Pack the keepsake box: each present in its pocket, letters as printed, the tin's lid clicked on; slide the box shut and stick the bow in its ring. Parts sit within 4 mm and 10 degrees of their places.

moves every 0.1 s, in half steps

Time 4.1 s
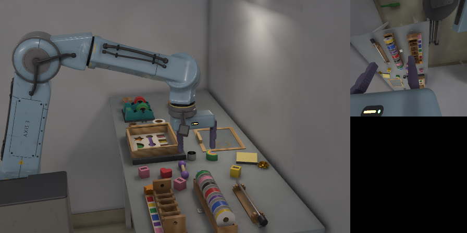C522 R501624502500600500403500477072e423558486

hold
B502500498
B507500493
B515499486
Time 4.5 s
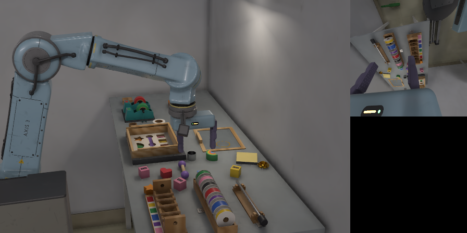C522 R501624502500600500402500478072e423558487

B523499479
B530500472
B536500466
B543501460
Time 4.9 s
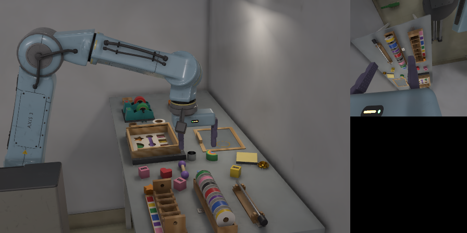C522 R501624507500600500401500488072e422558498

B549503455
B554505451
B559508446
B563510443
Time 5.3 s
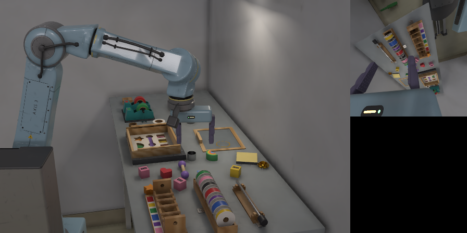C522 R499624516500600500400500503072e420558518

B565513440
B566518439
B567521438
B566523438
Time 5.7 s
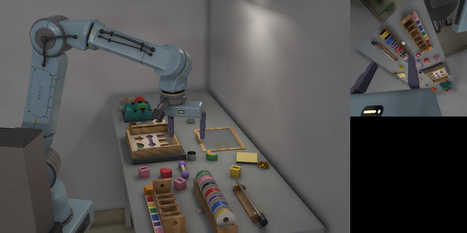C522 R494624525500600500402500520072e417558543

B564526438
B561529440
B555530444
B550530446
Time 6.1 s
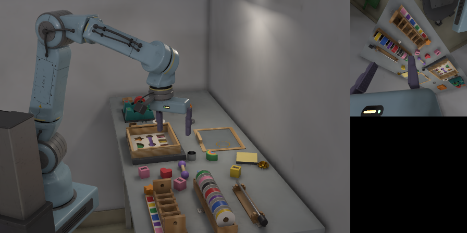C522 R485624536500600500408500539072e413558567

B545530450
B540529454
B534526460
B528523466
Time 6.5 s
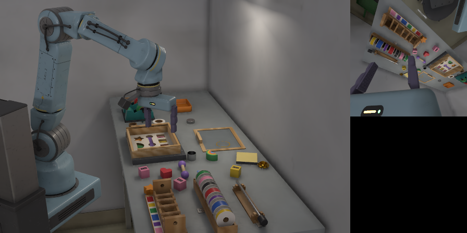C522 R476624543500600500414500551072e410558585

B523520471
B517516477
B508508484
B502501492
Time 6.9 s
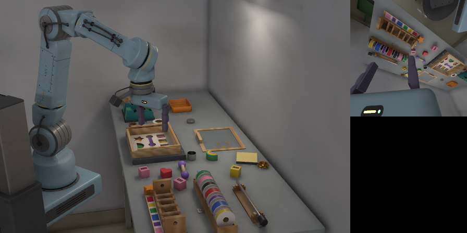C522 R472624546500600500418500557072e408558593

hold
hold
hold
hold
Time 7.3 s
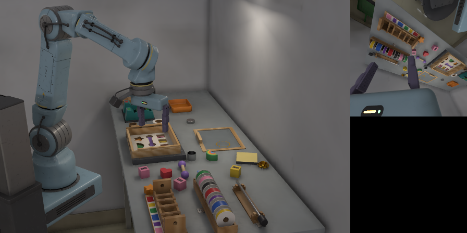C522 R472624545500600500418500557072e408558592

hold
hold
hold
R506508509500496500473
R518520521500492500500
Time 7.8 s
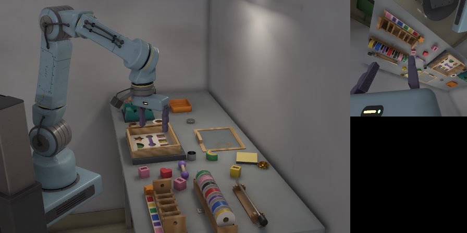C522 R473625546500600500416500555063e408558592

R532538539500486500500
R543554555500480500500
R554564569500474500500
R559570575500472500500
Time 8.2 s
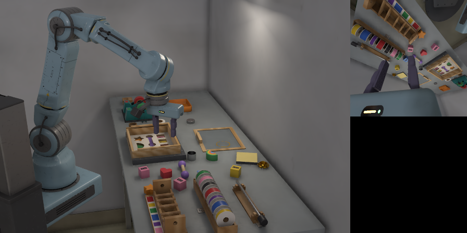C522 R484637559500600500408500540045e414559593

R560572573500472500500
R561574576500470500500
R561574576500470500500
R558576574501472498500
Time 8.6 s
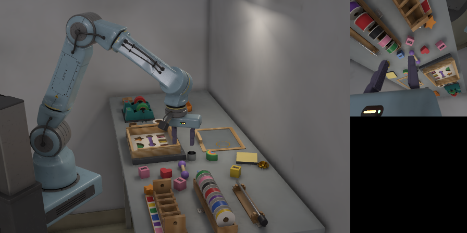C522 R497654575499600500402499519045e427563595

R557580571501474498500
R555584570500474500500
R551586562500476500500
R543586555501480498500
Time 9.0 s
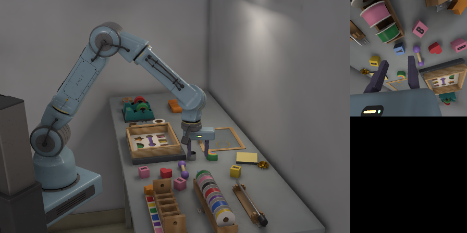C522 R509672590499600500400499500045e443572598

R531580541501484498500
R522570525500490500500
R510550511
R502532504501498498500
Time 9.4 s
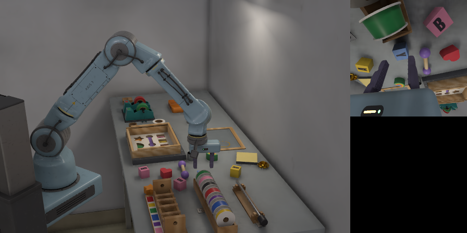C522 R513686595499600500400499493045e454580600

R500518500
R501508498
R500504500
hold
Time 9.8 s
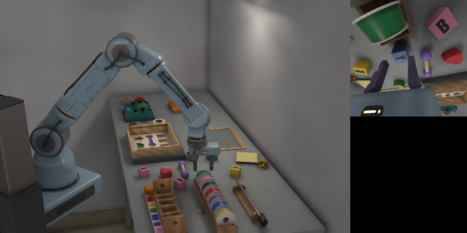C522 R513688595500600501400500493045e455581600

R500502500
R500502500
hold
hold
R499510502
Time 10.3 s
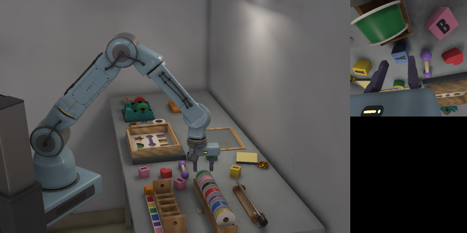C522 R513688595500600501400500493045e455581600

R500520504
R502522504
R504516500500500500460
R503508499500500500460
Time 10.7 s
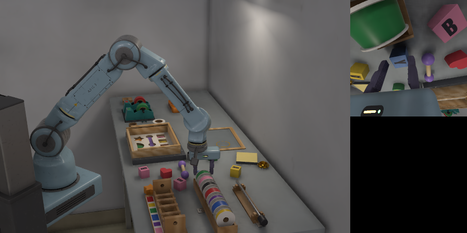C522 R514692595500600501400500493044e458583600

R500502500500500500460
R500500500500500500465
hold
hold
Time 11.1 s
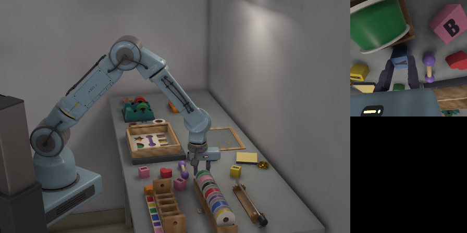C522 R514693595500600501400500493031e458583600

R500498500
R500486500498502499500
R501468503498504499500
R495444511500518500500
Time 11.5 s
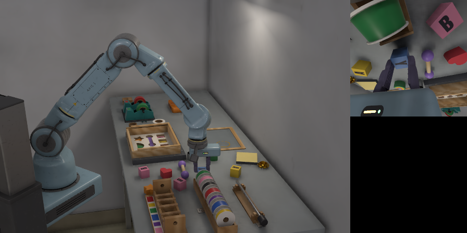C522 R514688596500600500400500496031e456582600

R490426520500536500500
R485430535500556500500
R479448548499574502500
R477470552499582502500
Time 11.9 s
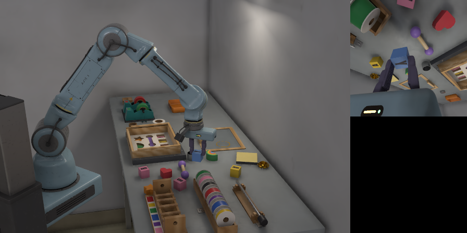C522 R511675603500600500406500535031e447574608

R477486552500584500500
R477496552500584500500
R476498553500586500500
R476500553500586500500
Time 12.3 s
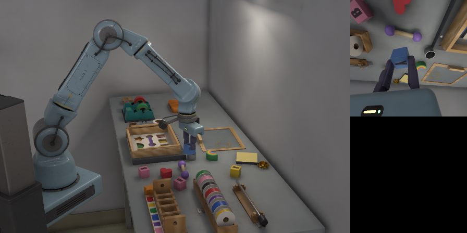C522 R505673616500600500454500589031e442572619

R477500552500584500500
R477500552499586502500
R477498552500584500500
R477500552500584500500
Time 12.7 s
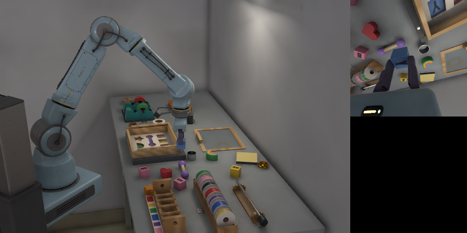C522 R500673628500600500518500598031e437572630

R477500552500584500500
R477500552500584500500
R477500552500584500500
R477502552500586500500
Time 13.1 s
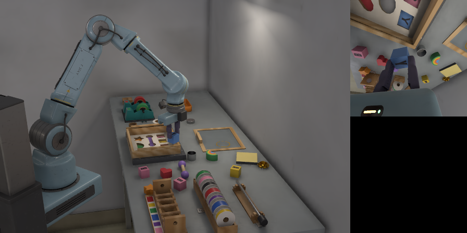C522 R495673639500600500574500567031e431573641

R476504549500584500500
R479510546500574500500
R483520539500562500500
R491540522500538500500
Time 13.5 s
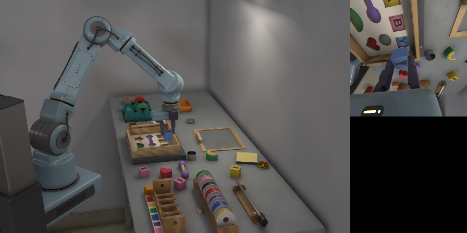C522 R491677648500600500598500521031e425577652

R496554507500514500500
R500548500502504501500e521524520
R500532500
R500516500
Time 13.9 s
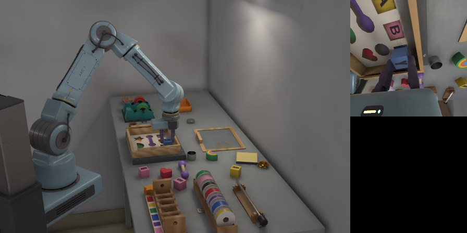C522 R491686649500600500598500518031e429582657

R500508500
R500504500
R500504500
hold
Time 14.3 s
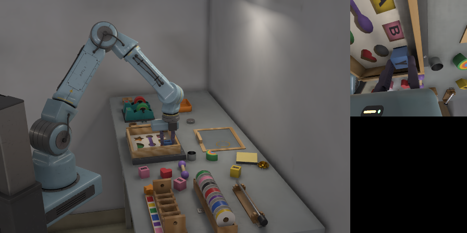C522 R491687649500600500598500518031e430583658

hold
R500500500
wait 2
R499504497
R498508496500498500500
R498516496
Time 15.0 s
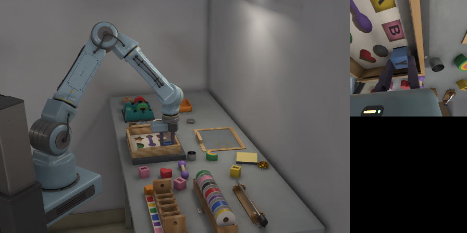C522 R491688648500600500598500519031e430583658

R497520498
R498518499
R500512500
hold
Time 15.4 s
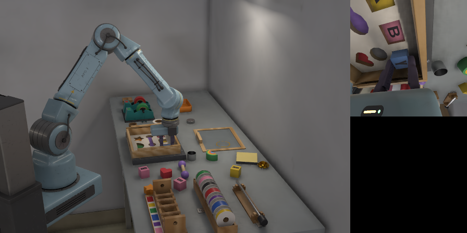C522 R490691648500600500598500519031e432584658

hold
R500500500500500500510
R500500500500500500507
hold
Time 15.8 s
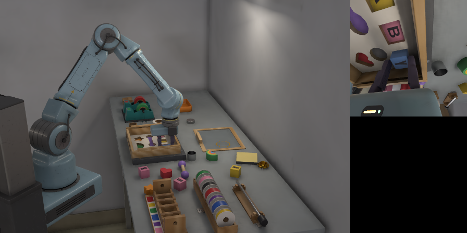C522 R490691648500600500598500519038e432585658

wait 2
R502500501
R503498499
R503486499
R500470500
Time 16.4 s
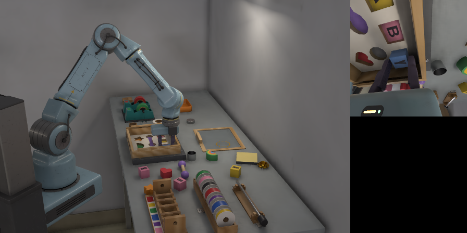C522 R491690648500600500598500519038e432584658

R499454497
R499444487500498500516
R495456455
R491474421500496500500
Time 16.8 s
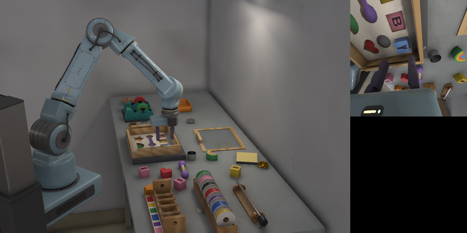C522 R490680644500600500598500520050e427578653

R488488395500494500500
R485496384500494500500
R483500381500494500500
R482500378500494500500
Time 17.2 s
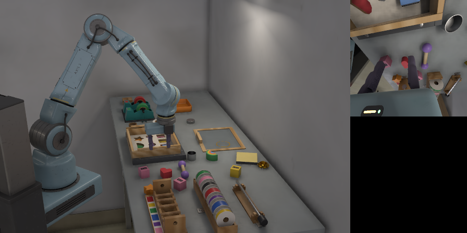C522 R486679619500600501597500525054e430572639

R484500379497494501500
R484504382497494501500
R483510383500494500500
R485516389500494500500
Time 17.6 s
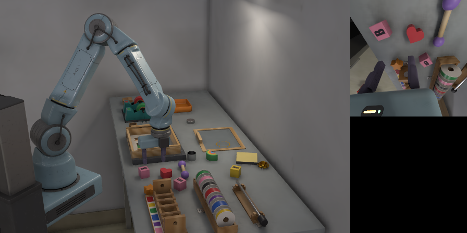C522 R482680593500600500596500530054e435570625

R487526407500494500500
R490532433
R495532459
R496524483
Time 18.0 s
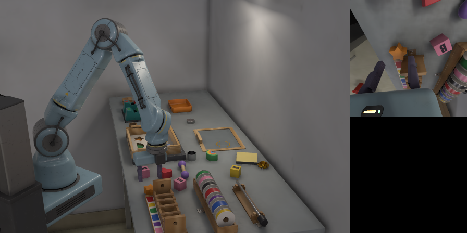C522 R480686577500600501595500532054e443572614

R499516497
R500510500
hold
R500502500
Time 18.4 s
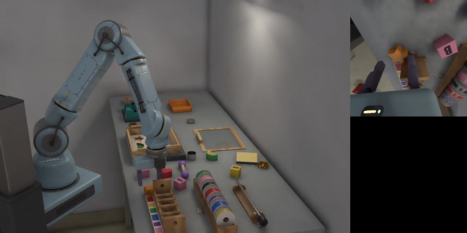C522 R480688577500600500595500532054e445574614

R500502500
hold
hold
R501516498500498500500
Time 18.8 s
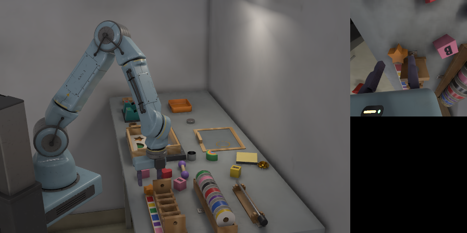C522 R480689577500600500595500532054e445574614

R502530497
R499530497
R496520500500500500460
R497512498500500500460
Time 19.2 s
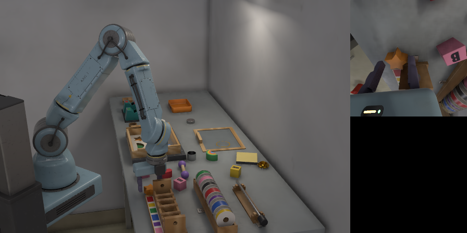C522 R479694576500600500594500533053e449577612

R498504499500500500460
R500500500500500500460
R500500500500500500490
R500500500500500500490
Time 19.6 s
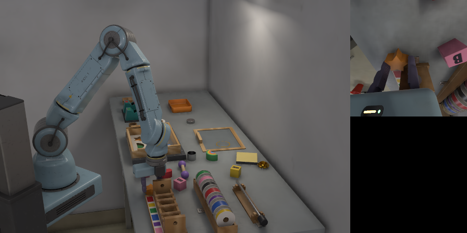C522 R479695576500600500594500533039e450577611

R500496500500500500490
R499484502
R500468504
R498442518
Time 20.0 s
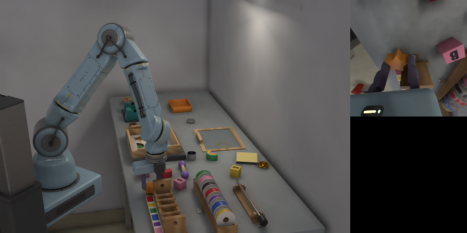C522 R479691577500600500594500533039e447575613

R494418536500502500500
R487420565500504500500
R485434588500504500500e411460529
R483456607500504500500e419468527
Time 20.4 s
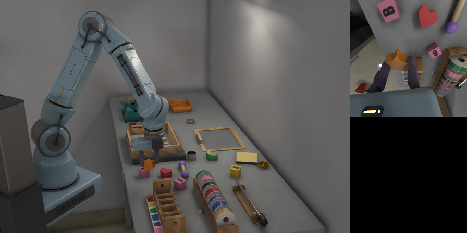C522 R477675590500600500595500531039e429566620

R479474617500504500500e433480531
R478488621500506500500
R477496623
R477500623502504501500
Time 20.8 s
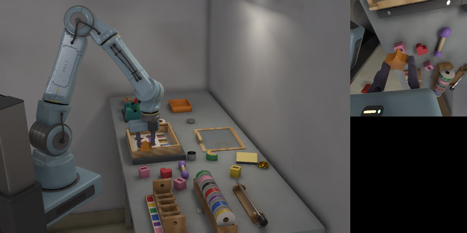C522 R473671616500600500596500528039e416563628

R476502624502506501500
R477500623501506498500
R477500623501504498500
R478500625502504501500
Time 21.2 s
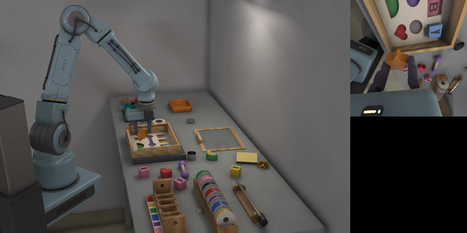C522 R468672643501600500597499523039e409564639

R477502623502504501500
R478504621503506499500
R479506617
R483520595500504500500
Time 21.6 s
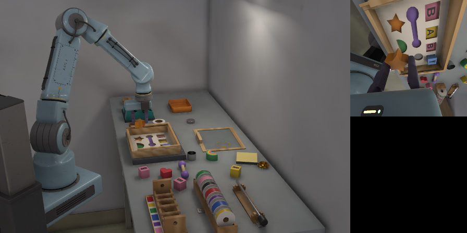C522 R464672670500600501598499520039e404569651

R488536568
R495554535
R499564509
R501554498
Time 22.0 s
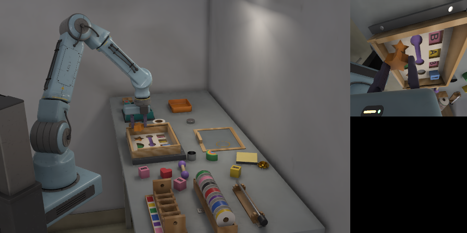C522 R462683679500600500598500518039e406576661

R501534498
R501518498
R500510500
R500506500
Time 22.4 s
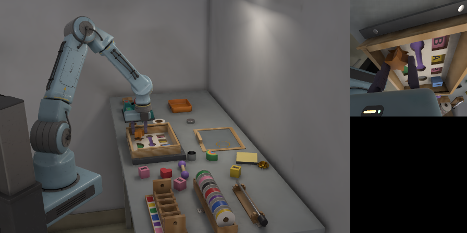C522 R462688679500600501598500518039e408578664

R500504500
hold
hold
R500500500
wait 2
R499504497
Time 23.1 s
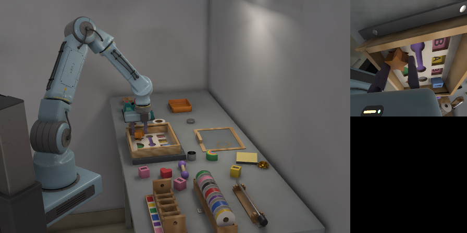C522 R462689679500600501598499519039e408579664

R499510497
R499516497
R499522497
R498518499
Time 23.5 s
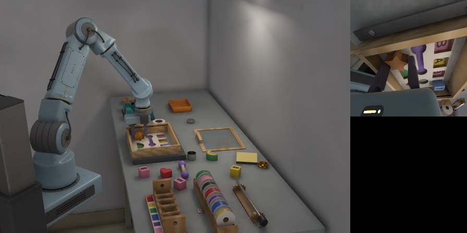C522 R462692679501600501598499519039e410580665

R499512502
R500506500
hold
hold
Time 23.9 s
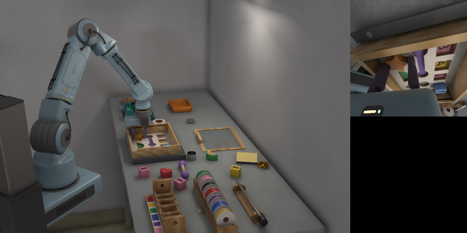C522 R462694679500600501598500518039e411581666

R500502500501500498510
R500502500501500498507
hold
hold
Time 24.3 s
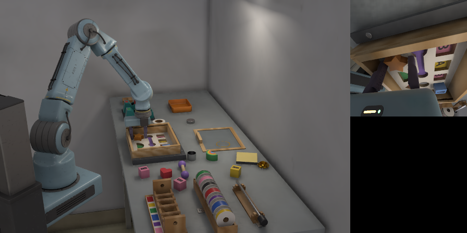C522 R462694679501600501598499518047e411581666

hold
R503500499
R504492500
R502480501
R504462498500498500500
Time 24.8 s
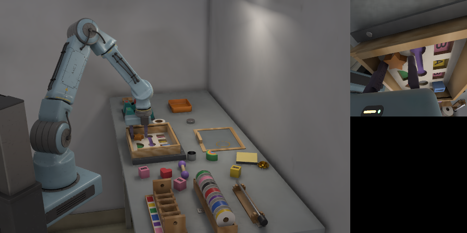C522 R463692679501600501598499518047e410580665

R510446492500496500500
R531446477500490500500
R559460454500482500500
R583478436499476502500
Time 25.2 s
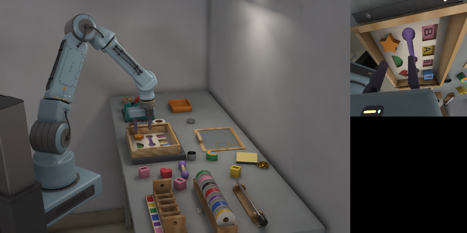C522 R469682673501600501596499526047e411575658

R591488430499474502500
R592496428500472500500
R592500428500472500500
R593502426500472500500
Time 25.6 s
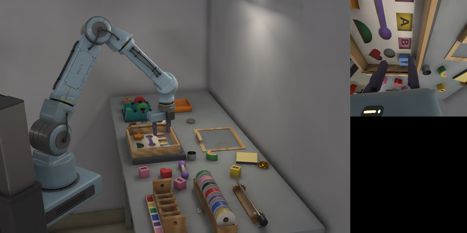C522 R489680657500600501589500546047e427577651

R595502427500472500500
R592500428500472500500
R592500428498472499500
R595500427498472499500
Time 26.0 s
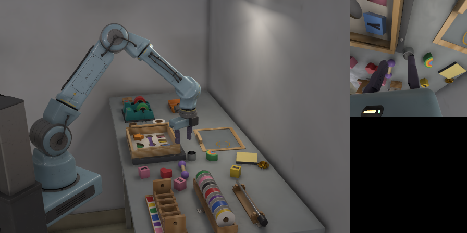C522 R510680641500600500577500564047e444582642

R595502427500472500500
R592502428501474498500
R592502428501472498500
R591504430500472500500
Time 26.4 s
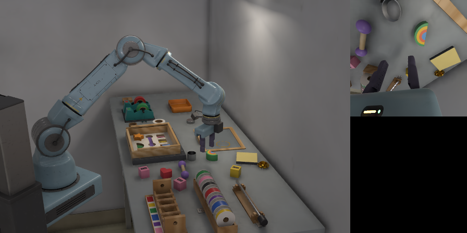C522 R531680624500600500561500579047e459591631

R588510430500474500500
R581514435501476498500
R565518449501480498500
R545520467498486499500
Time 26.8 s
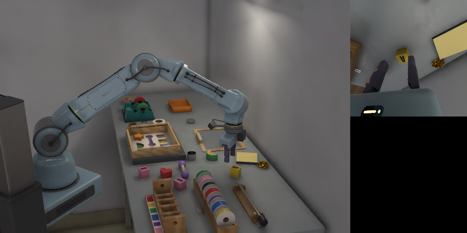C522 R548683610500600500545500589047e472604620

R525522483
R509518494501498498500
R504512498
R500506500500500500500
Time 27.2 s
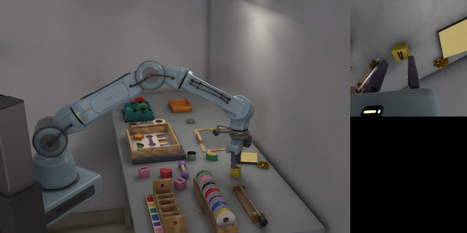C522 R551687607500600500542500591047e476608618

R499504502
hold
R500502500
hold
hold
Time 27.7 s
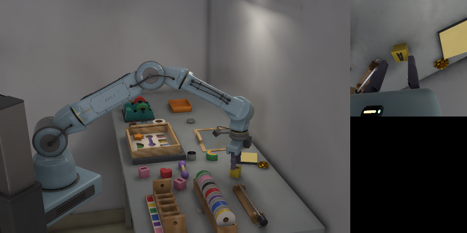C522 R551687607500600500542500591047e476608618

R500516500
R499530502500502500500
R498530499
R498520496500500500460
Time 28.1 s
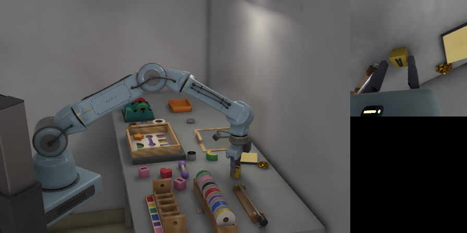C522 R551692607500600500543500590047e477610618

R498510496500500500460
R498504499500500500460
R500500500500500500466
hold
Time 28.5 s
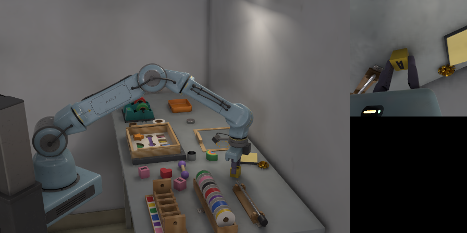C522 R551694607500600500543500590031e477611618

R500500500
R500498500
R499486502
R496468502
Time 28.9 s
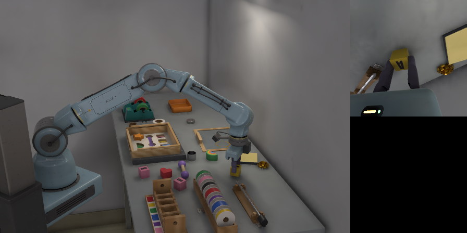C522 R551691607500600500543500590031e477610618

R488442511500496500500
R475422525500492500500
R452420546500488500500
R433434562500484500500
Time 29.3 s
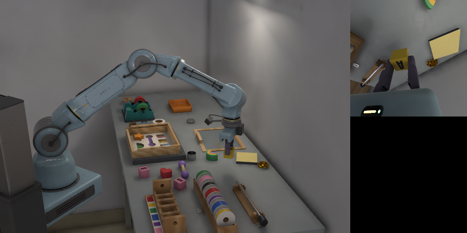C522 R543676615500600500537499593031e469599621

R422456576500480500500
R417476580500478500500
R413490582500478500500
R411496586500478500500
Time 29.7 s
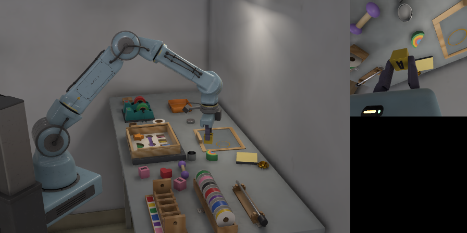C522 R524671633501600501521499598031e454584629

R412498584500478500500
R412500584502478501500
R412500584502478501500
R412500584499476502500
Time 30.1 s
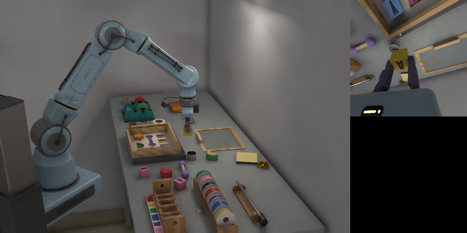C522 R505671652501600501504499600031e440576635

R413504582499478502500
R412510584502478501500
R418524578503478499500
R426538569500480500500
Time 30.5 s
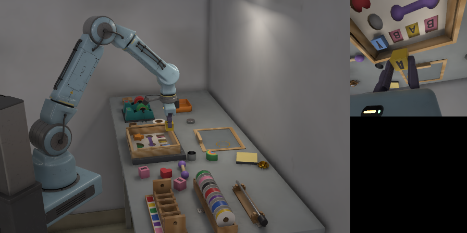C522 R487675670500600502487498599031e430573641

R449552548500488500500
R471560527500494500500
R489550510
R496532502
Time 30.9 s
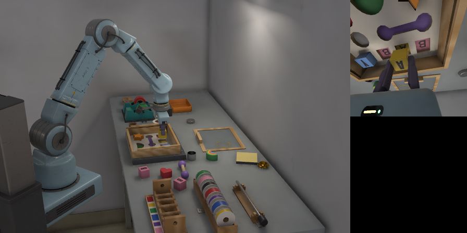C522 R481686675500600501482499598031e431577647

R501516498
R501508498
R500504500
R500504500
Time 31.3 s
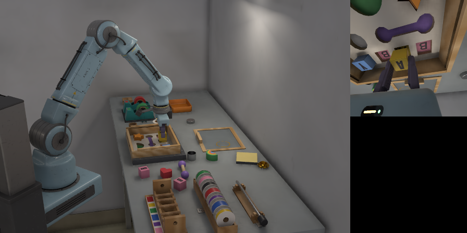C522 R481688675500600502482499598031e432578648

hold
hold
R500500500
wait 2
R499502502500498500500
R498506503
R500514504
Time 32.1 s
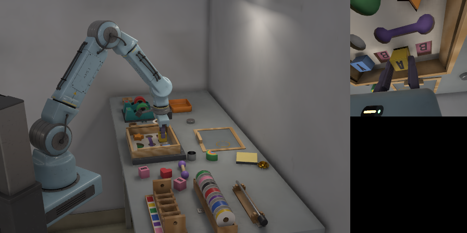C522 R481689675500600502481499598031e433578648

R499518502
R500516500
R500512500498498499500
hold
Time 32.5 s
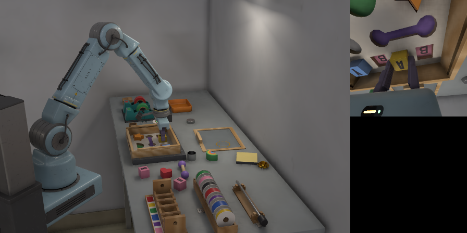C522 R481692676500600501481499598031e434580650

hold
hold
R500500500500500500510
R500500500500500500507
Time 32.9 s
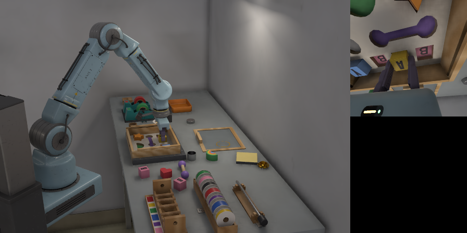C522 R481692676501600501481499598034e434580650

hold
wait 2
R499500502
R499498502
R499488502
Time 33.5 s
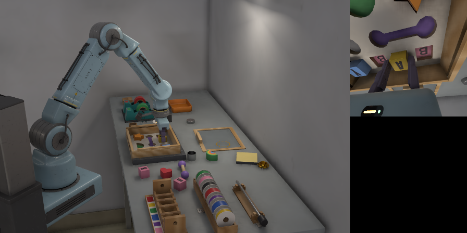C522 R481692676501600501481499598038e434580650

R501472503
R502448501
R502430497500502500509
R512432484
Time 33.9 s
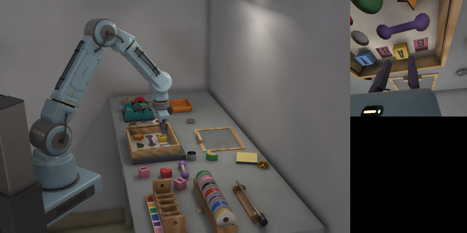C522 R481682676501600501481499598038e429575647

R529450469499504502500
R553472446499508502500
R570490426500512500500
R577500418500512500500
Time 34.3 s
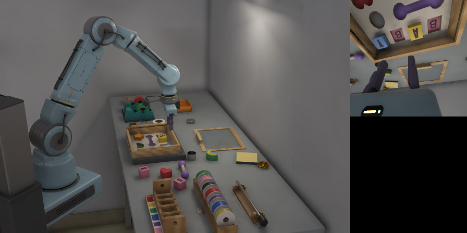C522 R491674664500600501487500599047e432573640

R576506416500512500500
R573516421500512500500
R568528425500512500500
R551542445500508500500
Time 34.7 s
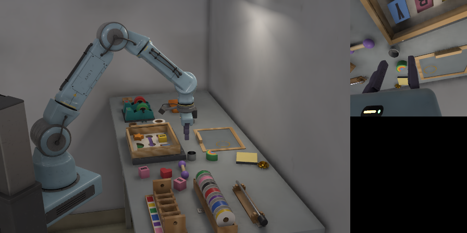C522 R507678647500600501496499600047e443578634

R531550465500506500500
R515542483
R506526494
R500514500
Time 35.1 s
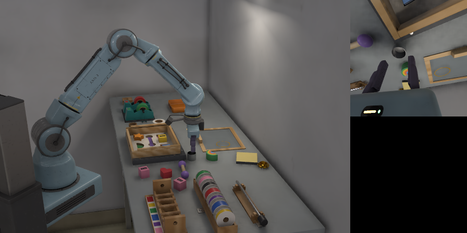C522 R512686642500600501499499600047e450583634

R499510502
R499506502
R500504500
hold
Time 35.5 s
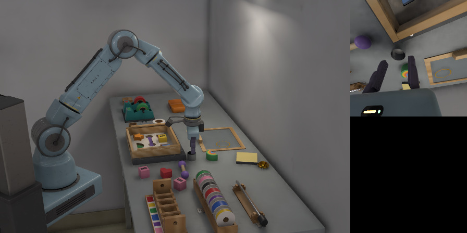C522 R512688642500600500499500600047e451584634

hold
hold
R495508497
R492516495
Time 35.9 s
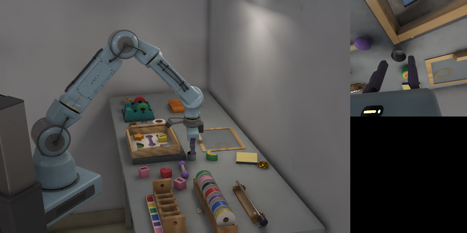C522 R511689641500600500499500600047e451584634

R494522494
R499526497
R500522496
R500514496500500500460
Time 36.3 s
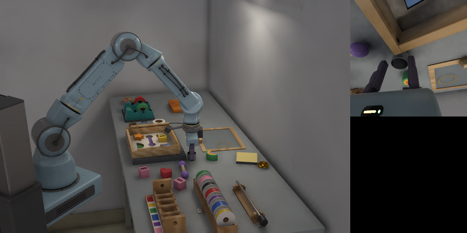C522 R510694640500600500499500600047e453586634

R499506497500500500460
R500502500500500500460
R500500500500500500464
hold
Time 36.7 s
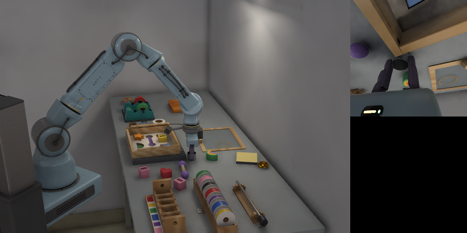C522 R510695640500600501498499600033e453586634

hold
R500496500
R500484500
R500466500
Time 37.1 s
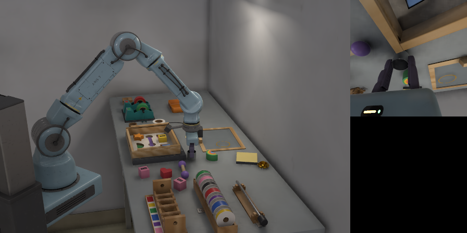C522 R510692640500600501499499600033e453585634

R500440500
R496420502
R473428509500496500500
R447448516500492500500
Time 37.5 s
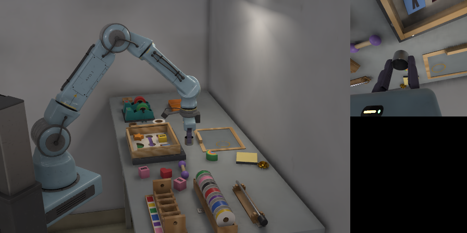C522 R506677642500600501497499600033e444578632

R418474526499490502500
R393494535499486502500
R384510538500484500500
R392522534502486501500
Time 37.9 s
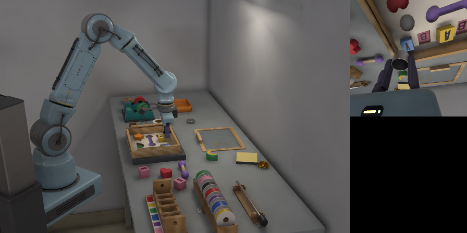C522 R483677649500600501486499599033e430569632

R418540526501488503500
R447552516499492502500
R473546509
R491530504
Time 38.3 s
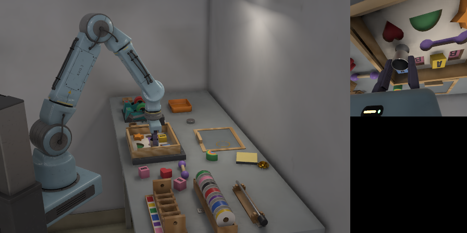C522 R473686653499600500481500598033e428570635

R498518499
R500510500
R500504500
R500504500
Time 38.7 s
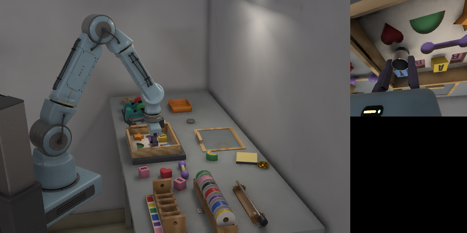C522 R473689653499600500482500598033e430571636

hold
hold
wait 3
R502504501
R502510501
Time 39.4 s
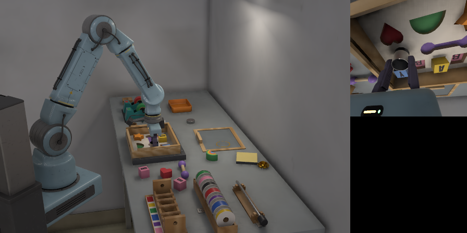C522 R473689653499600500482499598033e431571637

R500518500
R500520500
R500516500
R500512500
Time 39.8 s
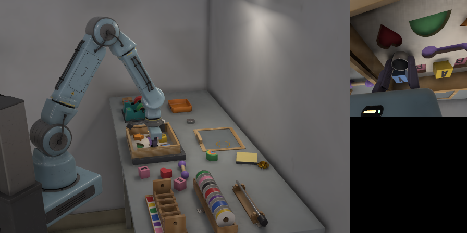C522 R473693653499600500481500598033e433573638

hold
hold
R500502500501498498510
R500502500500500500507
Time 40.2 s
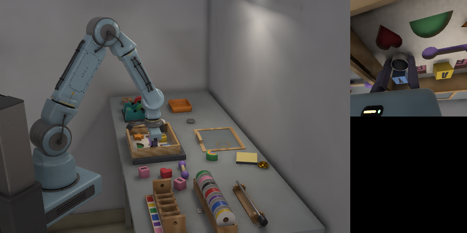C522 R473694653500600501481499598040e434574638

R500500500500500500500
hold
hold
hold
R499498502
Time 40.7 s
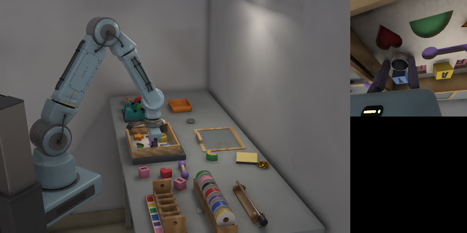C522 R473694653500600501481499598040e433574638

R499486502
R501466503
R500436500
R500410496500500500511
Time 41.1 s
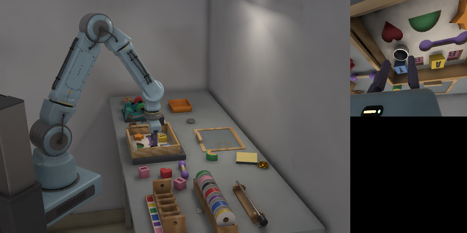C522 R473683653500600501481499598040e428570636

R507406474500496500500
R514416447500492500500
R520444416500488500500
R523476392500484500500
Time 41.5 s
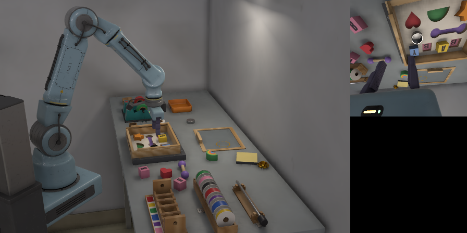C522 R475668642500600501475499597051e419562623

R525498381499482502500
R526510379500482500500
R523534392498484499500
R520558408498486499500
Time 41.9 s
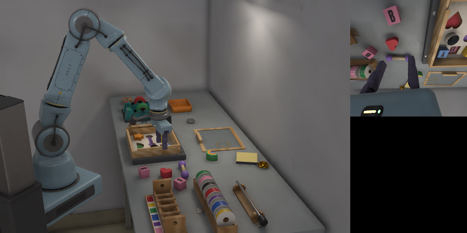C522 R481673614500600500462500592051e423562615

R512572444500490500500
R504574474
R501556494
R498534499
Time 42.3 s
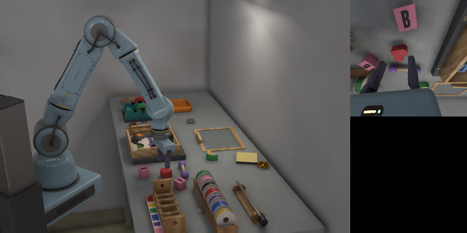C522 R482686608500600500459499591051e436568614

R500516500
R502510501
hold
R500504500
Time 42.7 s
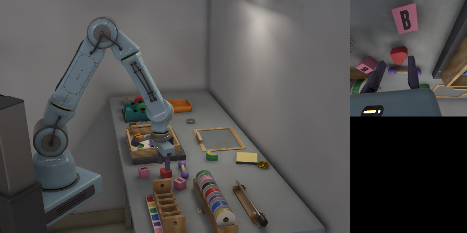C522 R482688608500600500459500591051e438569614

hold
hold
hold
R500516500
R500530500500498500500
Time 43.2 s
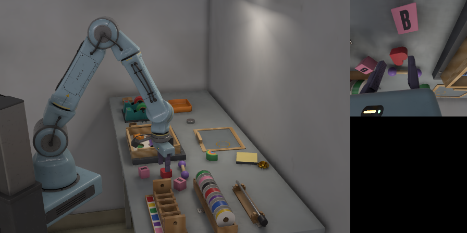C522 R482690608500600500459500591051e439570614

R501530498
R500520496500500500460
R500512496500500500460
R501504498500500500460
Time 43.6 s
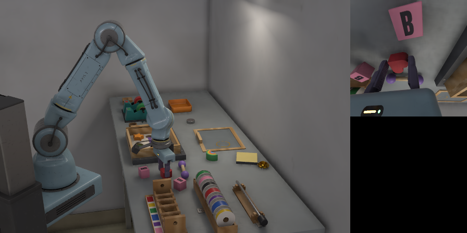C522 R482695608500600500458500591039e444573613

R500500500500500500461
hold
hold
R500498500
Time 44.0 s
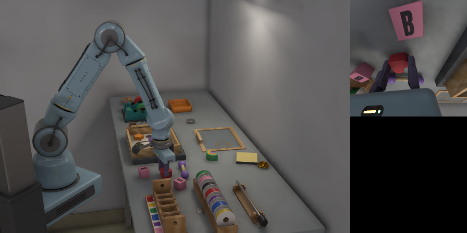C522 R482695608500600500458500591037e444573613

R500486500
R500470504500502500500
R495444516500510500500
R487426532500522500500
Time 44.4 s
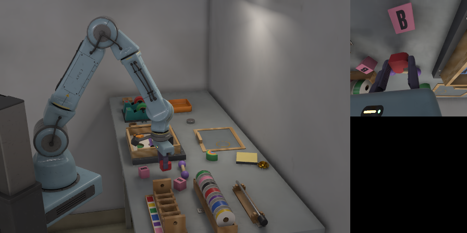C522 R481686610500600500464500593037e438569614

R477428556500540500500
R468446577499554502500
R462468592499562502500
R459486595500566500500
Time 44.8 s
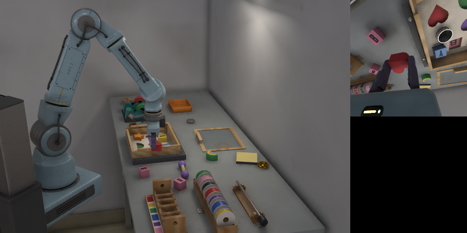C522 R474676628500600500504500600037e423563622

R461498596500568500500
R462502594500568500500
R466512580502558501500
R473522561502544501500
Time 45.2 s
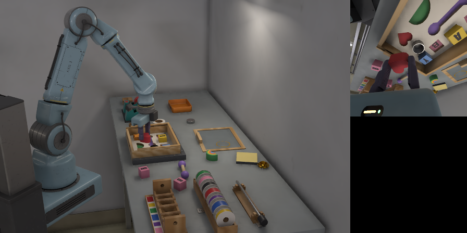C522 R467676645500600500546500589037e416564632

R485542535500526500500
R494554513500510500500
R499548502
R501530498
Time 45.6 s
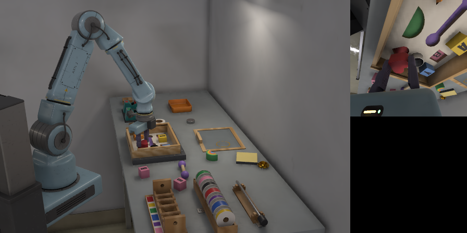C522 R465687650499600501556500583037e421568640

R500516500
R500508500
R500504500
R500504500
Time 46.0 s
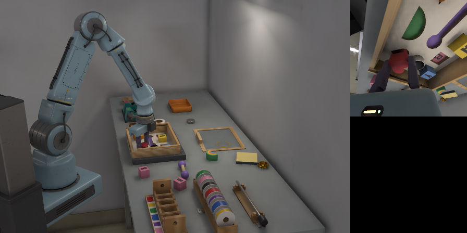C522 R466689650500600501556500583037e422569641

hold
R500502500
hold
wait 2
R498504499
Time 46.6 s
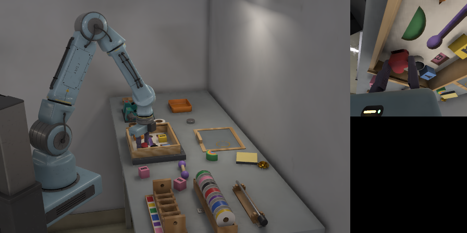C522 R466689650500600501556500583037e423570641

R498510499
R497516501
R499520502
R500516500
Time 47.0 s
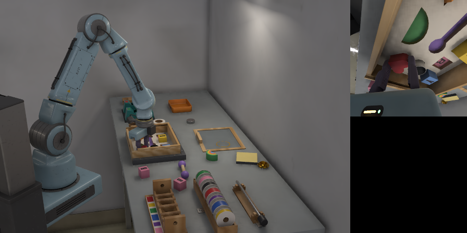C522 R465692650500600500556500583037e425571643

R500510500
R500506500
hold
hold
R500502500500500500510
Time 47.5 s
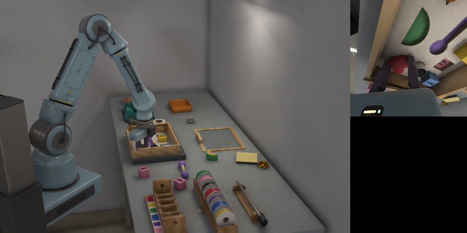C522 R465694650500600501556500583037e426572643

R500502500500500500507
hold
hold
R502498501
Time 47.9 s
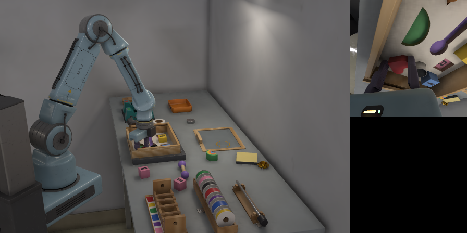C522 R465694650500600501556500583044e426572643

hold
R501492503
R501476503
R507456500500502500500
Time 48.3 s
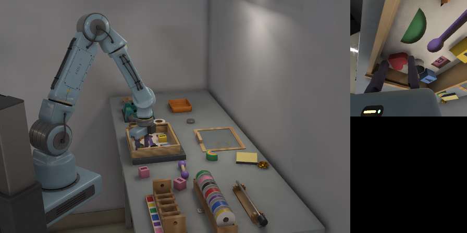C522 R466690650500600501556500583044e424571642

R518440497500504500500
R545442493500506500496
R584456487500510500500
R613478481500514500500
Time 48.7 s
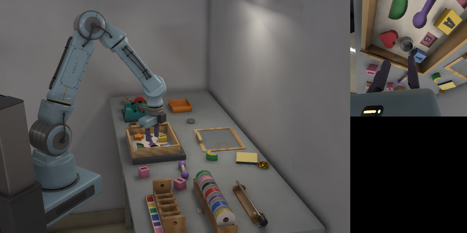C522 R479679648500600501561500579040e422568639

R626492480500518500500e569540522
R624500479500518500500
R629502479500518500500
R627506478500516500500
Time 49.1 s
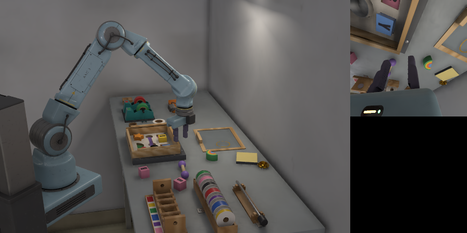C522 R507678643499600500572500570040e439579642

R624512479499516497500
R610522482499514497500
R589532485500512500500
R560536491500508500500
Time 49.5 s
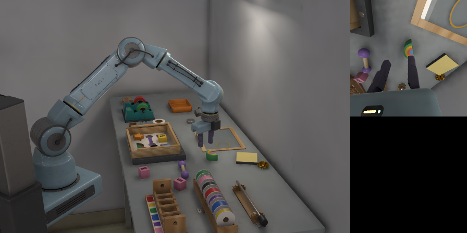C522 R529684638499600500578501562040e456593642

R531532496501506498500
R510522499
R503514499
R502508501
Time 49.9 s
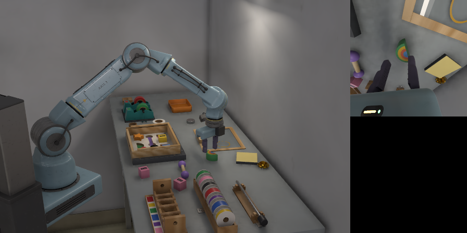C522 R532688638500600500579500561040e461598642

R500504500
hold
R500502500
hold
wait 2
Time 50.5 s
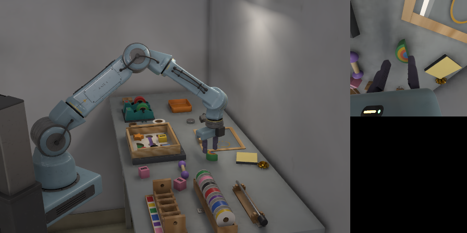C522 R532689638500600500579500561040e461599642

R499514502
R498528503
R497530501
R497520498500500500460
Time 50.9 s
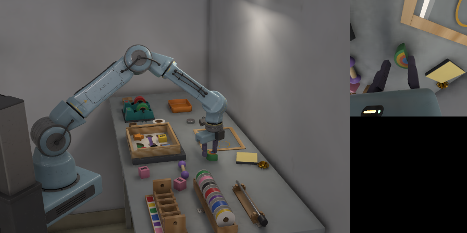C522 R532693638500600500579500561040e462601643

R497510498
hold
hold
hold
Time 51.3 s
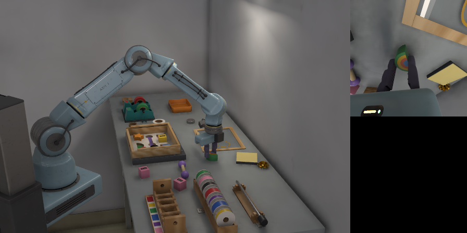C522 R531695638500600500579500561026e462601643

hold
R500496500
R500484500500498500500
R494466501500494500500
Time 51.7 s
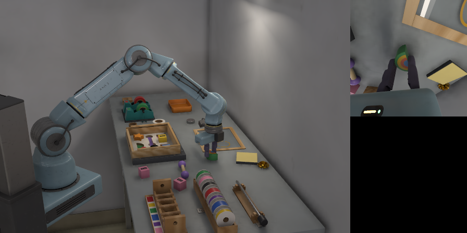C522 R531693638500600500579500561026e462600643

R480440506500480500500
R460424511500460500500
R440432517500440500500
R426454520500424500500
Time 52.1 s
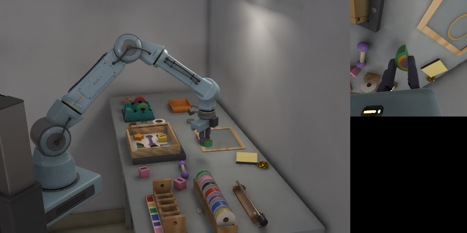C522 R523679640500600500558499581026e452588640

R417474523500416500500
R414486524498414499500
R416494525498414499500
R417498523500414500500
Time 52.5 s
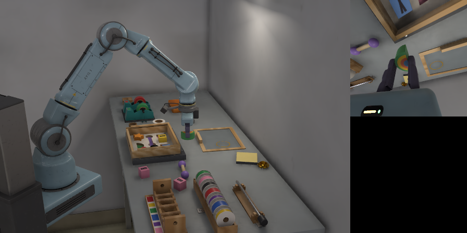C522 R505675646501600500497500600026e440576635

R415500522499414502500
R417500523499414502500
R416500525502414501500
R417500523502416501500
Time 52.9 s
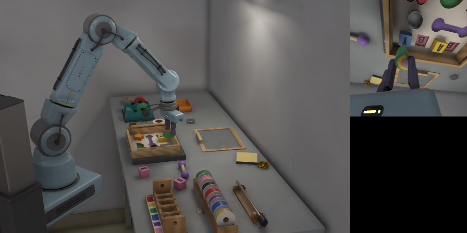C522 R486676652501600501435500576026e431569629

R415500522500414500500
R414504524500414500500
R417514523502416501500
R420524523502420501500
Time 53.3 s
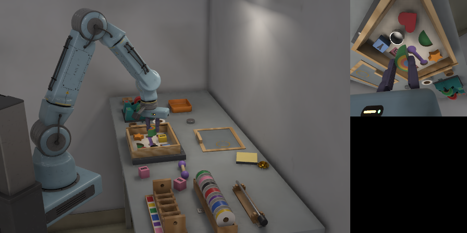C522 R468677657500600501402500521026e424565626

R434538518502434501500
R451546514500450500500
R474542507500474500500
R489530503502492501500
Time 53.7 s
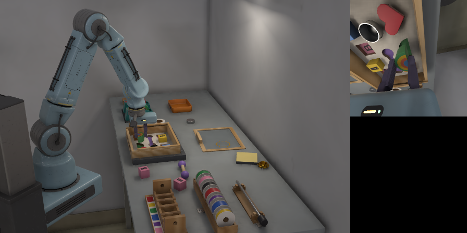C522 R457686660500600501402500482026e426566629

R498518499500498500500
R500510500
R500504500
R502502501
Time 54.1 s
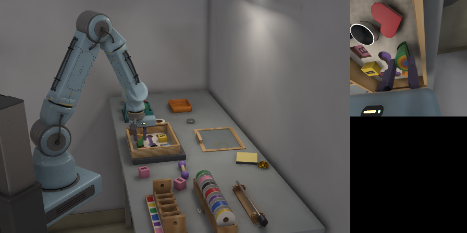C522 R456689660500600501402500481026e428568631

R502502501
R500502500
hold
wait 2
R500504500
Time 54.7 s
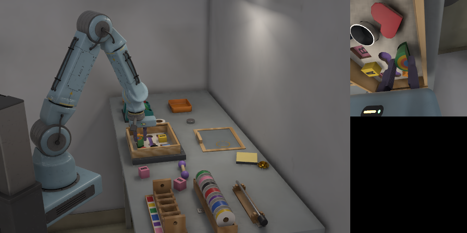C522 R456689660500600501402500481026e428568631

R498510499
R498516499
R498520499499500497500
R500518500
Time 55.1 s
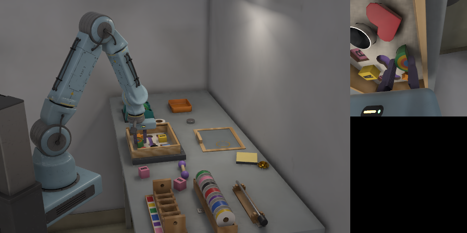C522 R456692660500600501402501481026e429569633

R500512500
hold
hold
R500502500500500500510
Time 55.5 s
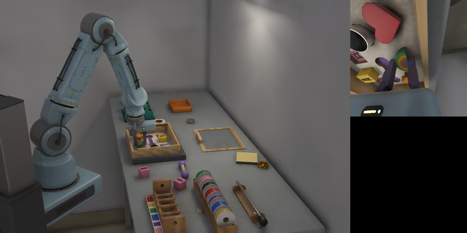C522 R456694660501600501402501481026e430570634

R500502500500500500507
hold
hold
hold
R498500499
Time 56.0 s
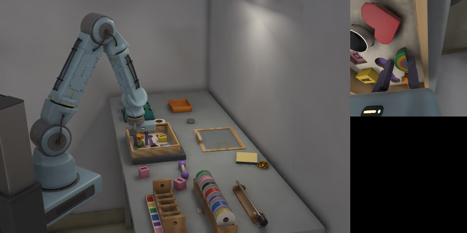C522 R456694660501600501402501481033e430570635

R497498498
R497486501
R500470500
R502448497
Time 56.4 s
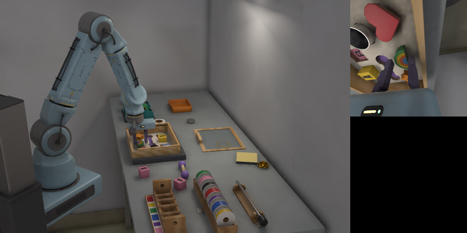C522 R456691660501600501402501481033e428568633

R506432487500500500512
R510438454499496502500
R514456421499490502500
R517476397500488500500
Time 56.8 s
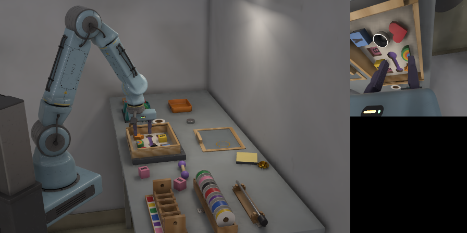C522 R457679653501600500402501479045e419562620

R516490387500488500500
R516498380499488502500
R513502381499488502500
R511510384500488500500
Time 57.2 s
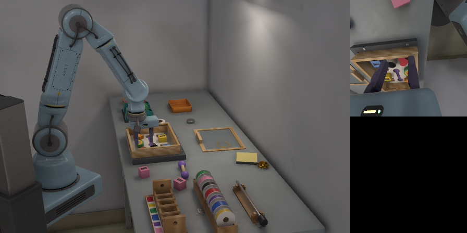C522 R460677625500600501405500469045e417559609

R511518389500488500500
R507526410497490501500
R505532435497492501500
R503532464
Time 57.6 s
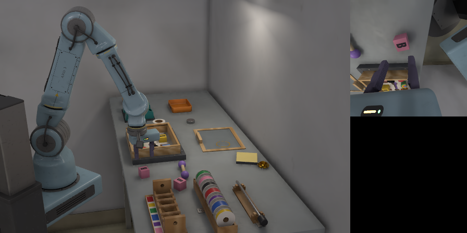C522 R462682605500600500407500462045e422561602

R501526484
R499516497
R500508500
R500506500
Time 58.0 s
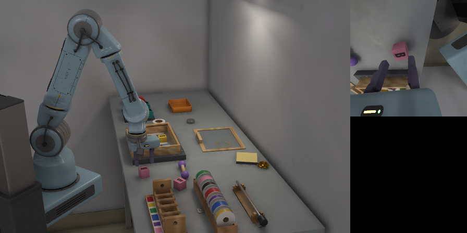C522 R462686603500600500408500462045e426563601

hold
R500502500
hold
hold
hold
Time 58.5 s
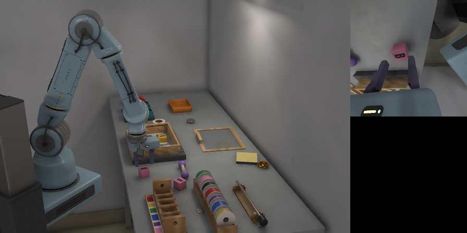C522 R462687603500600500408500462045e427563601

R500510500
R503518499
R503526499500498500500
R502528501
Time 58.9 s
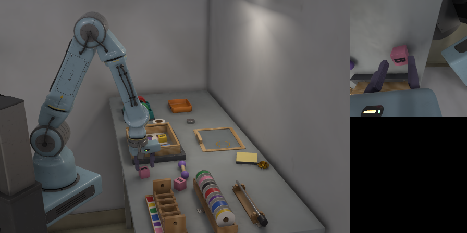C522 R462691603500600500408500461045e431565601

R502522501
R502512501500500500460
R502504501501500498460
R502502501500500500460
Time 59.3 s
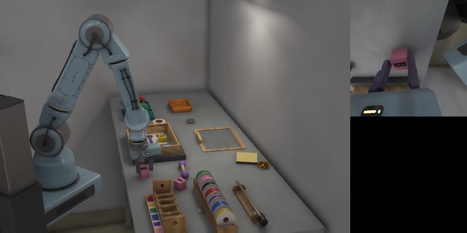C522 R463694603500600500408500461038e435567601

R500500500500500500462
hold
hold
R500498500
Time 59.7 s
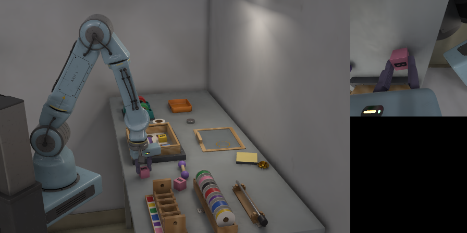C522 R463694603500600500408500461031e435567601

R500486500500502500500
R501468503500506500500
R504442512500520500500
R511424524500538500500
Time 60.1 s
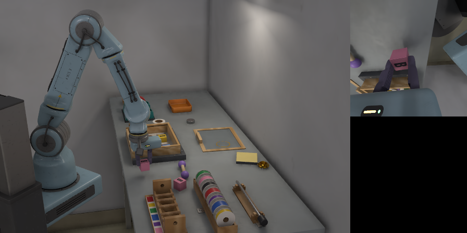C522 R463684605500600500404500472031e427563602

R517430537500560500500
R521452546500576500500
R522474552499584502500
R521486553500588500500
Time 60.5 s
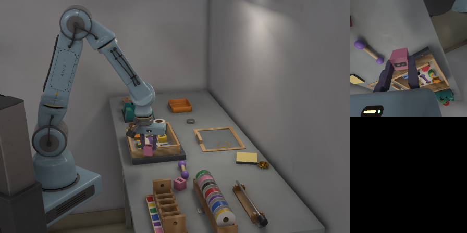C522 R468675615500600500404500529031e418560607

R523496554500588500500
R522500552500586500500
R522502552500588500500
R522500552500588500500
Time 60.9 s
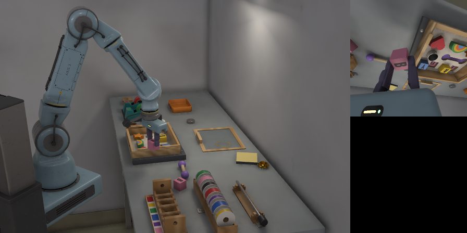C522 R473675626500600500444500583031e421562615

R522500552500586500500
R522500552500586500500
R522500552500588500500
R521500553500588500500
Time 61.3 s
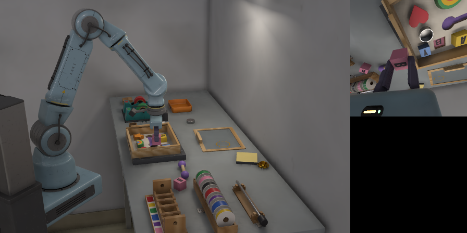C522 R478675638500600500507500600031e424564624

R521502553498586499500
R522502552498588499500
R522502552500588500500
R520506550501586498500
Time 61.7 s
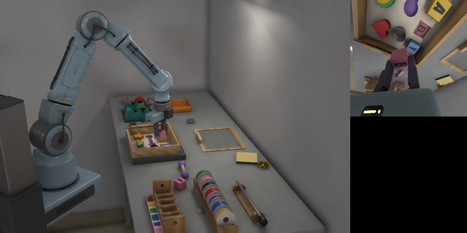C522 R483675649500600499568501574031e425568636

R520516550501586498500
R520526548500582500500
R518538539500566500500
R512546526500546500500
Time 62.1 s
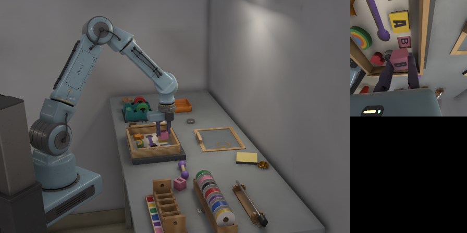C522 R487682659500600499596501527031e427576649

R506542513500526500500
R503530507501510498500
R499516502
R498508499500500500500
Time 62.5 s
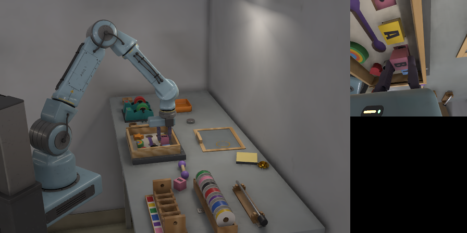C522 R488688660500600500598500519031e430580654

R500506500
hold
R500502500
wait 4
R500504500
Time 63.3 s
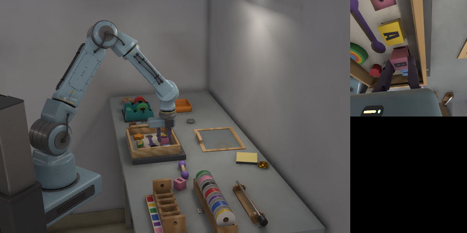C522 R488688660500600499598500519031e430580654

R502510501
R502516501500498500500
R500518500
R498514499
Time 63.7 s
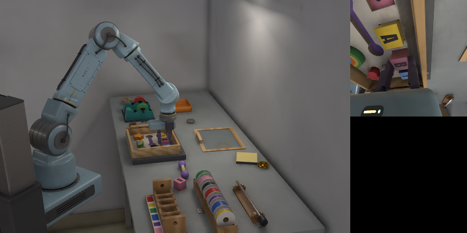C522 R488691660500600499598500519031e432582655

R500510500
hold
hold
R500502500500500500510
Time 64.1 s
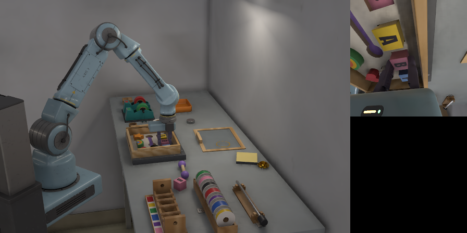C522 R488692660500600500598500519031e432582655

R500502500500500500507
hold
hold
hold
R502500501
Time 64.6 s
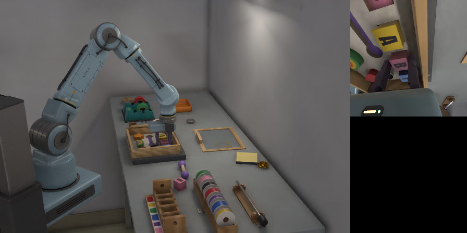C522 R488693660500600500598500519038e433582655

R503498502
R502486501
R500472500
R501452498
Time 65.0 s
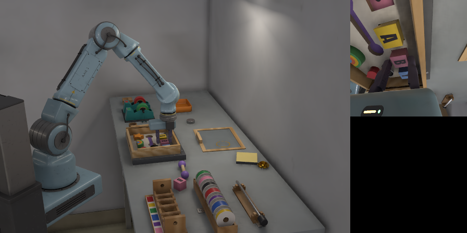C522 R488690660500600500598500520038e431581654

R504438493500500500487
R510446469500502500500
R520464442500504500500
R530484415500506500500
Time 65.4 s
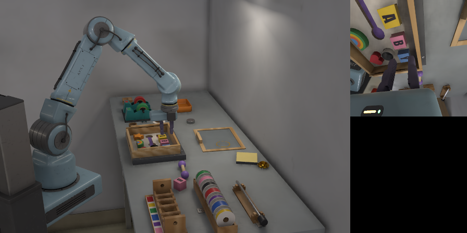C522 R491679653500600500598500518025e428576648

R534496396500506500500
R537500389500504500500
R538502390500504500500
R537508391500506500500
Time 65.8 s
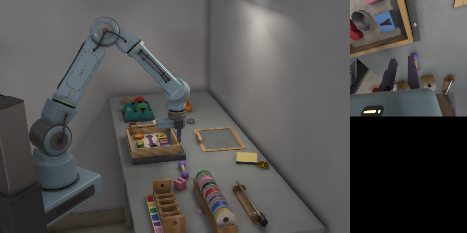C522 R498678630500600500599500514025e436575638

R534518396500506500500
R526528417500504500500
R520534442
R511532467500502500500
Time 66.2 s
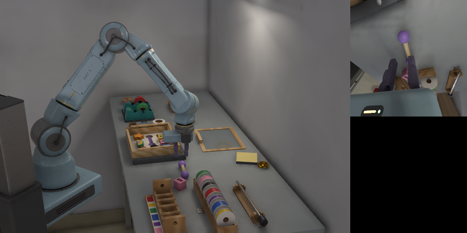C522 R504684612500600500599500511025e446578630

R504524486
R499516497
R500510500
R500506500
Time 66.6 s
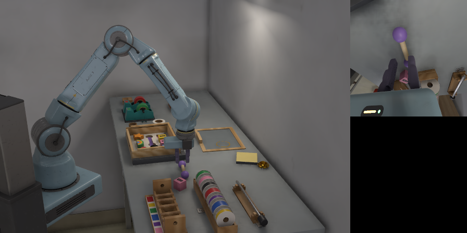C522 R504688610500600500599500511025e449580630

R500504500
hold
hold
hold
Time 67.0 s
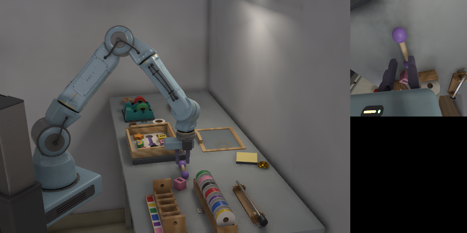C522 R504688610500600500599500511025e449581630

R499510502
R499522502500502500500
R500528500
R498530499
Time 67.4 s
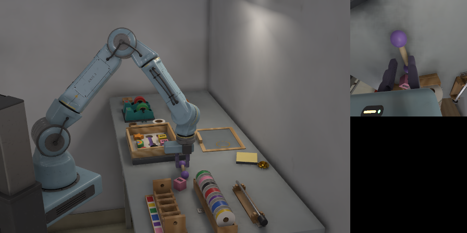C522 R504693610500600500600500510025e451583630

R497524498
R497514501500500500475
R497506501
hold
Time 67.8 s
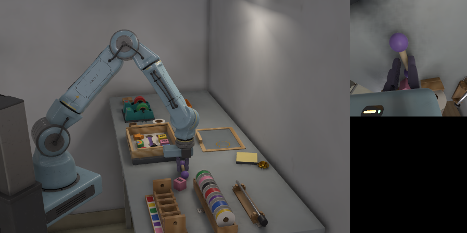C522 R504696610500600500600500510012e453584630

hold
hold
hold
R500498500
R500486500
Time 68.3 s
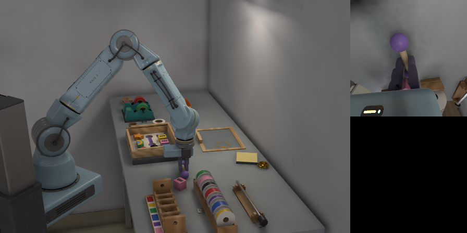C522 R503696610500600500600500510011e453584630

R499470502
R495446511
R487428525
R472430553500498500500
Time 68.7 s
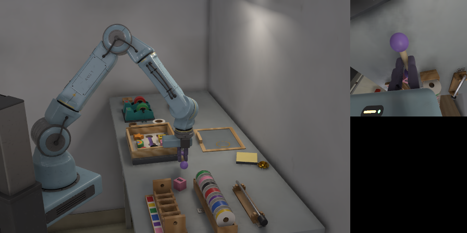C522 R502685612500600500600500510011e446578631

R456446581500496500500
R448468597500496500500
R446482601500496500500
R445494603500496500500
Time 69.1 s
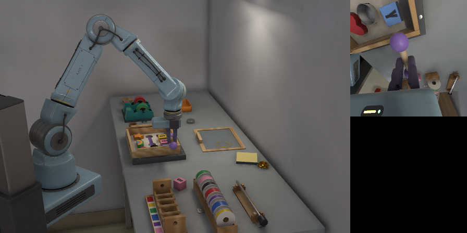C522 R493677630500600501599500512011e430572638

R444500604500496500500
R443504606502496501500
R444508604502496501500
R447518599500496500500
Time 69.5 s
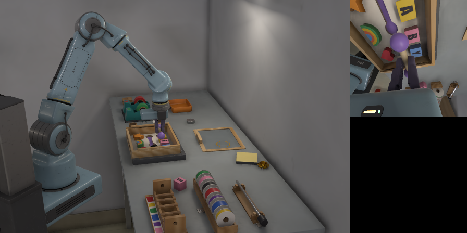C522 R480677656500600501599500516011e420571647

R451528594500496500500
R460538574
R475544548503498499500
R487540525
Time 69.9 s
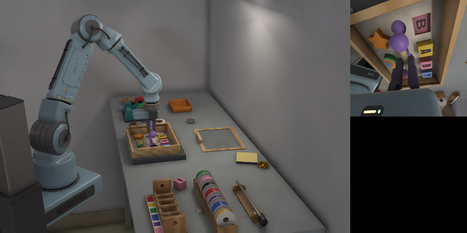C522 R471685672500600501598500518011e416576657

R495528508
R499516502
R499508502
R500504500
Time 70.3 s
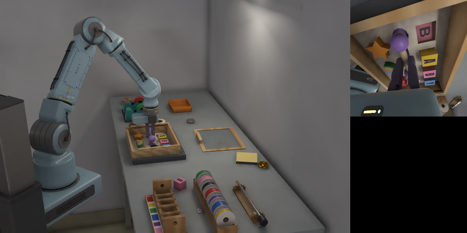C522 R471689674500600502598499518011e418578659

R501502498
R501502498
R500502500
hold
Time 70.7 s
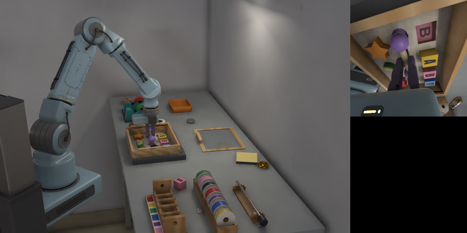C522 R471690674500600502598499518011e418578659

hold
hold
R500504500500498500500
R498510499
R498518499
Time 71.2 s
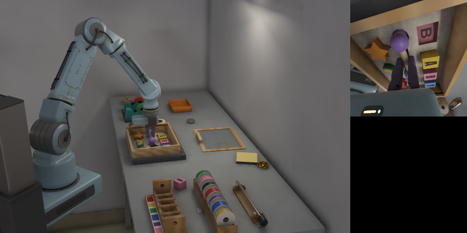C522 R471691674500600502598499519011e419578659

R498522499500498500500
R500518500
R500510500
R500506500
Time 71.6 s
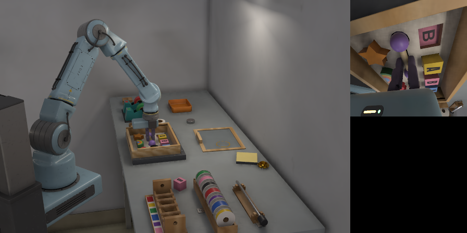C522 R471694674500600502598500520011e421580661

hold
hold
R500504500500500500510
R500504500500500500507
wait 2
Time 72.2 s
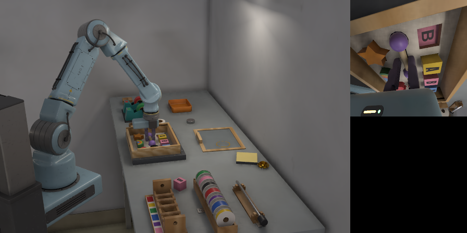C522 R471694674500600501598500520017e421580661

hold
R500504500
R501496498
R502482497500502500500
R507460481500506500500
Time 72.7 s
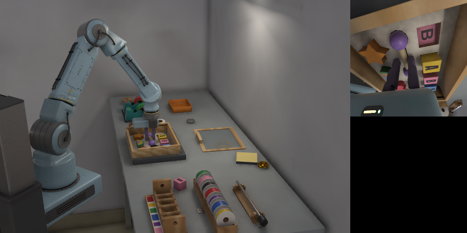C522 R471693673500600501598500519018e420580660

R514442455500514500500
R525442426500524500527
R534458404498530499500
R541476389498534499500
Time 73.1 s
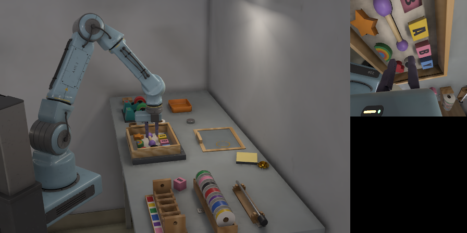C522 R476682658500600501600500503033e419573651

R541486382500536500500
R541494382499536502500
R540500383499538502500
R539502385498536499500
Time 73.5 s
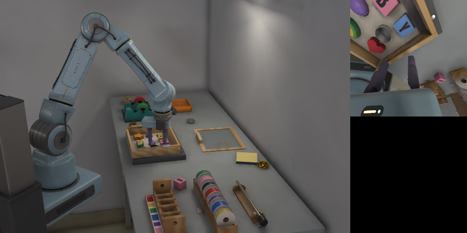C522 R484680632500600501597500475045e427572642

R539500381498536499500
R541500382500536500500
R540502383500536500500
R540504383499536502500
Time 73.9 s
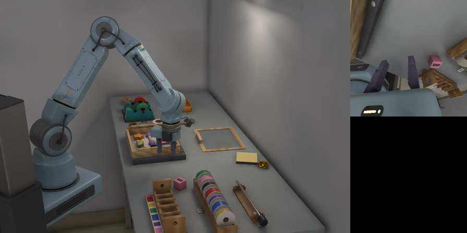C522 R493680606500600501586500449045e439575634

R540506388500534500500
R536512397498532499500
R528518414498528499500
R519522439500518500500
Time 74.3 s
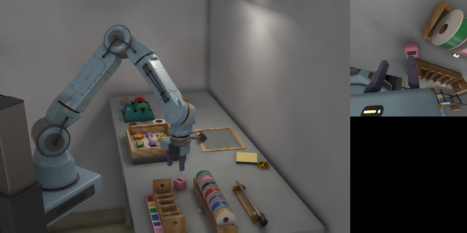C522 R500683584500600500571500430045e452581626

R511522467500510500500
R506518487
R501512498
R500506500
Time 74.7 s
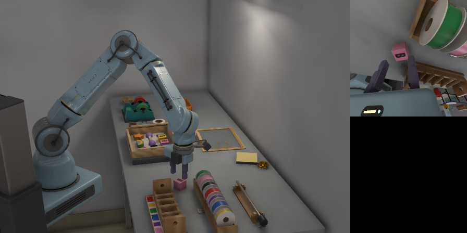C522 R501687579500600500568500427045e456585624

R499504502
hold
R500502500
hold
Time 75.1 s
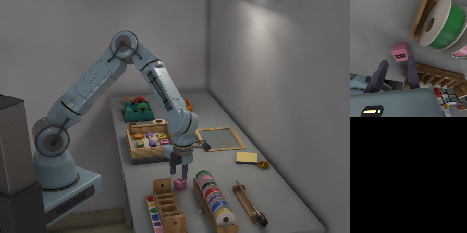C522 R501687579500600500568500427045e456585624

hold
hold
R500512500
R500524500
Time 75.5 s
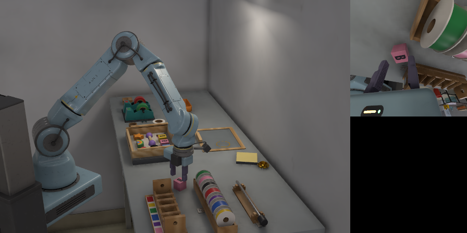C522 R501689579500600500568500427045e457585624

R499526502
R498520503500502500460
R498510503500500500460
R500502500500500500460
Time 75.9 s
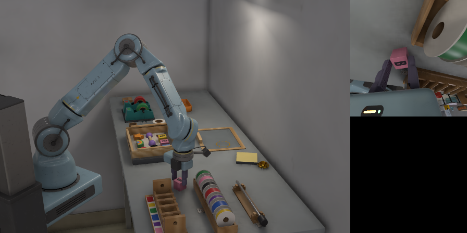C522 R501693579500600500568500427032e459587624

R498500499500500500462
hold
hold
R500498500
R501484503
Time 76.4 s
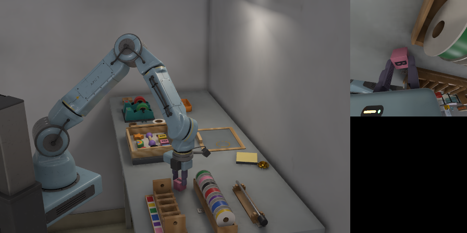C522 R501692579500600500568500427031e459587624

R500468507500498500500
R495444523500494500500
R492426547500488500500
R486430579500478500500
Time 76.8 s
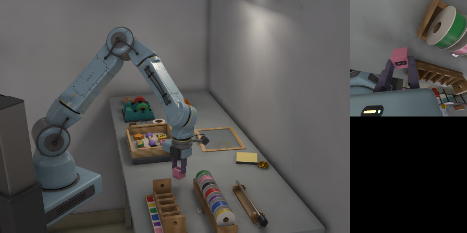C522 R500681585500600500572500430031e450581627

R480450603500472500500
R477472616500468500500
R477484620500466500500
R478494621500468500500
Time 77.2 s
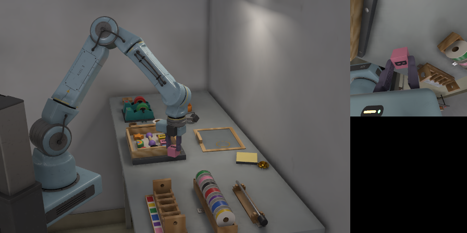C522 R496673609500600500586500449031e436574636

R477498623500466500500e457490532
R477502623500466500500
R477500620502466501500
R476500624502466501500
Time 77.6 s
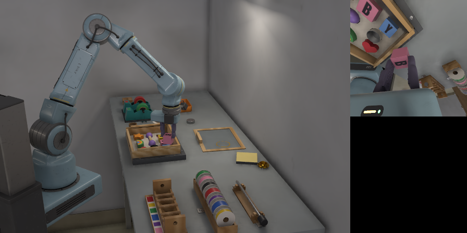C522 R491673636500600500596500473031e427573644

R476500622500466500500
R477504620500468500500
R477508620502468501500
R477516620502466501500
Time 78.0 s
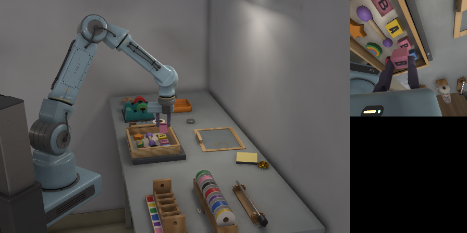C522 R487674660500600500600500495031e422575653

R479526609501470498500
R483540588501476498500
R488546561502482501500
R494540532502490501500
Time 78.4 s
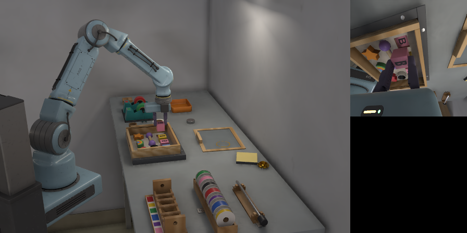C522 R483682683500600501599500517031e421582662

R500530512
R501518503
R500510500
hold
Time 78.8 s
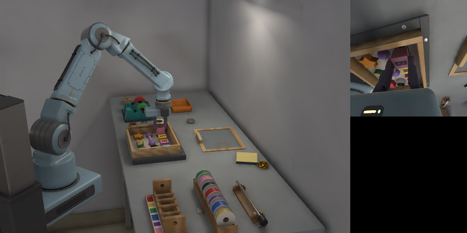C522 R483686685500600501598500518031e423584664

R500502500
R500502500
hold
hold
R500502500
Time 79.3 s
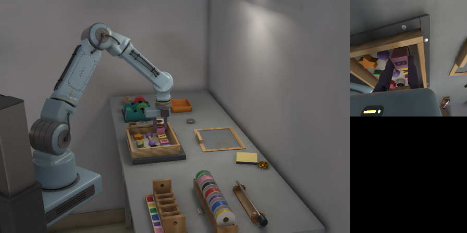C522 R483687685500600501598500518031e423584665

hold
hold
hold
R500504500500498500500
R500508500497498501500
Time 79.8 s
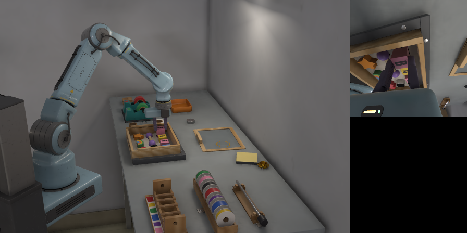C522 R483687685500600501598500519031e423585665

R500514500497498501500
R499520502
R500516500
R500510500
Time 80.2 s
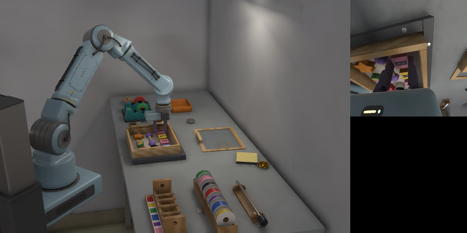C522 R483691685500600500598500520031e424587666

hold
R500502500
hold
hold
R500502500500500500510
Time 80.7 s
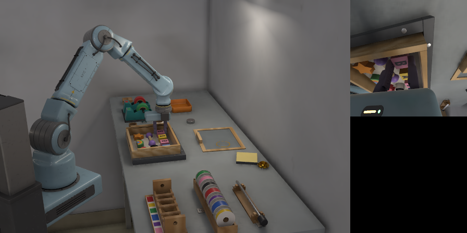C522 R483691685500600500598500520031e424587667

R500502500500500500507
hold
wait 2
R503500499
R504492500
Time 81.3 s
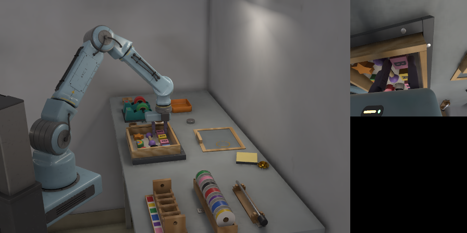C522 R483692685500600500598500520038e425587667

R502480501
R501458503500498500500
R503436507500494500500
R511434521498478499514
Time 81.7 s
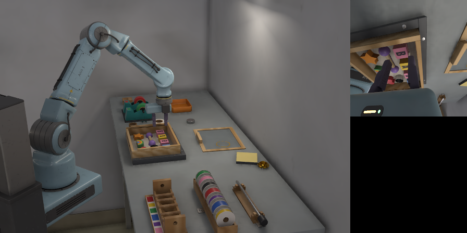C522 R484681686500600500597500524038e422583664

R523448543498452499500
R534468559497434498500
R539486567495426497500
R540496572495422497500
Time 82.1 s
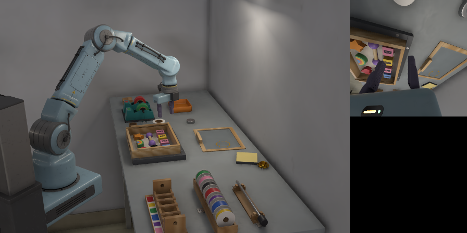C522 R492674699502600497573500568052e426586664

R540500572498420496500
R540500572498420496500
R540502572499420494500
R541506573500420496500
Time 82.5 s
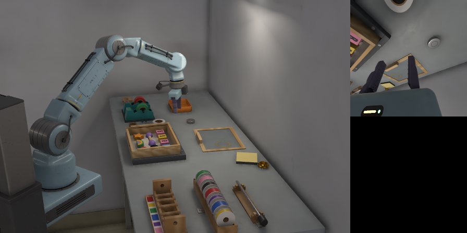C522 R501674715507600498520500598052e435596668

R540510572500422496500
R538522571501422494500
R535536569503426495500
R530548557502438497500
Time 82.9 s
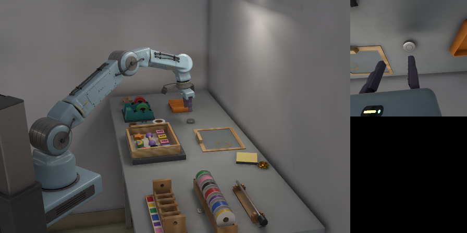C522 R509680730510599504464500593052e445611673

R521558539502456497500
R511554521501476498500
R504540509503490499500
R502524504
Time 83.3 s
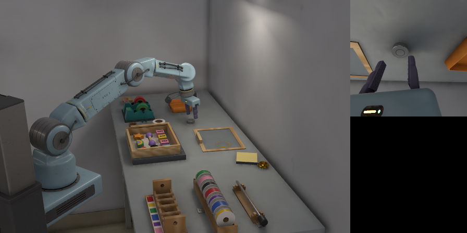C522 R512690734510599506449500586052e450622675

R500512500
R499508502
R499504502
R500502500
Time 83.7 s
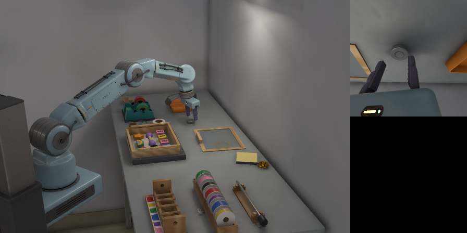C522 R512691734510599507449500586052e450623675

hold
hold
hold
R496512500
R493524500
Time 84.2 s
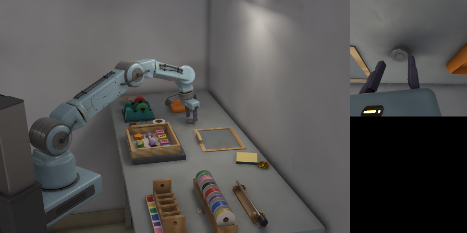C522 R511693734510599507449500586052e450623675

R496524500
R499518497498500499460
R500510496498500499460
R500504500500500500460
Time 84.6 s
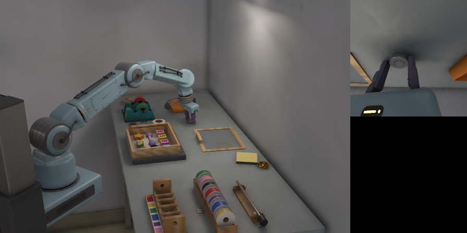C522 R511697734511599506449500586038e450624676

R502500501500500500460
R500500500500500500490
R500500500500500500490
R500496500500500500490
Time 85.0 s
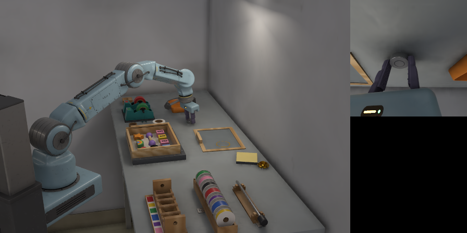C522 R511697734511599506449500586038e450624676

R501486498
R499470494
R491448480500504500500
R485430464500508500500
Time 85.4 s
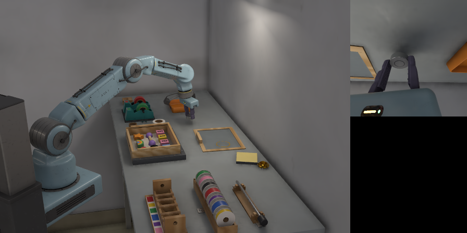C522 R510688731511599506451500587038e449618674

R474434444500512500500
R468452426499516502500
R463464413499520502500
R458476401500522500500
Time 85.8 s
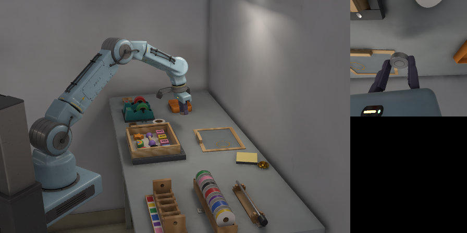C522 R503679717511599505461500592038e441597665

R454488393500522500500
R453494390499522502500
R455500391499524502500
R455500391500524500500
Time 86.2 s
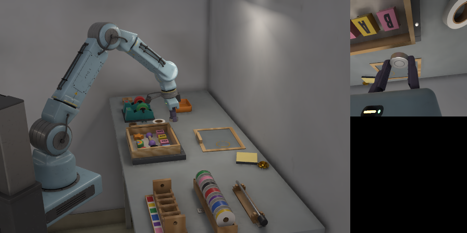C522 R493677693512599504477499597038e432580653

R455500391500522500500
R455502391499522502500
R454508393499524502500
R456514397499524502500
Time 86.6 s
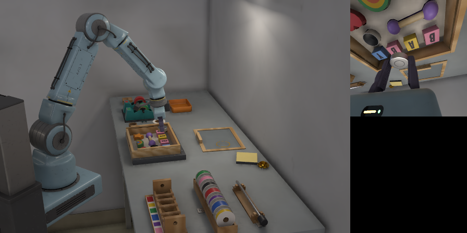C522 R480678667512599502497498600038e424570641

R464522411497518501500
R471532430498514499500
R480532457500510500500
R492528479
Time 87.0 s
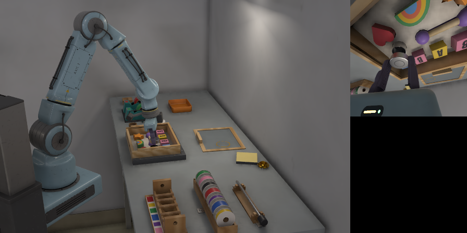C522 R475685654512599500507499600038e423568637

R498520492
R498512499
R500504500
R502504501
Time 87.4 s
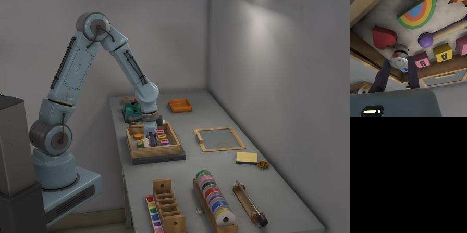C522 R475687653512599500507499600038e425569638

hold
hold
R500500500
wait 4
R499504502
R496508502
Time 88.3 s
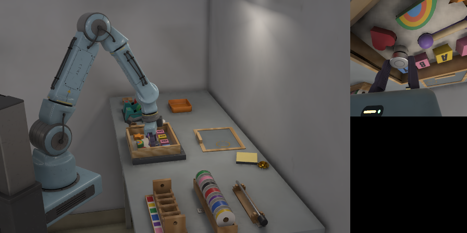C522 R474688653512599500507499600038e426569638

R497514501
R499516502
R500514500
R500510500
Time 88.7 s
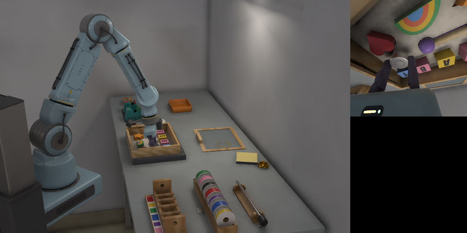C522 R474691653512599500507499600038e428571639

hold
hold
hold
R500508500
R500512500
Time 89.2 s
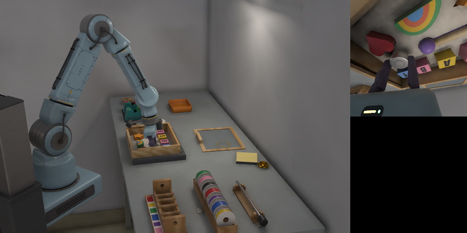C522 R474691653512599500507499600038e428571640

R500516500
R500520500
R500524500
R500524500
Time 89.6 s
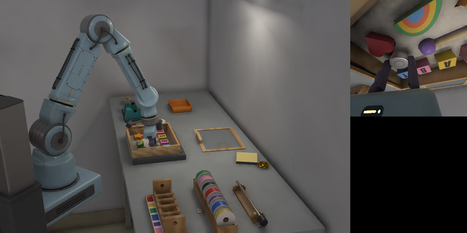C522 R474692654513599499507500600038e428572641

R500524500
hold
hold
hold
R498514499
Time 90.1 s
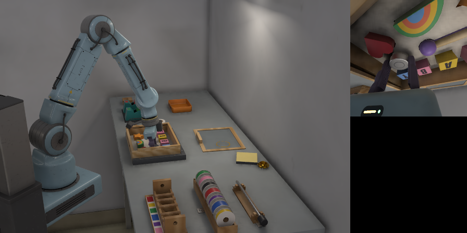C522 R474692653513599499507500600038e429572641

R498508499
R498504499
R500502500502500501510
R500502500502502501507
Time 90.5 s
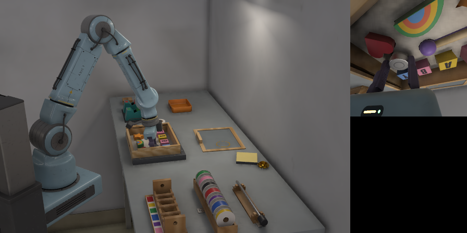C522 R474692653512599500507499600045e429572640

hold
R500500500500500500500
R499500502
hold
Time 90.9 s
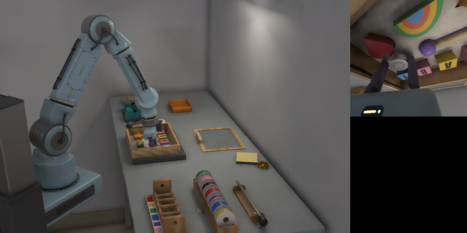C522 R474692654512599500507499600045e429572640

R501496503
R501482503
R499462502
R500434500
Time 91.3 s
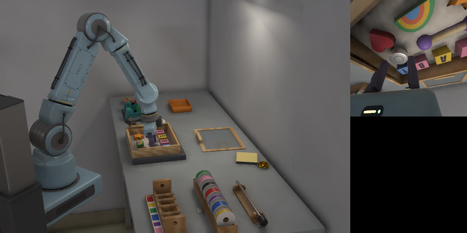C522 R474686654512599500507499600045e426570639

R500412500
R500412500
R500430500
R502454501
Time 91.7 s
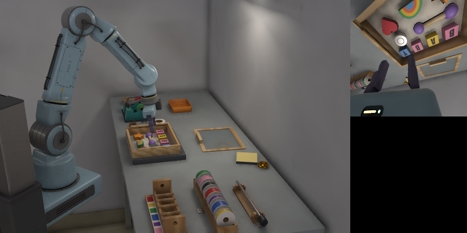C522 R474669654512599500507499600045e415563631

R500472500
R500488500
R500496500
hold
hold
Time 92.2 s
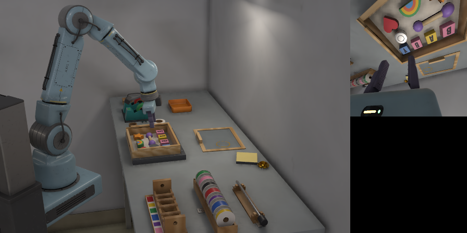C522 R474666654512599500507499600045e413562629

B499499497
B497497487
B494494472
B491491458
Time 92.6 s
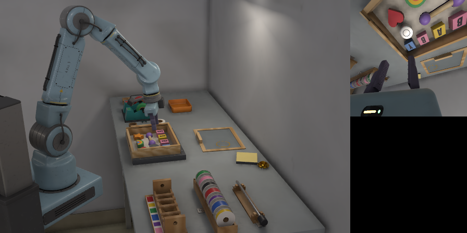C522 R478666646512599499513499599045e415562625

B489488445
B488485437
B487484432
B488482429
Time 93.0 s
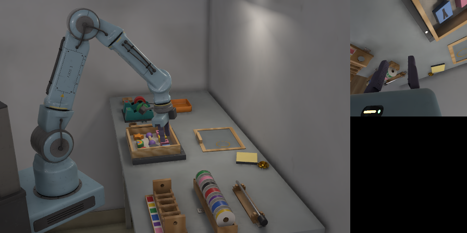C522 R489666617512599497532499595045e422562610

B490481430
B490483434
B492485442
B495486451
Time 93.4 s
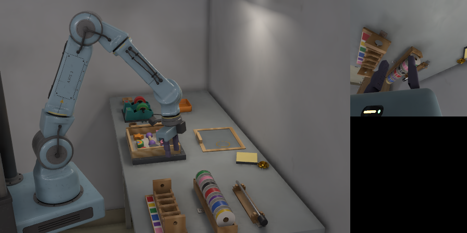C522 R496666587511599495550499587045e430562592

B497490464
B498494477
hold
hold
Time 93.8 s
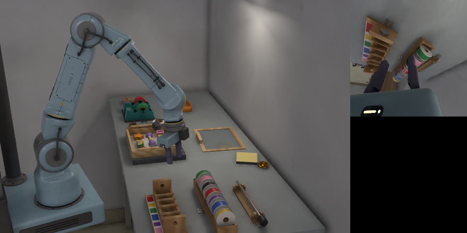C522 R498667578511599494555499584045e432562586

hold
hold
hold
R501500503500498500500
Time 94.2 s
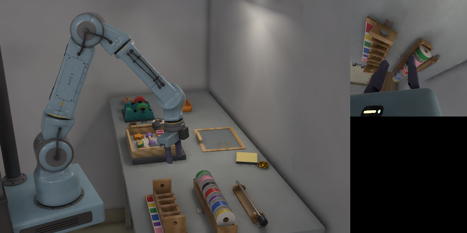C522 R498666578511599494555499584045e432562586

R503500514500492500500
R506500532500480500480
R511500559501462503500
R515500585501446503500
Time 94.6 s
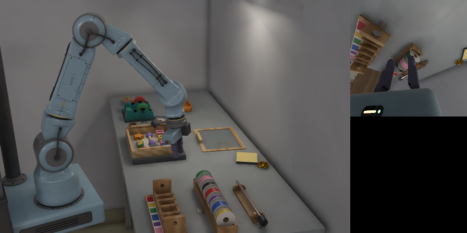C522 R499666586511599496540499592030e433562587

R519502602501436503500
R519500609500432504500
R522500613500428504500
R520500612501428503500
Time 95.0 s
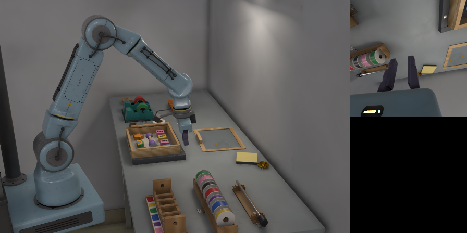C522 R505666612508600502483500599025e438565593

R520500612501428503500
R520500612500428504500
R521502610498430503500
R519502609499430502500
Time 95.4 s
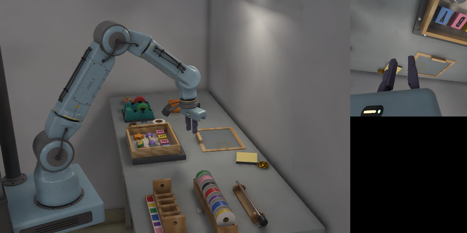C522 R510666637504600504433500575025e447571600

R520502612499428502500
R520504607496430502500
R521510610497430501500
R521522610497430501500
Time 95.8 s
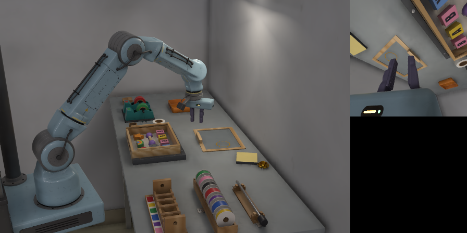C522 R514668661501600502404500529025e456582610

R519542602497434501500
R518560589498442499500
R513572562498458499500
R508574536498476499500
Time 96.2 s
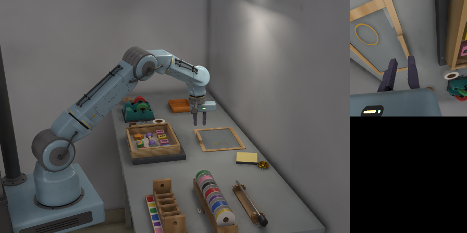C522 R518681678500600500400500491025e465599623

R505556515501490498500
R500534504
R498518499
R500512500500500500500
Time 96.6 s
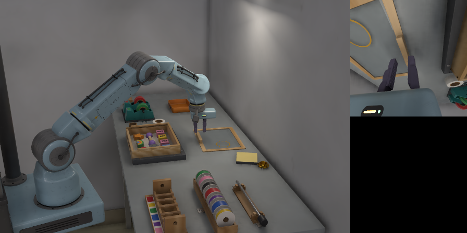C522 R518688679501600500401501488025e468603625

hold
R500504500
hold
hold
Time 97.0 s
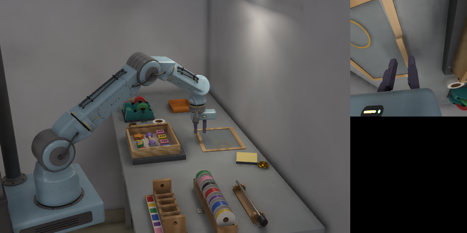C522 R518689679500600500401500488025e468604625

hold
R500510500
R502520501
R502528501
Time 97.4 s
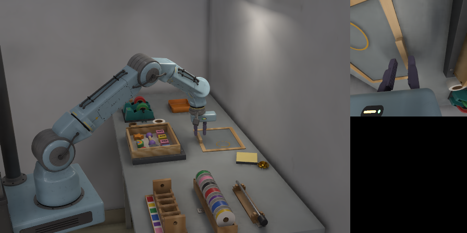C522 R519692679500600500401500488025e469605626

R502530501
R503524499
R504514500500500500475
hold
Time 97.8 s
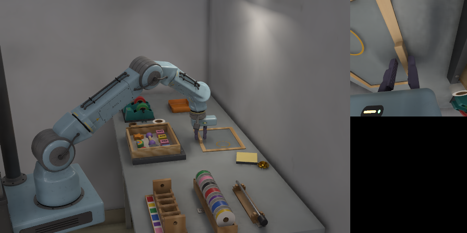C522 R519696679500600500401500488020e470608627

hold
hold
hold
hold
R500498500
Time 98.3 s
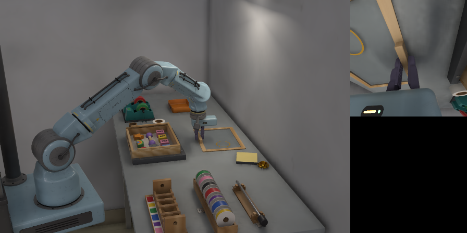C522 R519696679500600500401500488012e470608627

R498486499
R494466499
R477438495
R454418487500498500500
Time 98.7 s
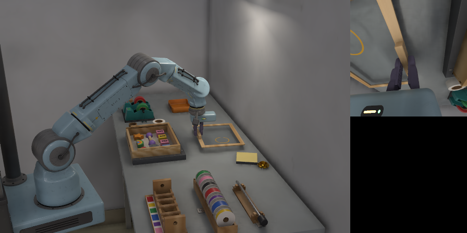C522 R517689679500600500401500488012e467603625

R423422480
R399442472500498500500
R384466470
R378482469500498500500
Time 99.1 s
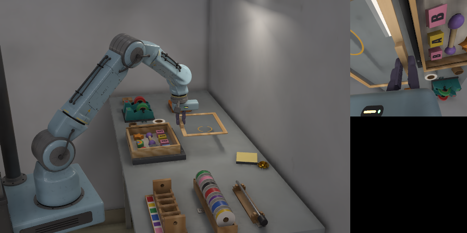C522 R500677674500600501401500487012e454584618

R376492467
R375498466500498500500
R376500467500498500500
R376500467500496500500
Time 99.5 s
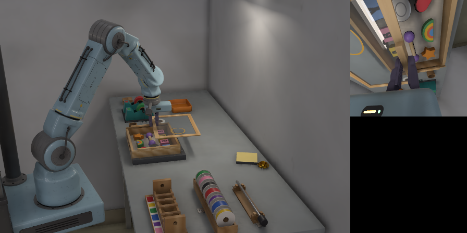C522 R472676668500600501401500486012e439572613

R376498467
R378498469
R378500469500498500500
R378500469
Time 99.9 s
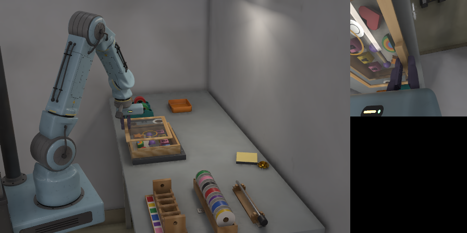C522 R441676660500600501401500484012e424564608

R378500469499498502500
R383502469
R399506472500498500500
R417508479
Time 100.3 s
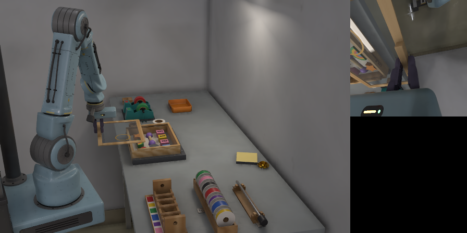C522 R416677653500600501402500483012e412561605

R445510487
R469512493
R488510497
R497506501
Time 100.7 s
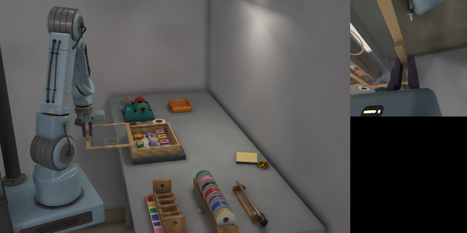C522 R408679651499600501402500482012e410561606

R500504500
R500502500
R502502501
hold
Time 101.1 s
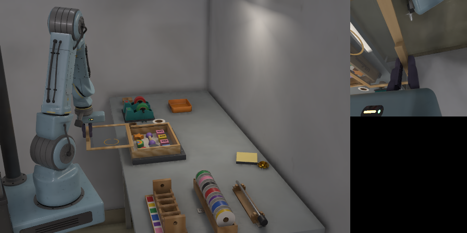C522 R408680652499600501402500482012e410561607

R500500500
hold
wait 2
R502502497498498499500
R503508495
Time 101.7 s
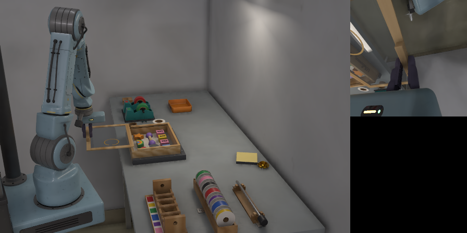C522 R408680652499600501402500482012e410561607

R504514493500498500500
R504520493500498500500
R504518498
R502512501
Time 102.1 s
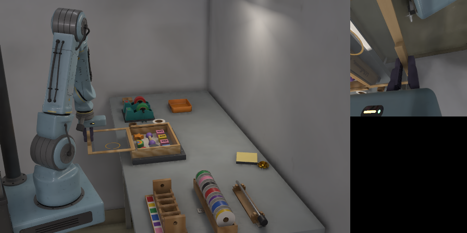C522 R409684650500600500402500481012e411562611

hold
hold
hold
R500490500
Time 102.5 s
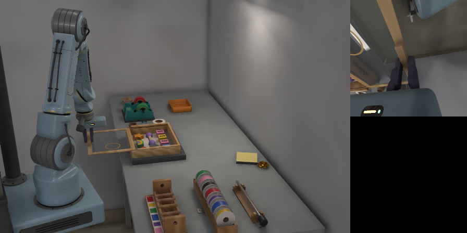C522 R409685650500600500402500480012e411563611

R500482500
R500480500
R499482502
R500488500
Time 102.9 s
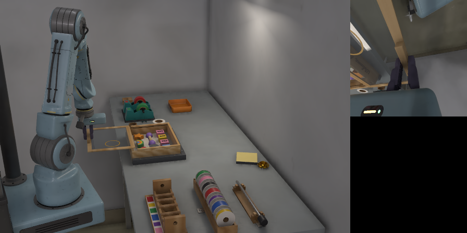C522 R408681650499600500402499481012e411561607

R500494500
hold
R500498500
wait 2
R500502500
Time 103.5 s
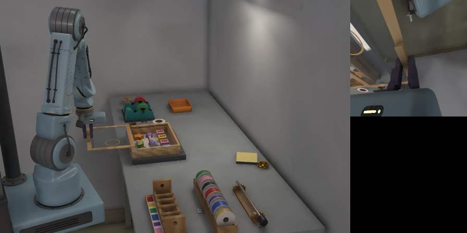C522 R408680650499600500402499481012e410561607

R500508500502498501500
R500516500
R500520500
R500516500
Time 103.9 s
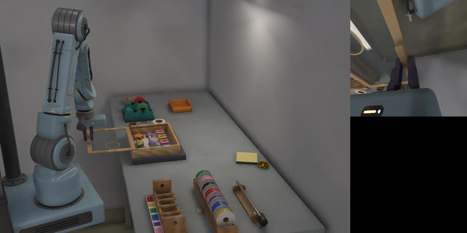C522 R408684650498600501402498480012e412562610

R501510498
R501506498
R500502500500500500500
hold
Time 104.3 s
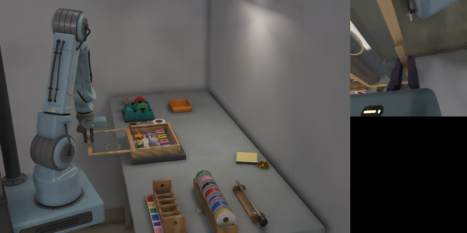C522 R409685650499600501402499480012e412563611

hold
R504500500
R508500503
R518500504
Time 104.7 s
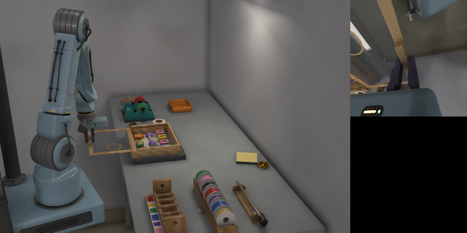C522 R410685651499600501402499480012e413563611

R526500507
R535500508
R544500509
R555500511
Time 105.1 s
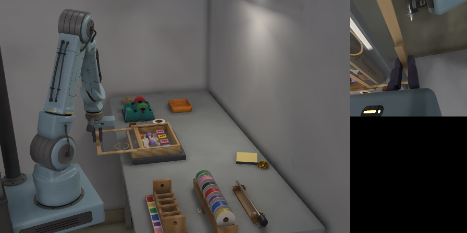C522 R418685652499600501402499480013e417564611

R563500513
R569500515501500498500
R573500515
R569500515
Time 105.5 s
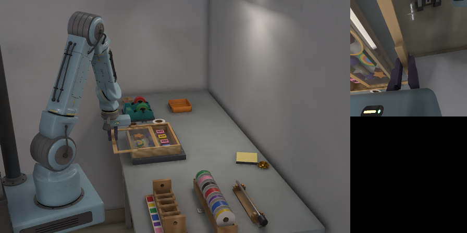C522 R434685655499600501402499479012e424566611

R564500514
R556498512
R550500510
R540500508
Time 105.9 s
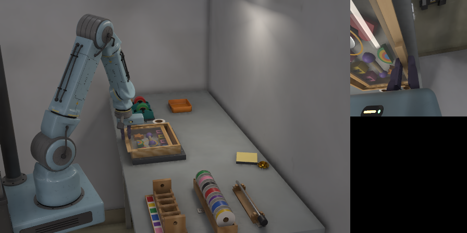C522 R444685657499600502402499480013e431568612

R529500506
R520498503
R512498503
hold
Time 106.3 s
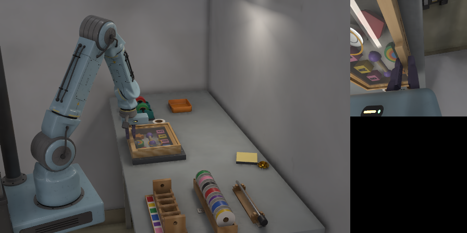C522 R449685658499600502402499480012e434569612

hold
R503500499501500498510
R503500499501500498506
hold
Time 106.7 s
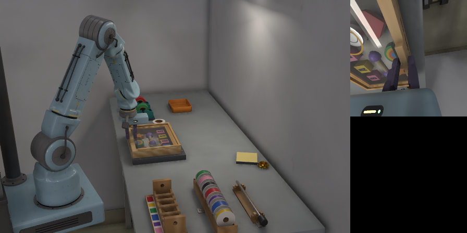C522 R449685658499600502402500480018e434569612

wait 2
R500500500
R500498500
R500484500
R500466500
R500438500
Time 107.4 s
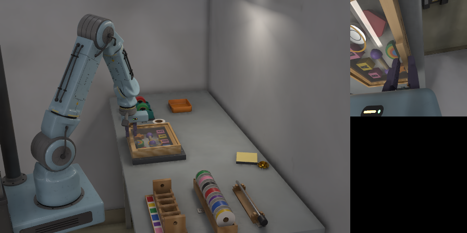C522 R449681658500600502402500480018e432568609

R504420498500502500537
R529428492502512501500
R558450487503524502500
R591472479504536500500
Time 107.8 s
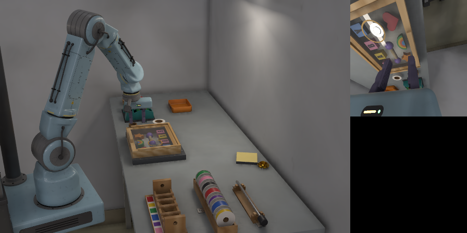C522 R456667657499600503401500489044e427563600

R610488475507544500500
R621498472507550500500
R624500472507550500500
R621500472508548498500
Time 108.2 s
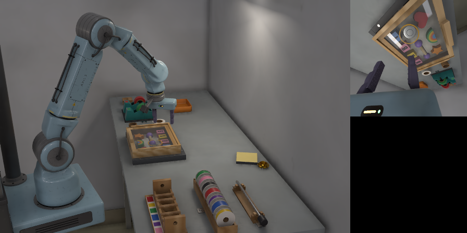C522 R477665651501600508402500520055e436566598

R625502470508550495500
R622502470508550495500
R621500472508550495500
R624500472506550494500
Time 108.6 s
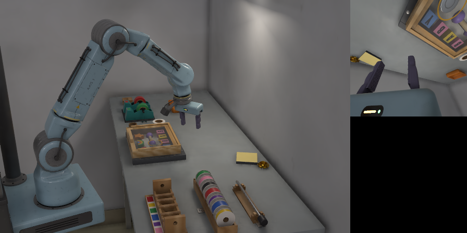C522 R508665643509599513420499560055e447571598

R621500472506548494500
R622500470504550493500
R623500469504550493500
R622502470504548493500
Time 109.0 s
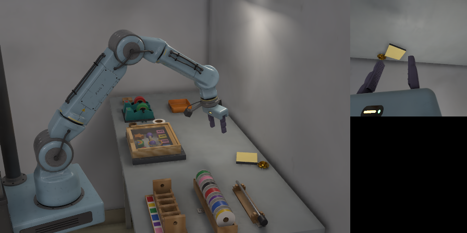C522 R535665636517598511447500585055e459580601

R623504469503550492500
R621514469503550492500
R617526472504548490500
R604548473501542491500
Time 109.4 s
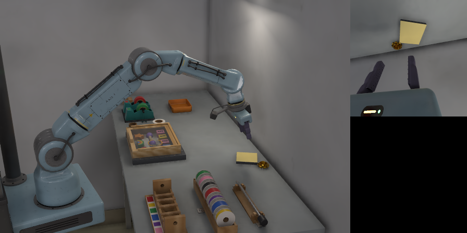C522 R559667630525597506478500598055e473596605

R590568476500536493500
R562580487500526496500
R534578491499514497500
R514556497499506497500
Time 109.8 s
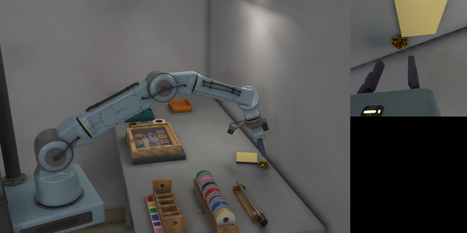C522 R576683625530596499503500600055e484615607

R504536500
R499518502
R499512502
R500506500
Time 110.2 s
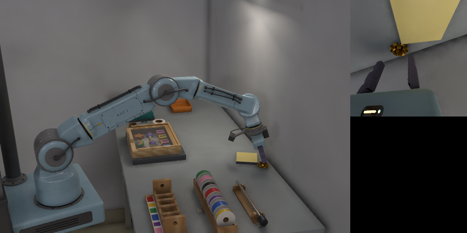C522 R577689625530595499504500600055e485618608

R500504500
hold
hold
hold
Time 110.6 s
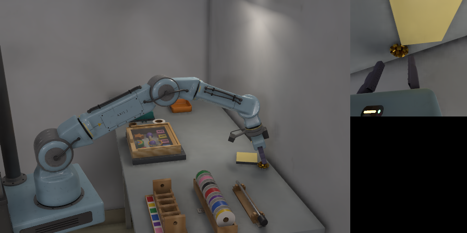C522 R577689625530595499504500600055e485618608

R502504501501494506500
R503510502501488510500
R504526500499488509500
R504538500500492504500
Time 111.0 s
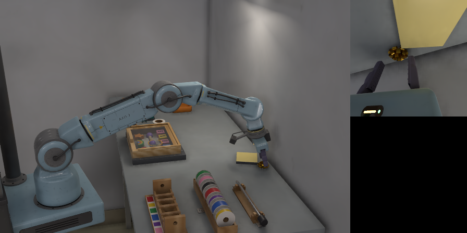C522 R578693625525597501496500600055e488623606

R503534499
R500522496500500500485
R499508497500500500500
hold
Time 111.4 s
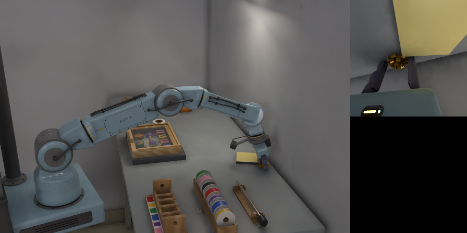C522 R578697624525597501496500600042e489626606

hold
R500496500500500500497
R500484500
R498464499
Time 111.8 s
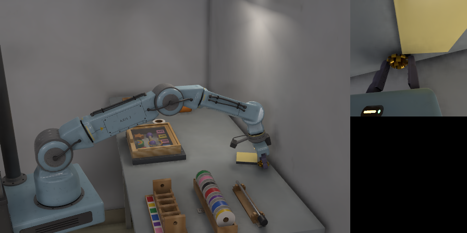C522 R578695624525597501496500600041e489625606

R496438500
R488422504
R462428512500498500500
R432446519
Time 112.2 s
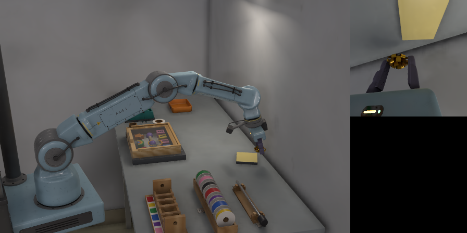C522 R572680626525597502495500600041e484614606

R410464524499496502500
R401482526499494502500
R392494529
R384498531500496500500
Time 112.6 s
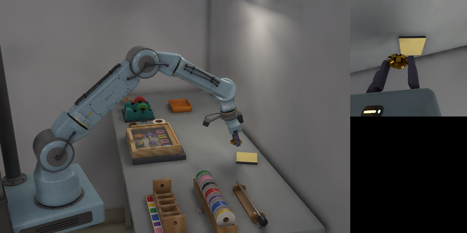C522 R549676633525597502492500600041e469594609

R378500532500494500500
R378500532499494502500
R378500532
R377500534499496502500
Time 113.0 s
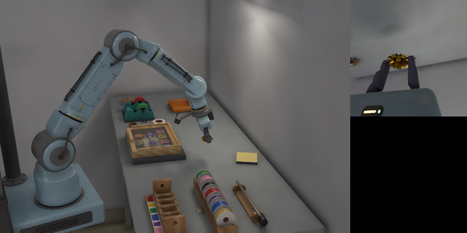C522 R522676640524597503488500599041e452580612

R376500533499494502500
R377500531499494502500
R378502532500494500500
R381504532500494500500
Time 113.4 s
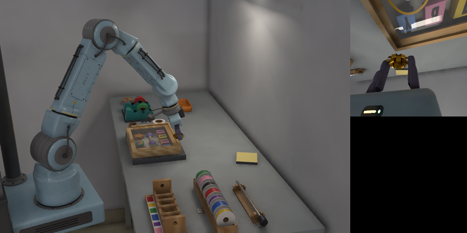C522 R495677648524597504484500599041e436571615

R389506530499496502500
R409506525499496502500
R432510519
R455512512
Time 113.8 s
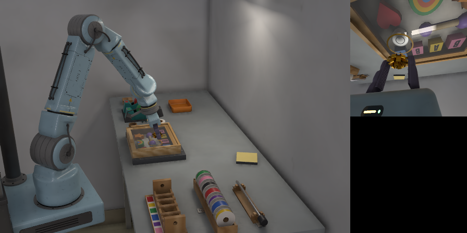C522 R477679653524597505481500598041e424568617

R477512507
R492510502
R499506502
R502504501
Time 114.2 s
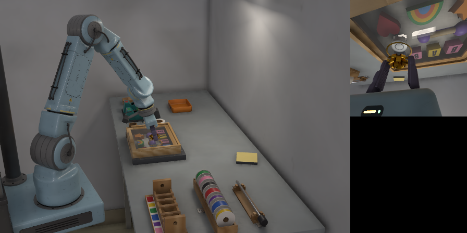C522 R475680654523597504481500598041e423568619

R500502500
R500502500
R500502500
hold
hold
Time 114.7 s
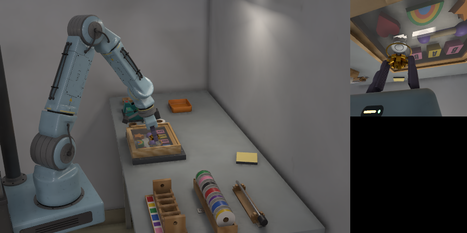C522 R475681654523597504481500598041e423569619

hold
R500504500499500502500
R501510503498500503500
R501518503499500506500
R502522501
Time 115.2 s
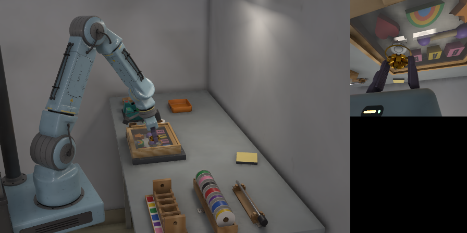C522 R475683654521598503481501598041e425570620

R500518500501500503500
R500512500
hold
hold
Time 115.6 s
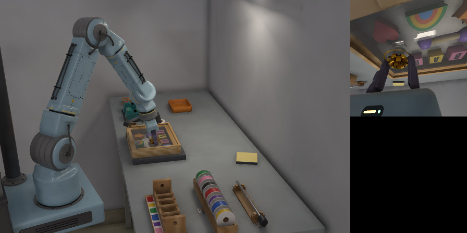C522 R475685654520598504481500598041e427571621

R500502500
R500502500499500502507
hold
R500500500500500500500
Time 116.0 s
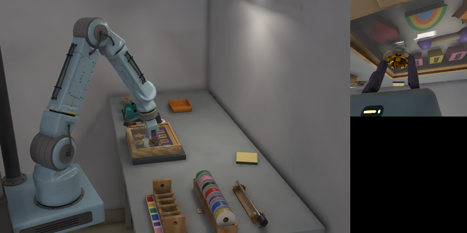C522 R475685654519598503481500598048e427571621

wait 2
R500500500
R501498503
R501484503
R498464499
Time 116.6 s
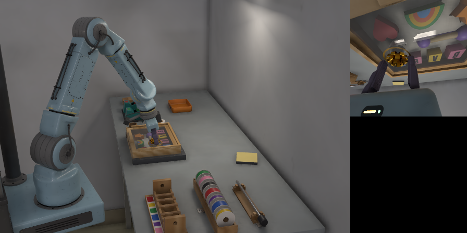C522 R475683654519598503481500598048e426570621

R494436494499500502500
R489416488499500506524
R474412474499500513500
R462422462497500520500
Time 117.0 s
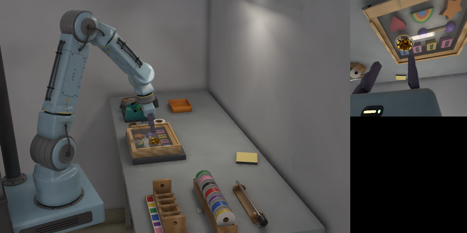C522 R470665650512599503481500598069e420563609

R460438463497500520500
R466454467497500517500
R475470475497500512500
R483482485497500508500
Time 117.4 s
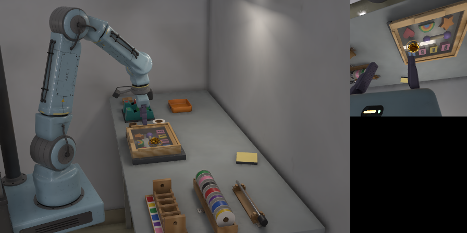C522 R464656644502600501482500598072e415559598

R492492495
hold
hold
hold
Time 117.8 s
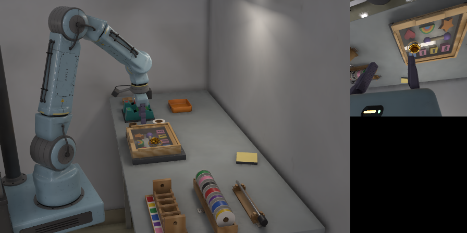C522 R463656643501600500481500598072e414559597

hold
hold
hold
hold
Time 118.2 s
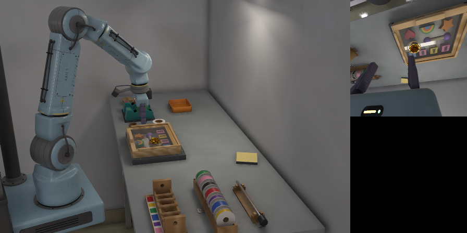C522 R463656643501600500481500598072e414559597

done
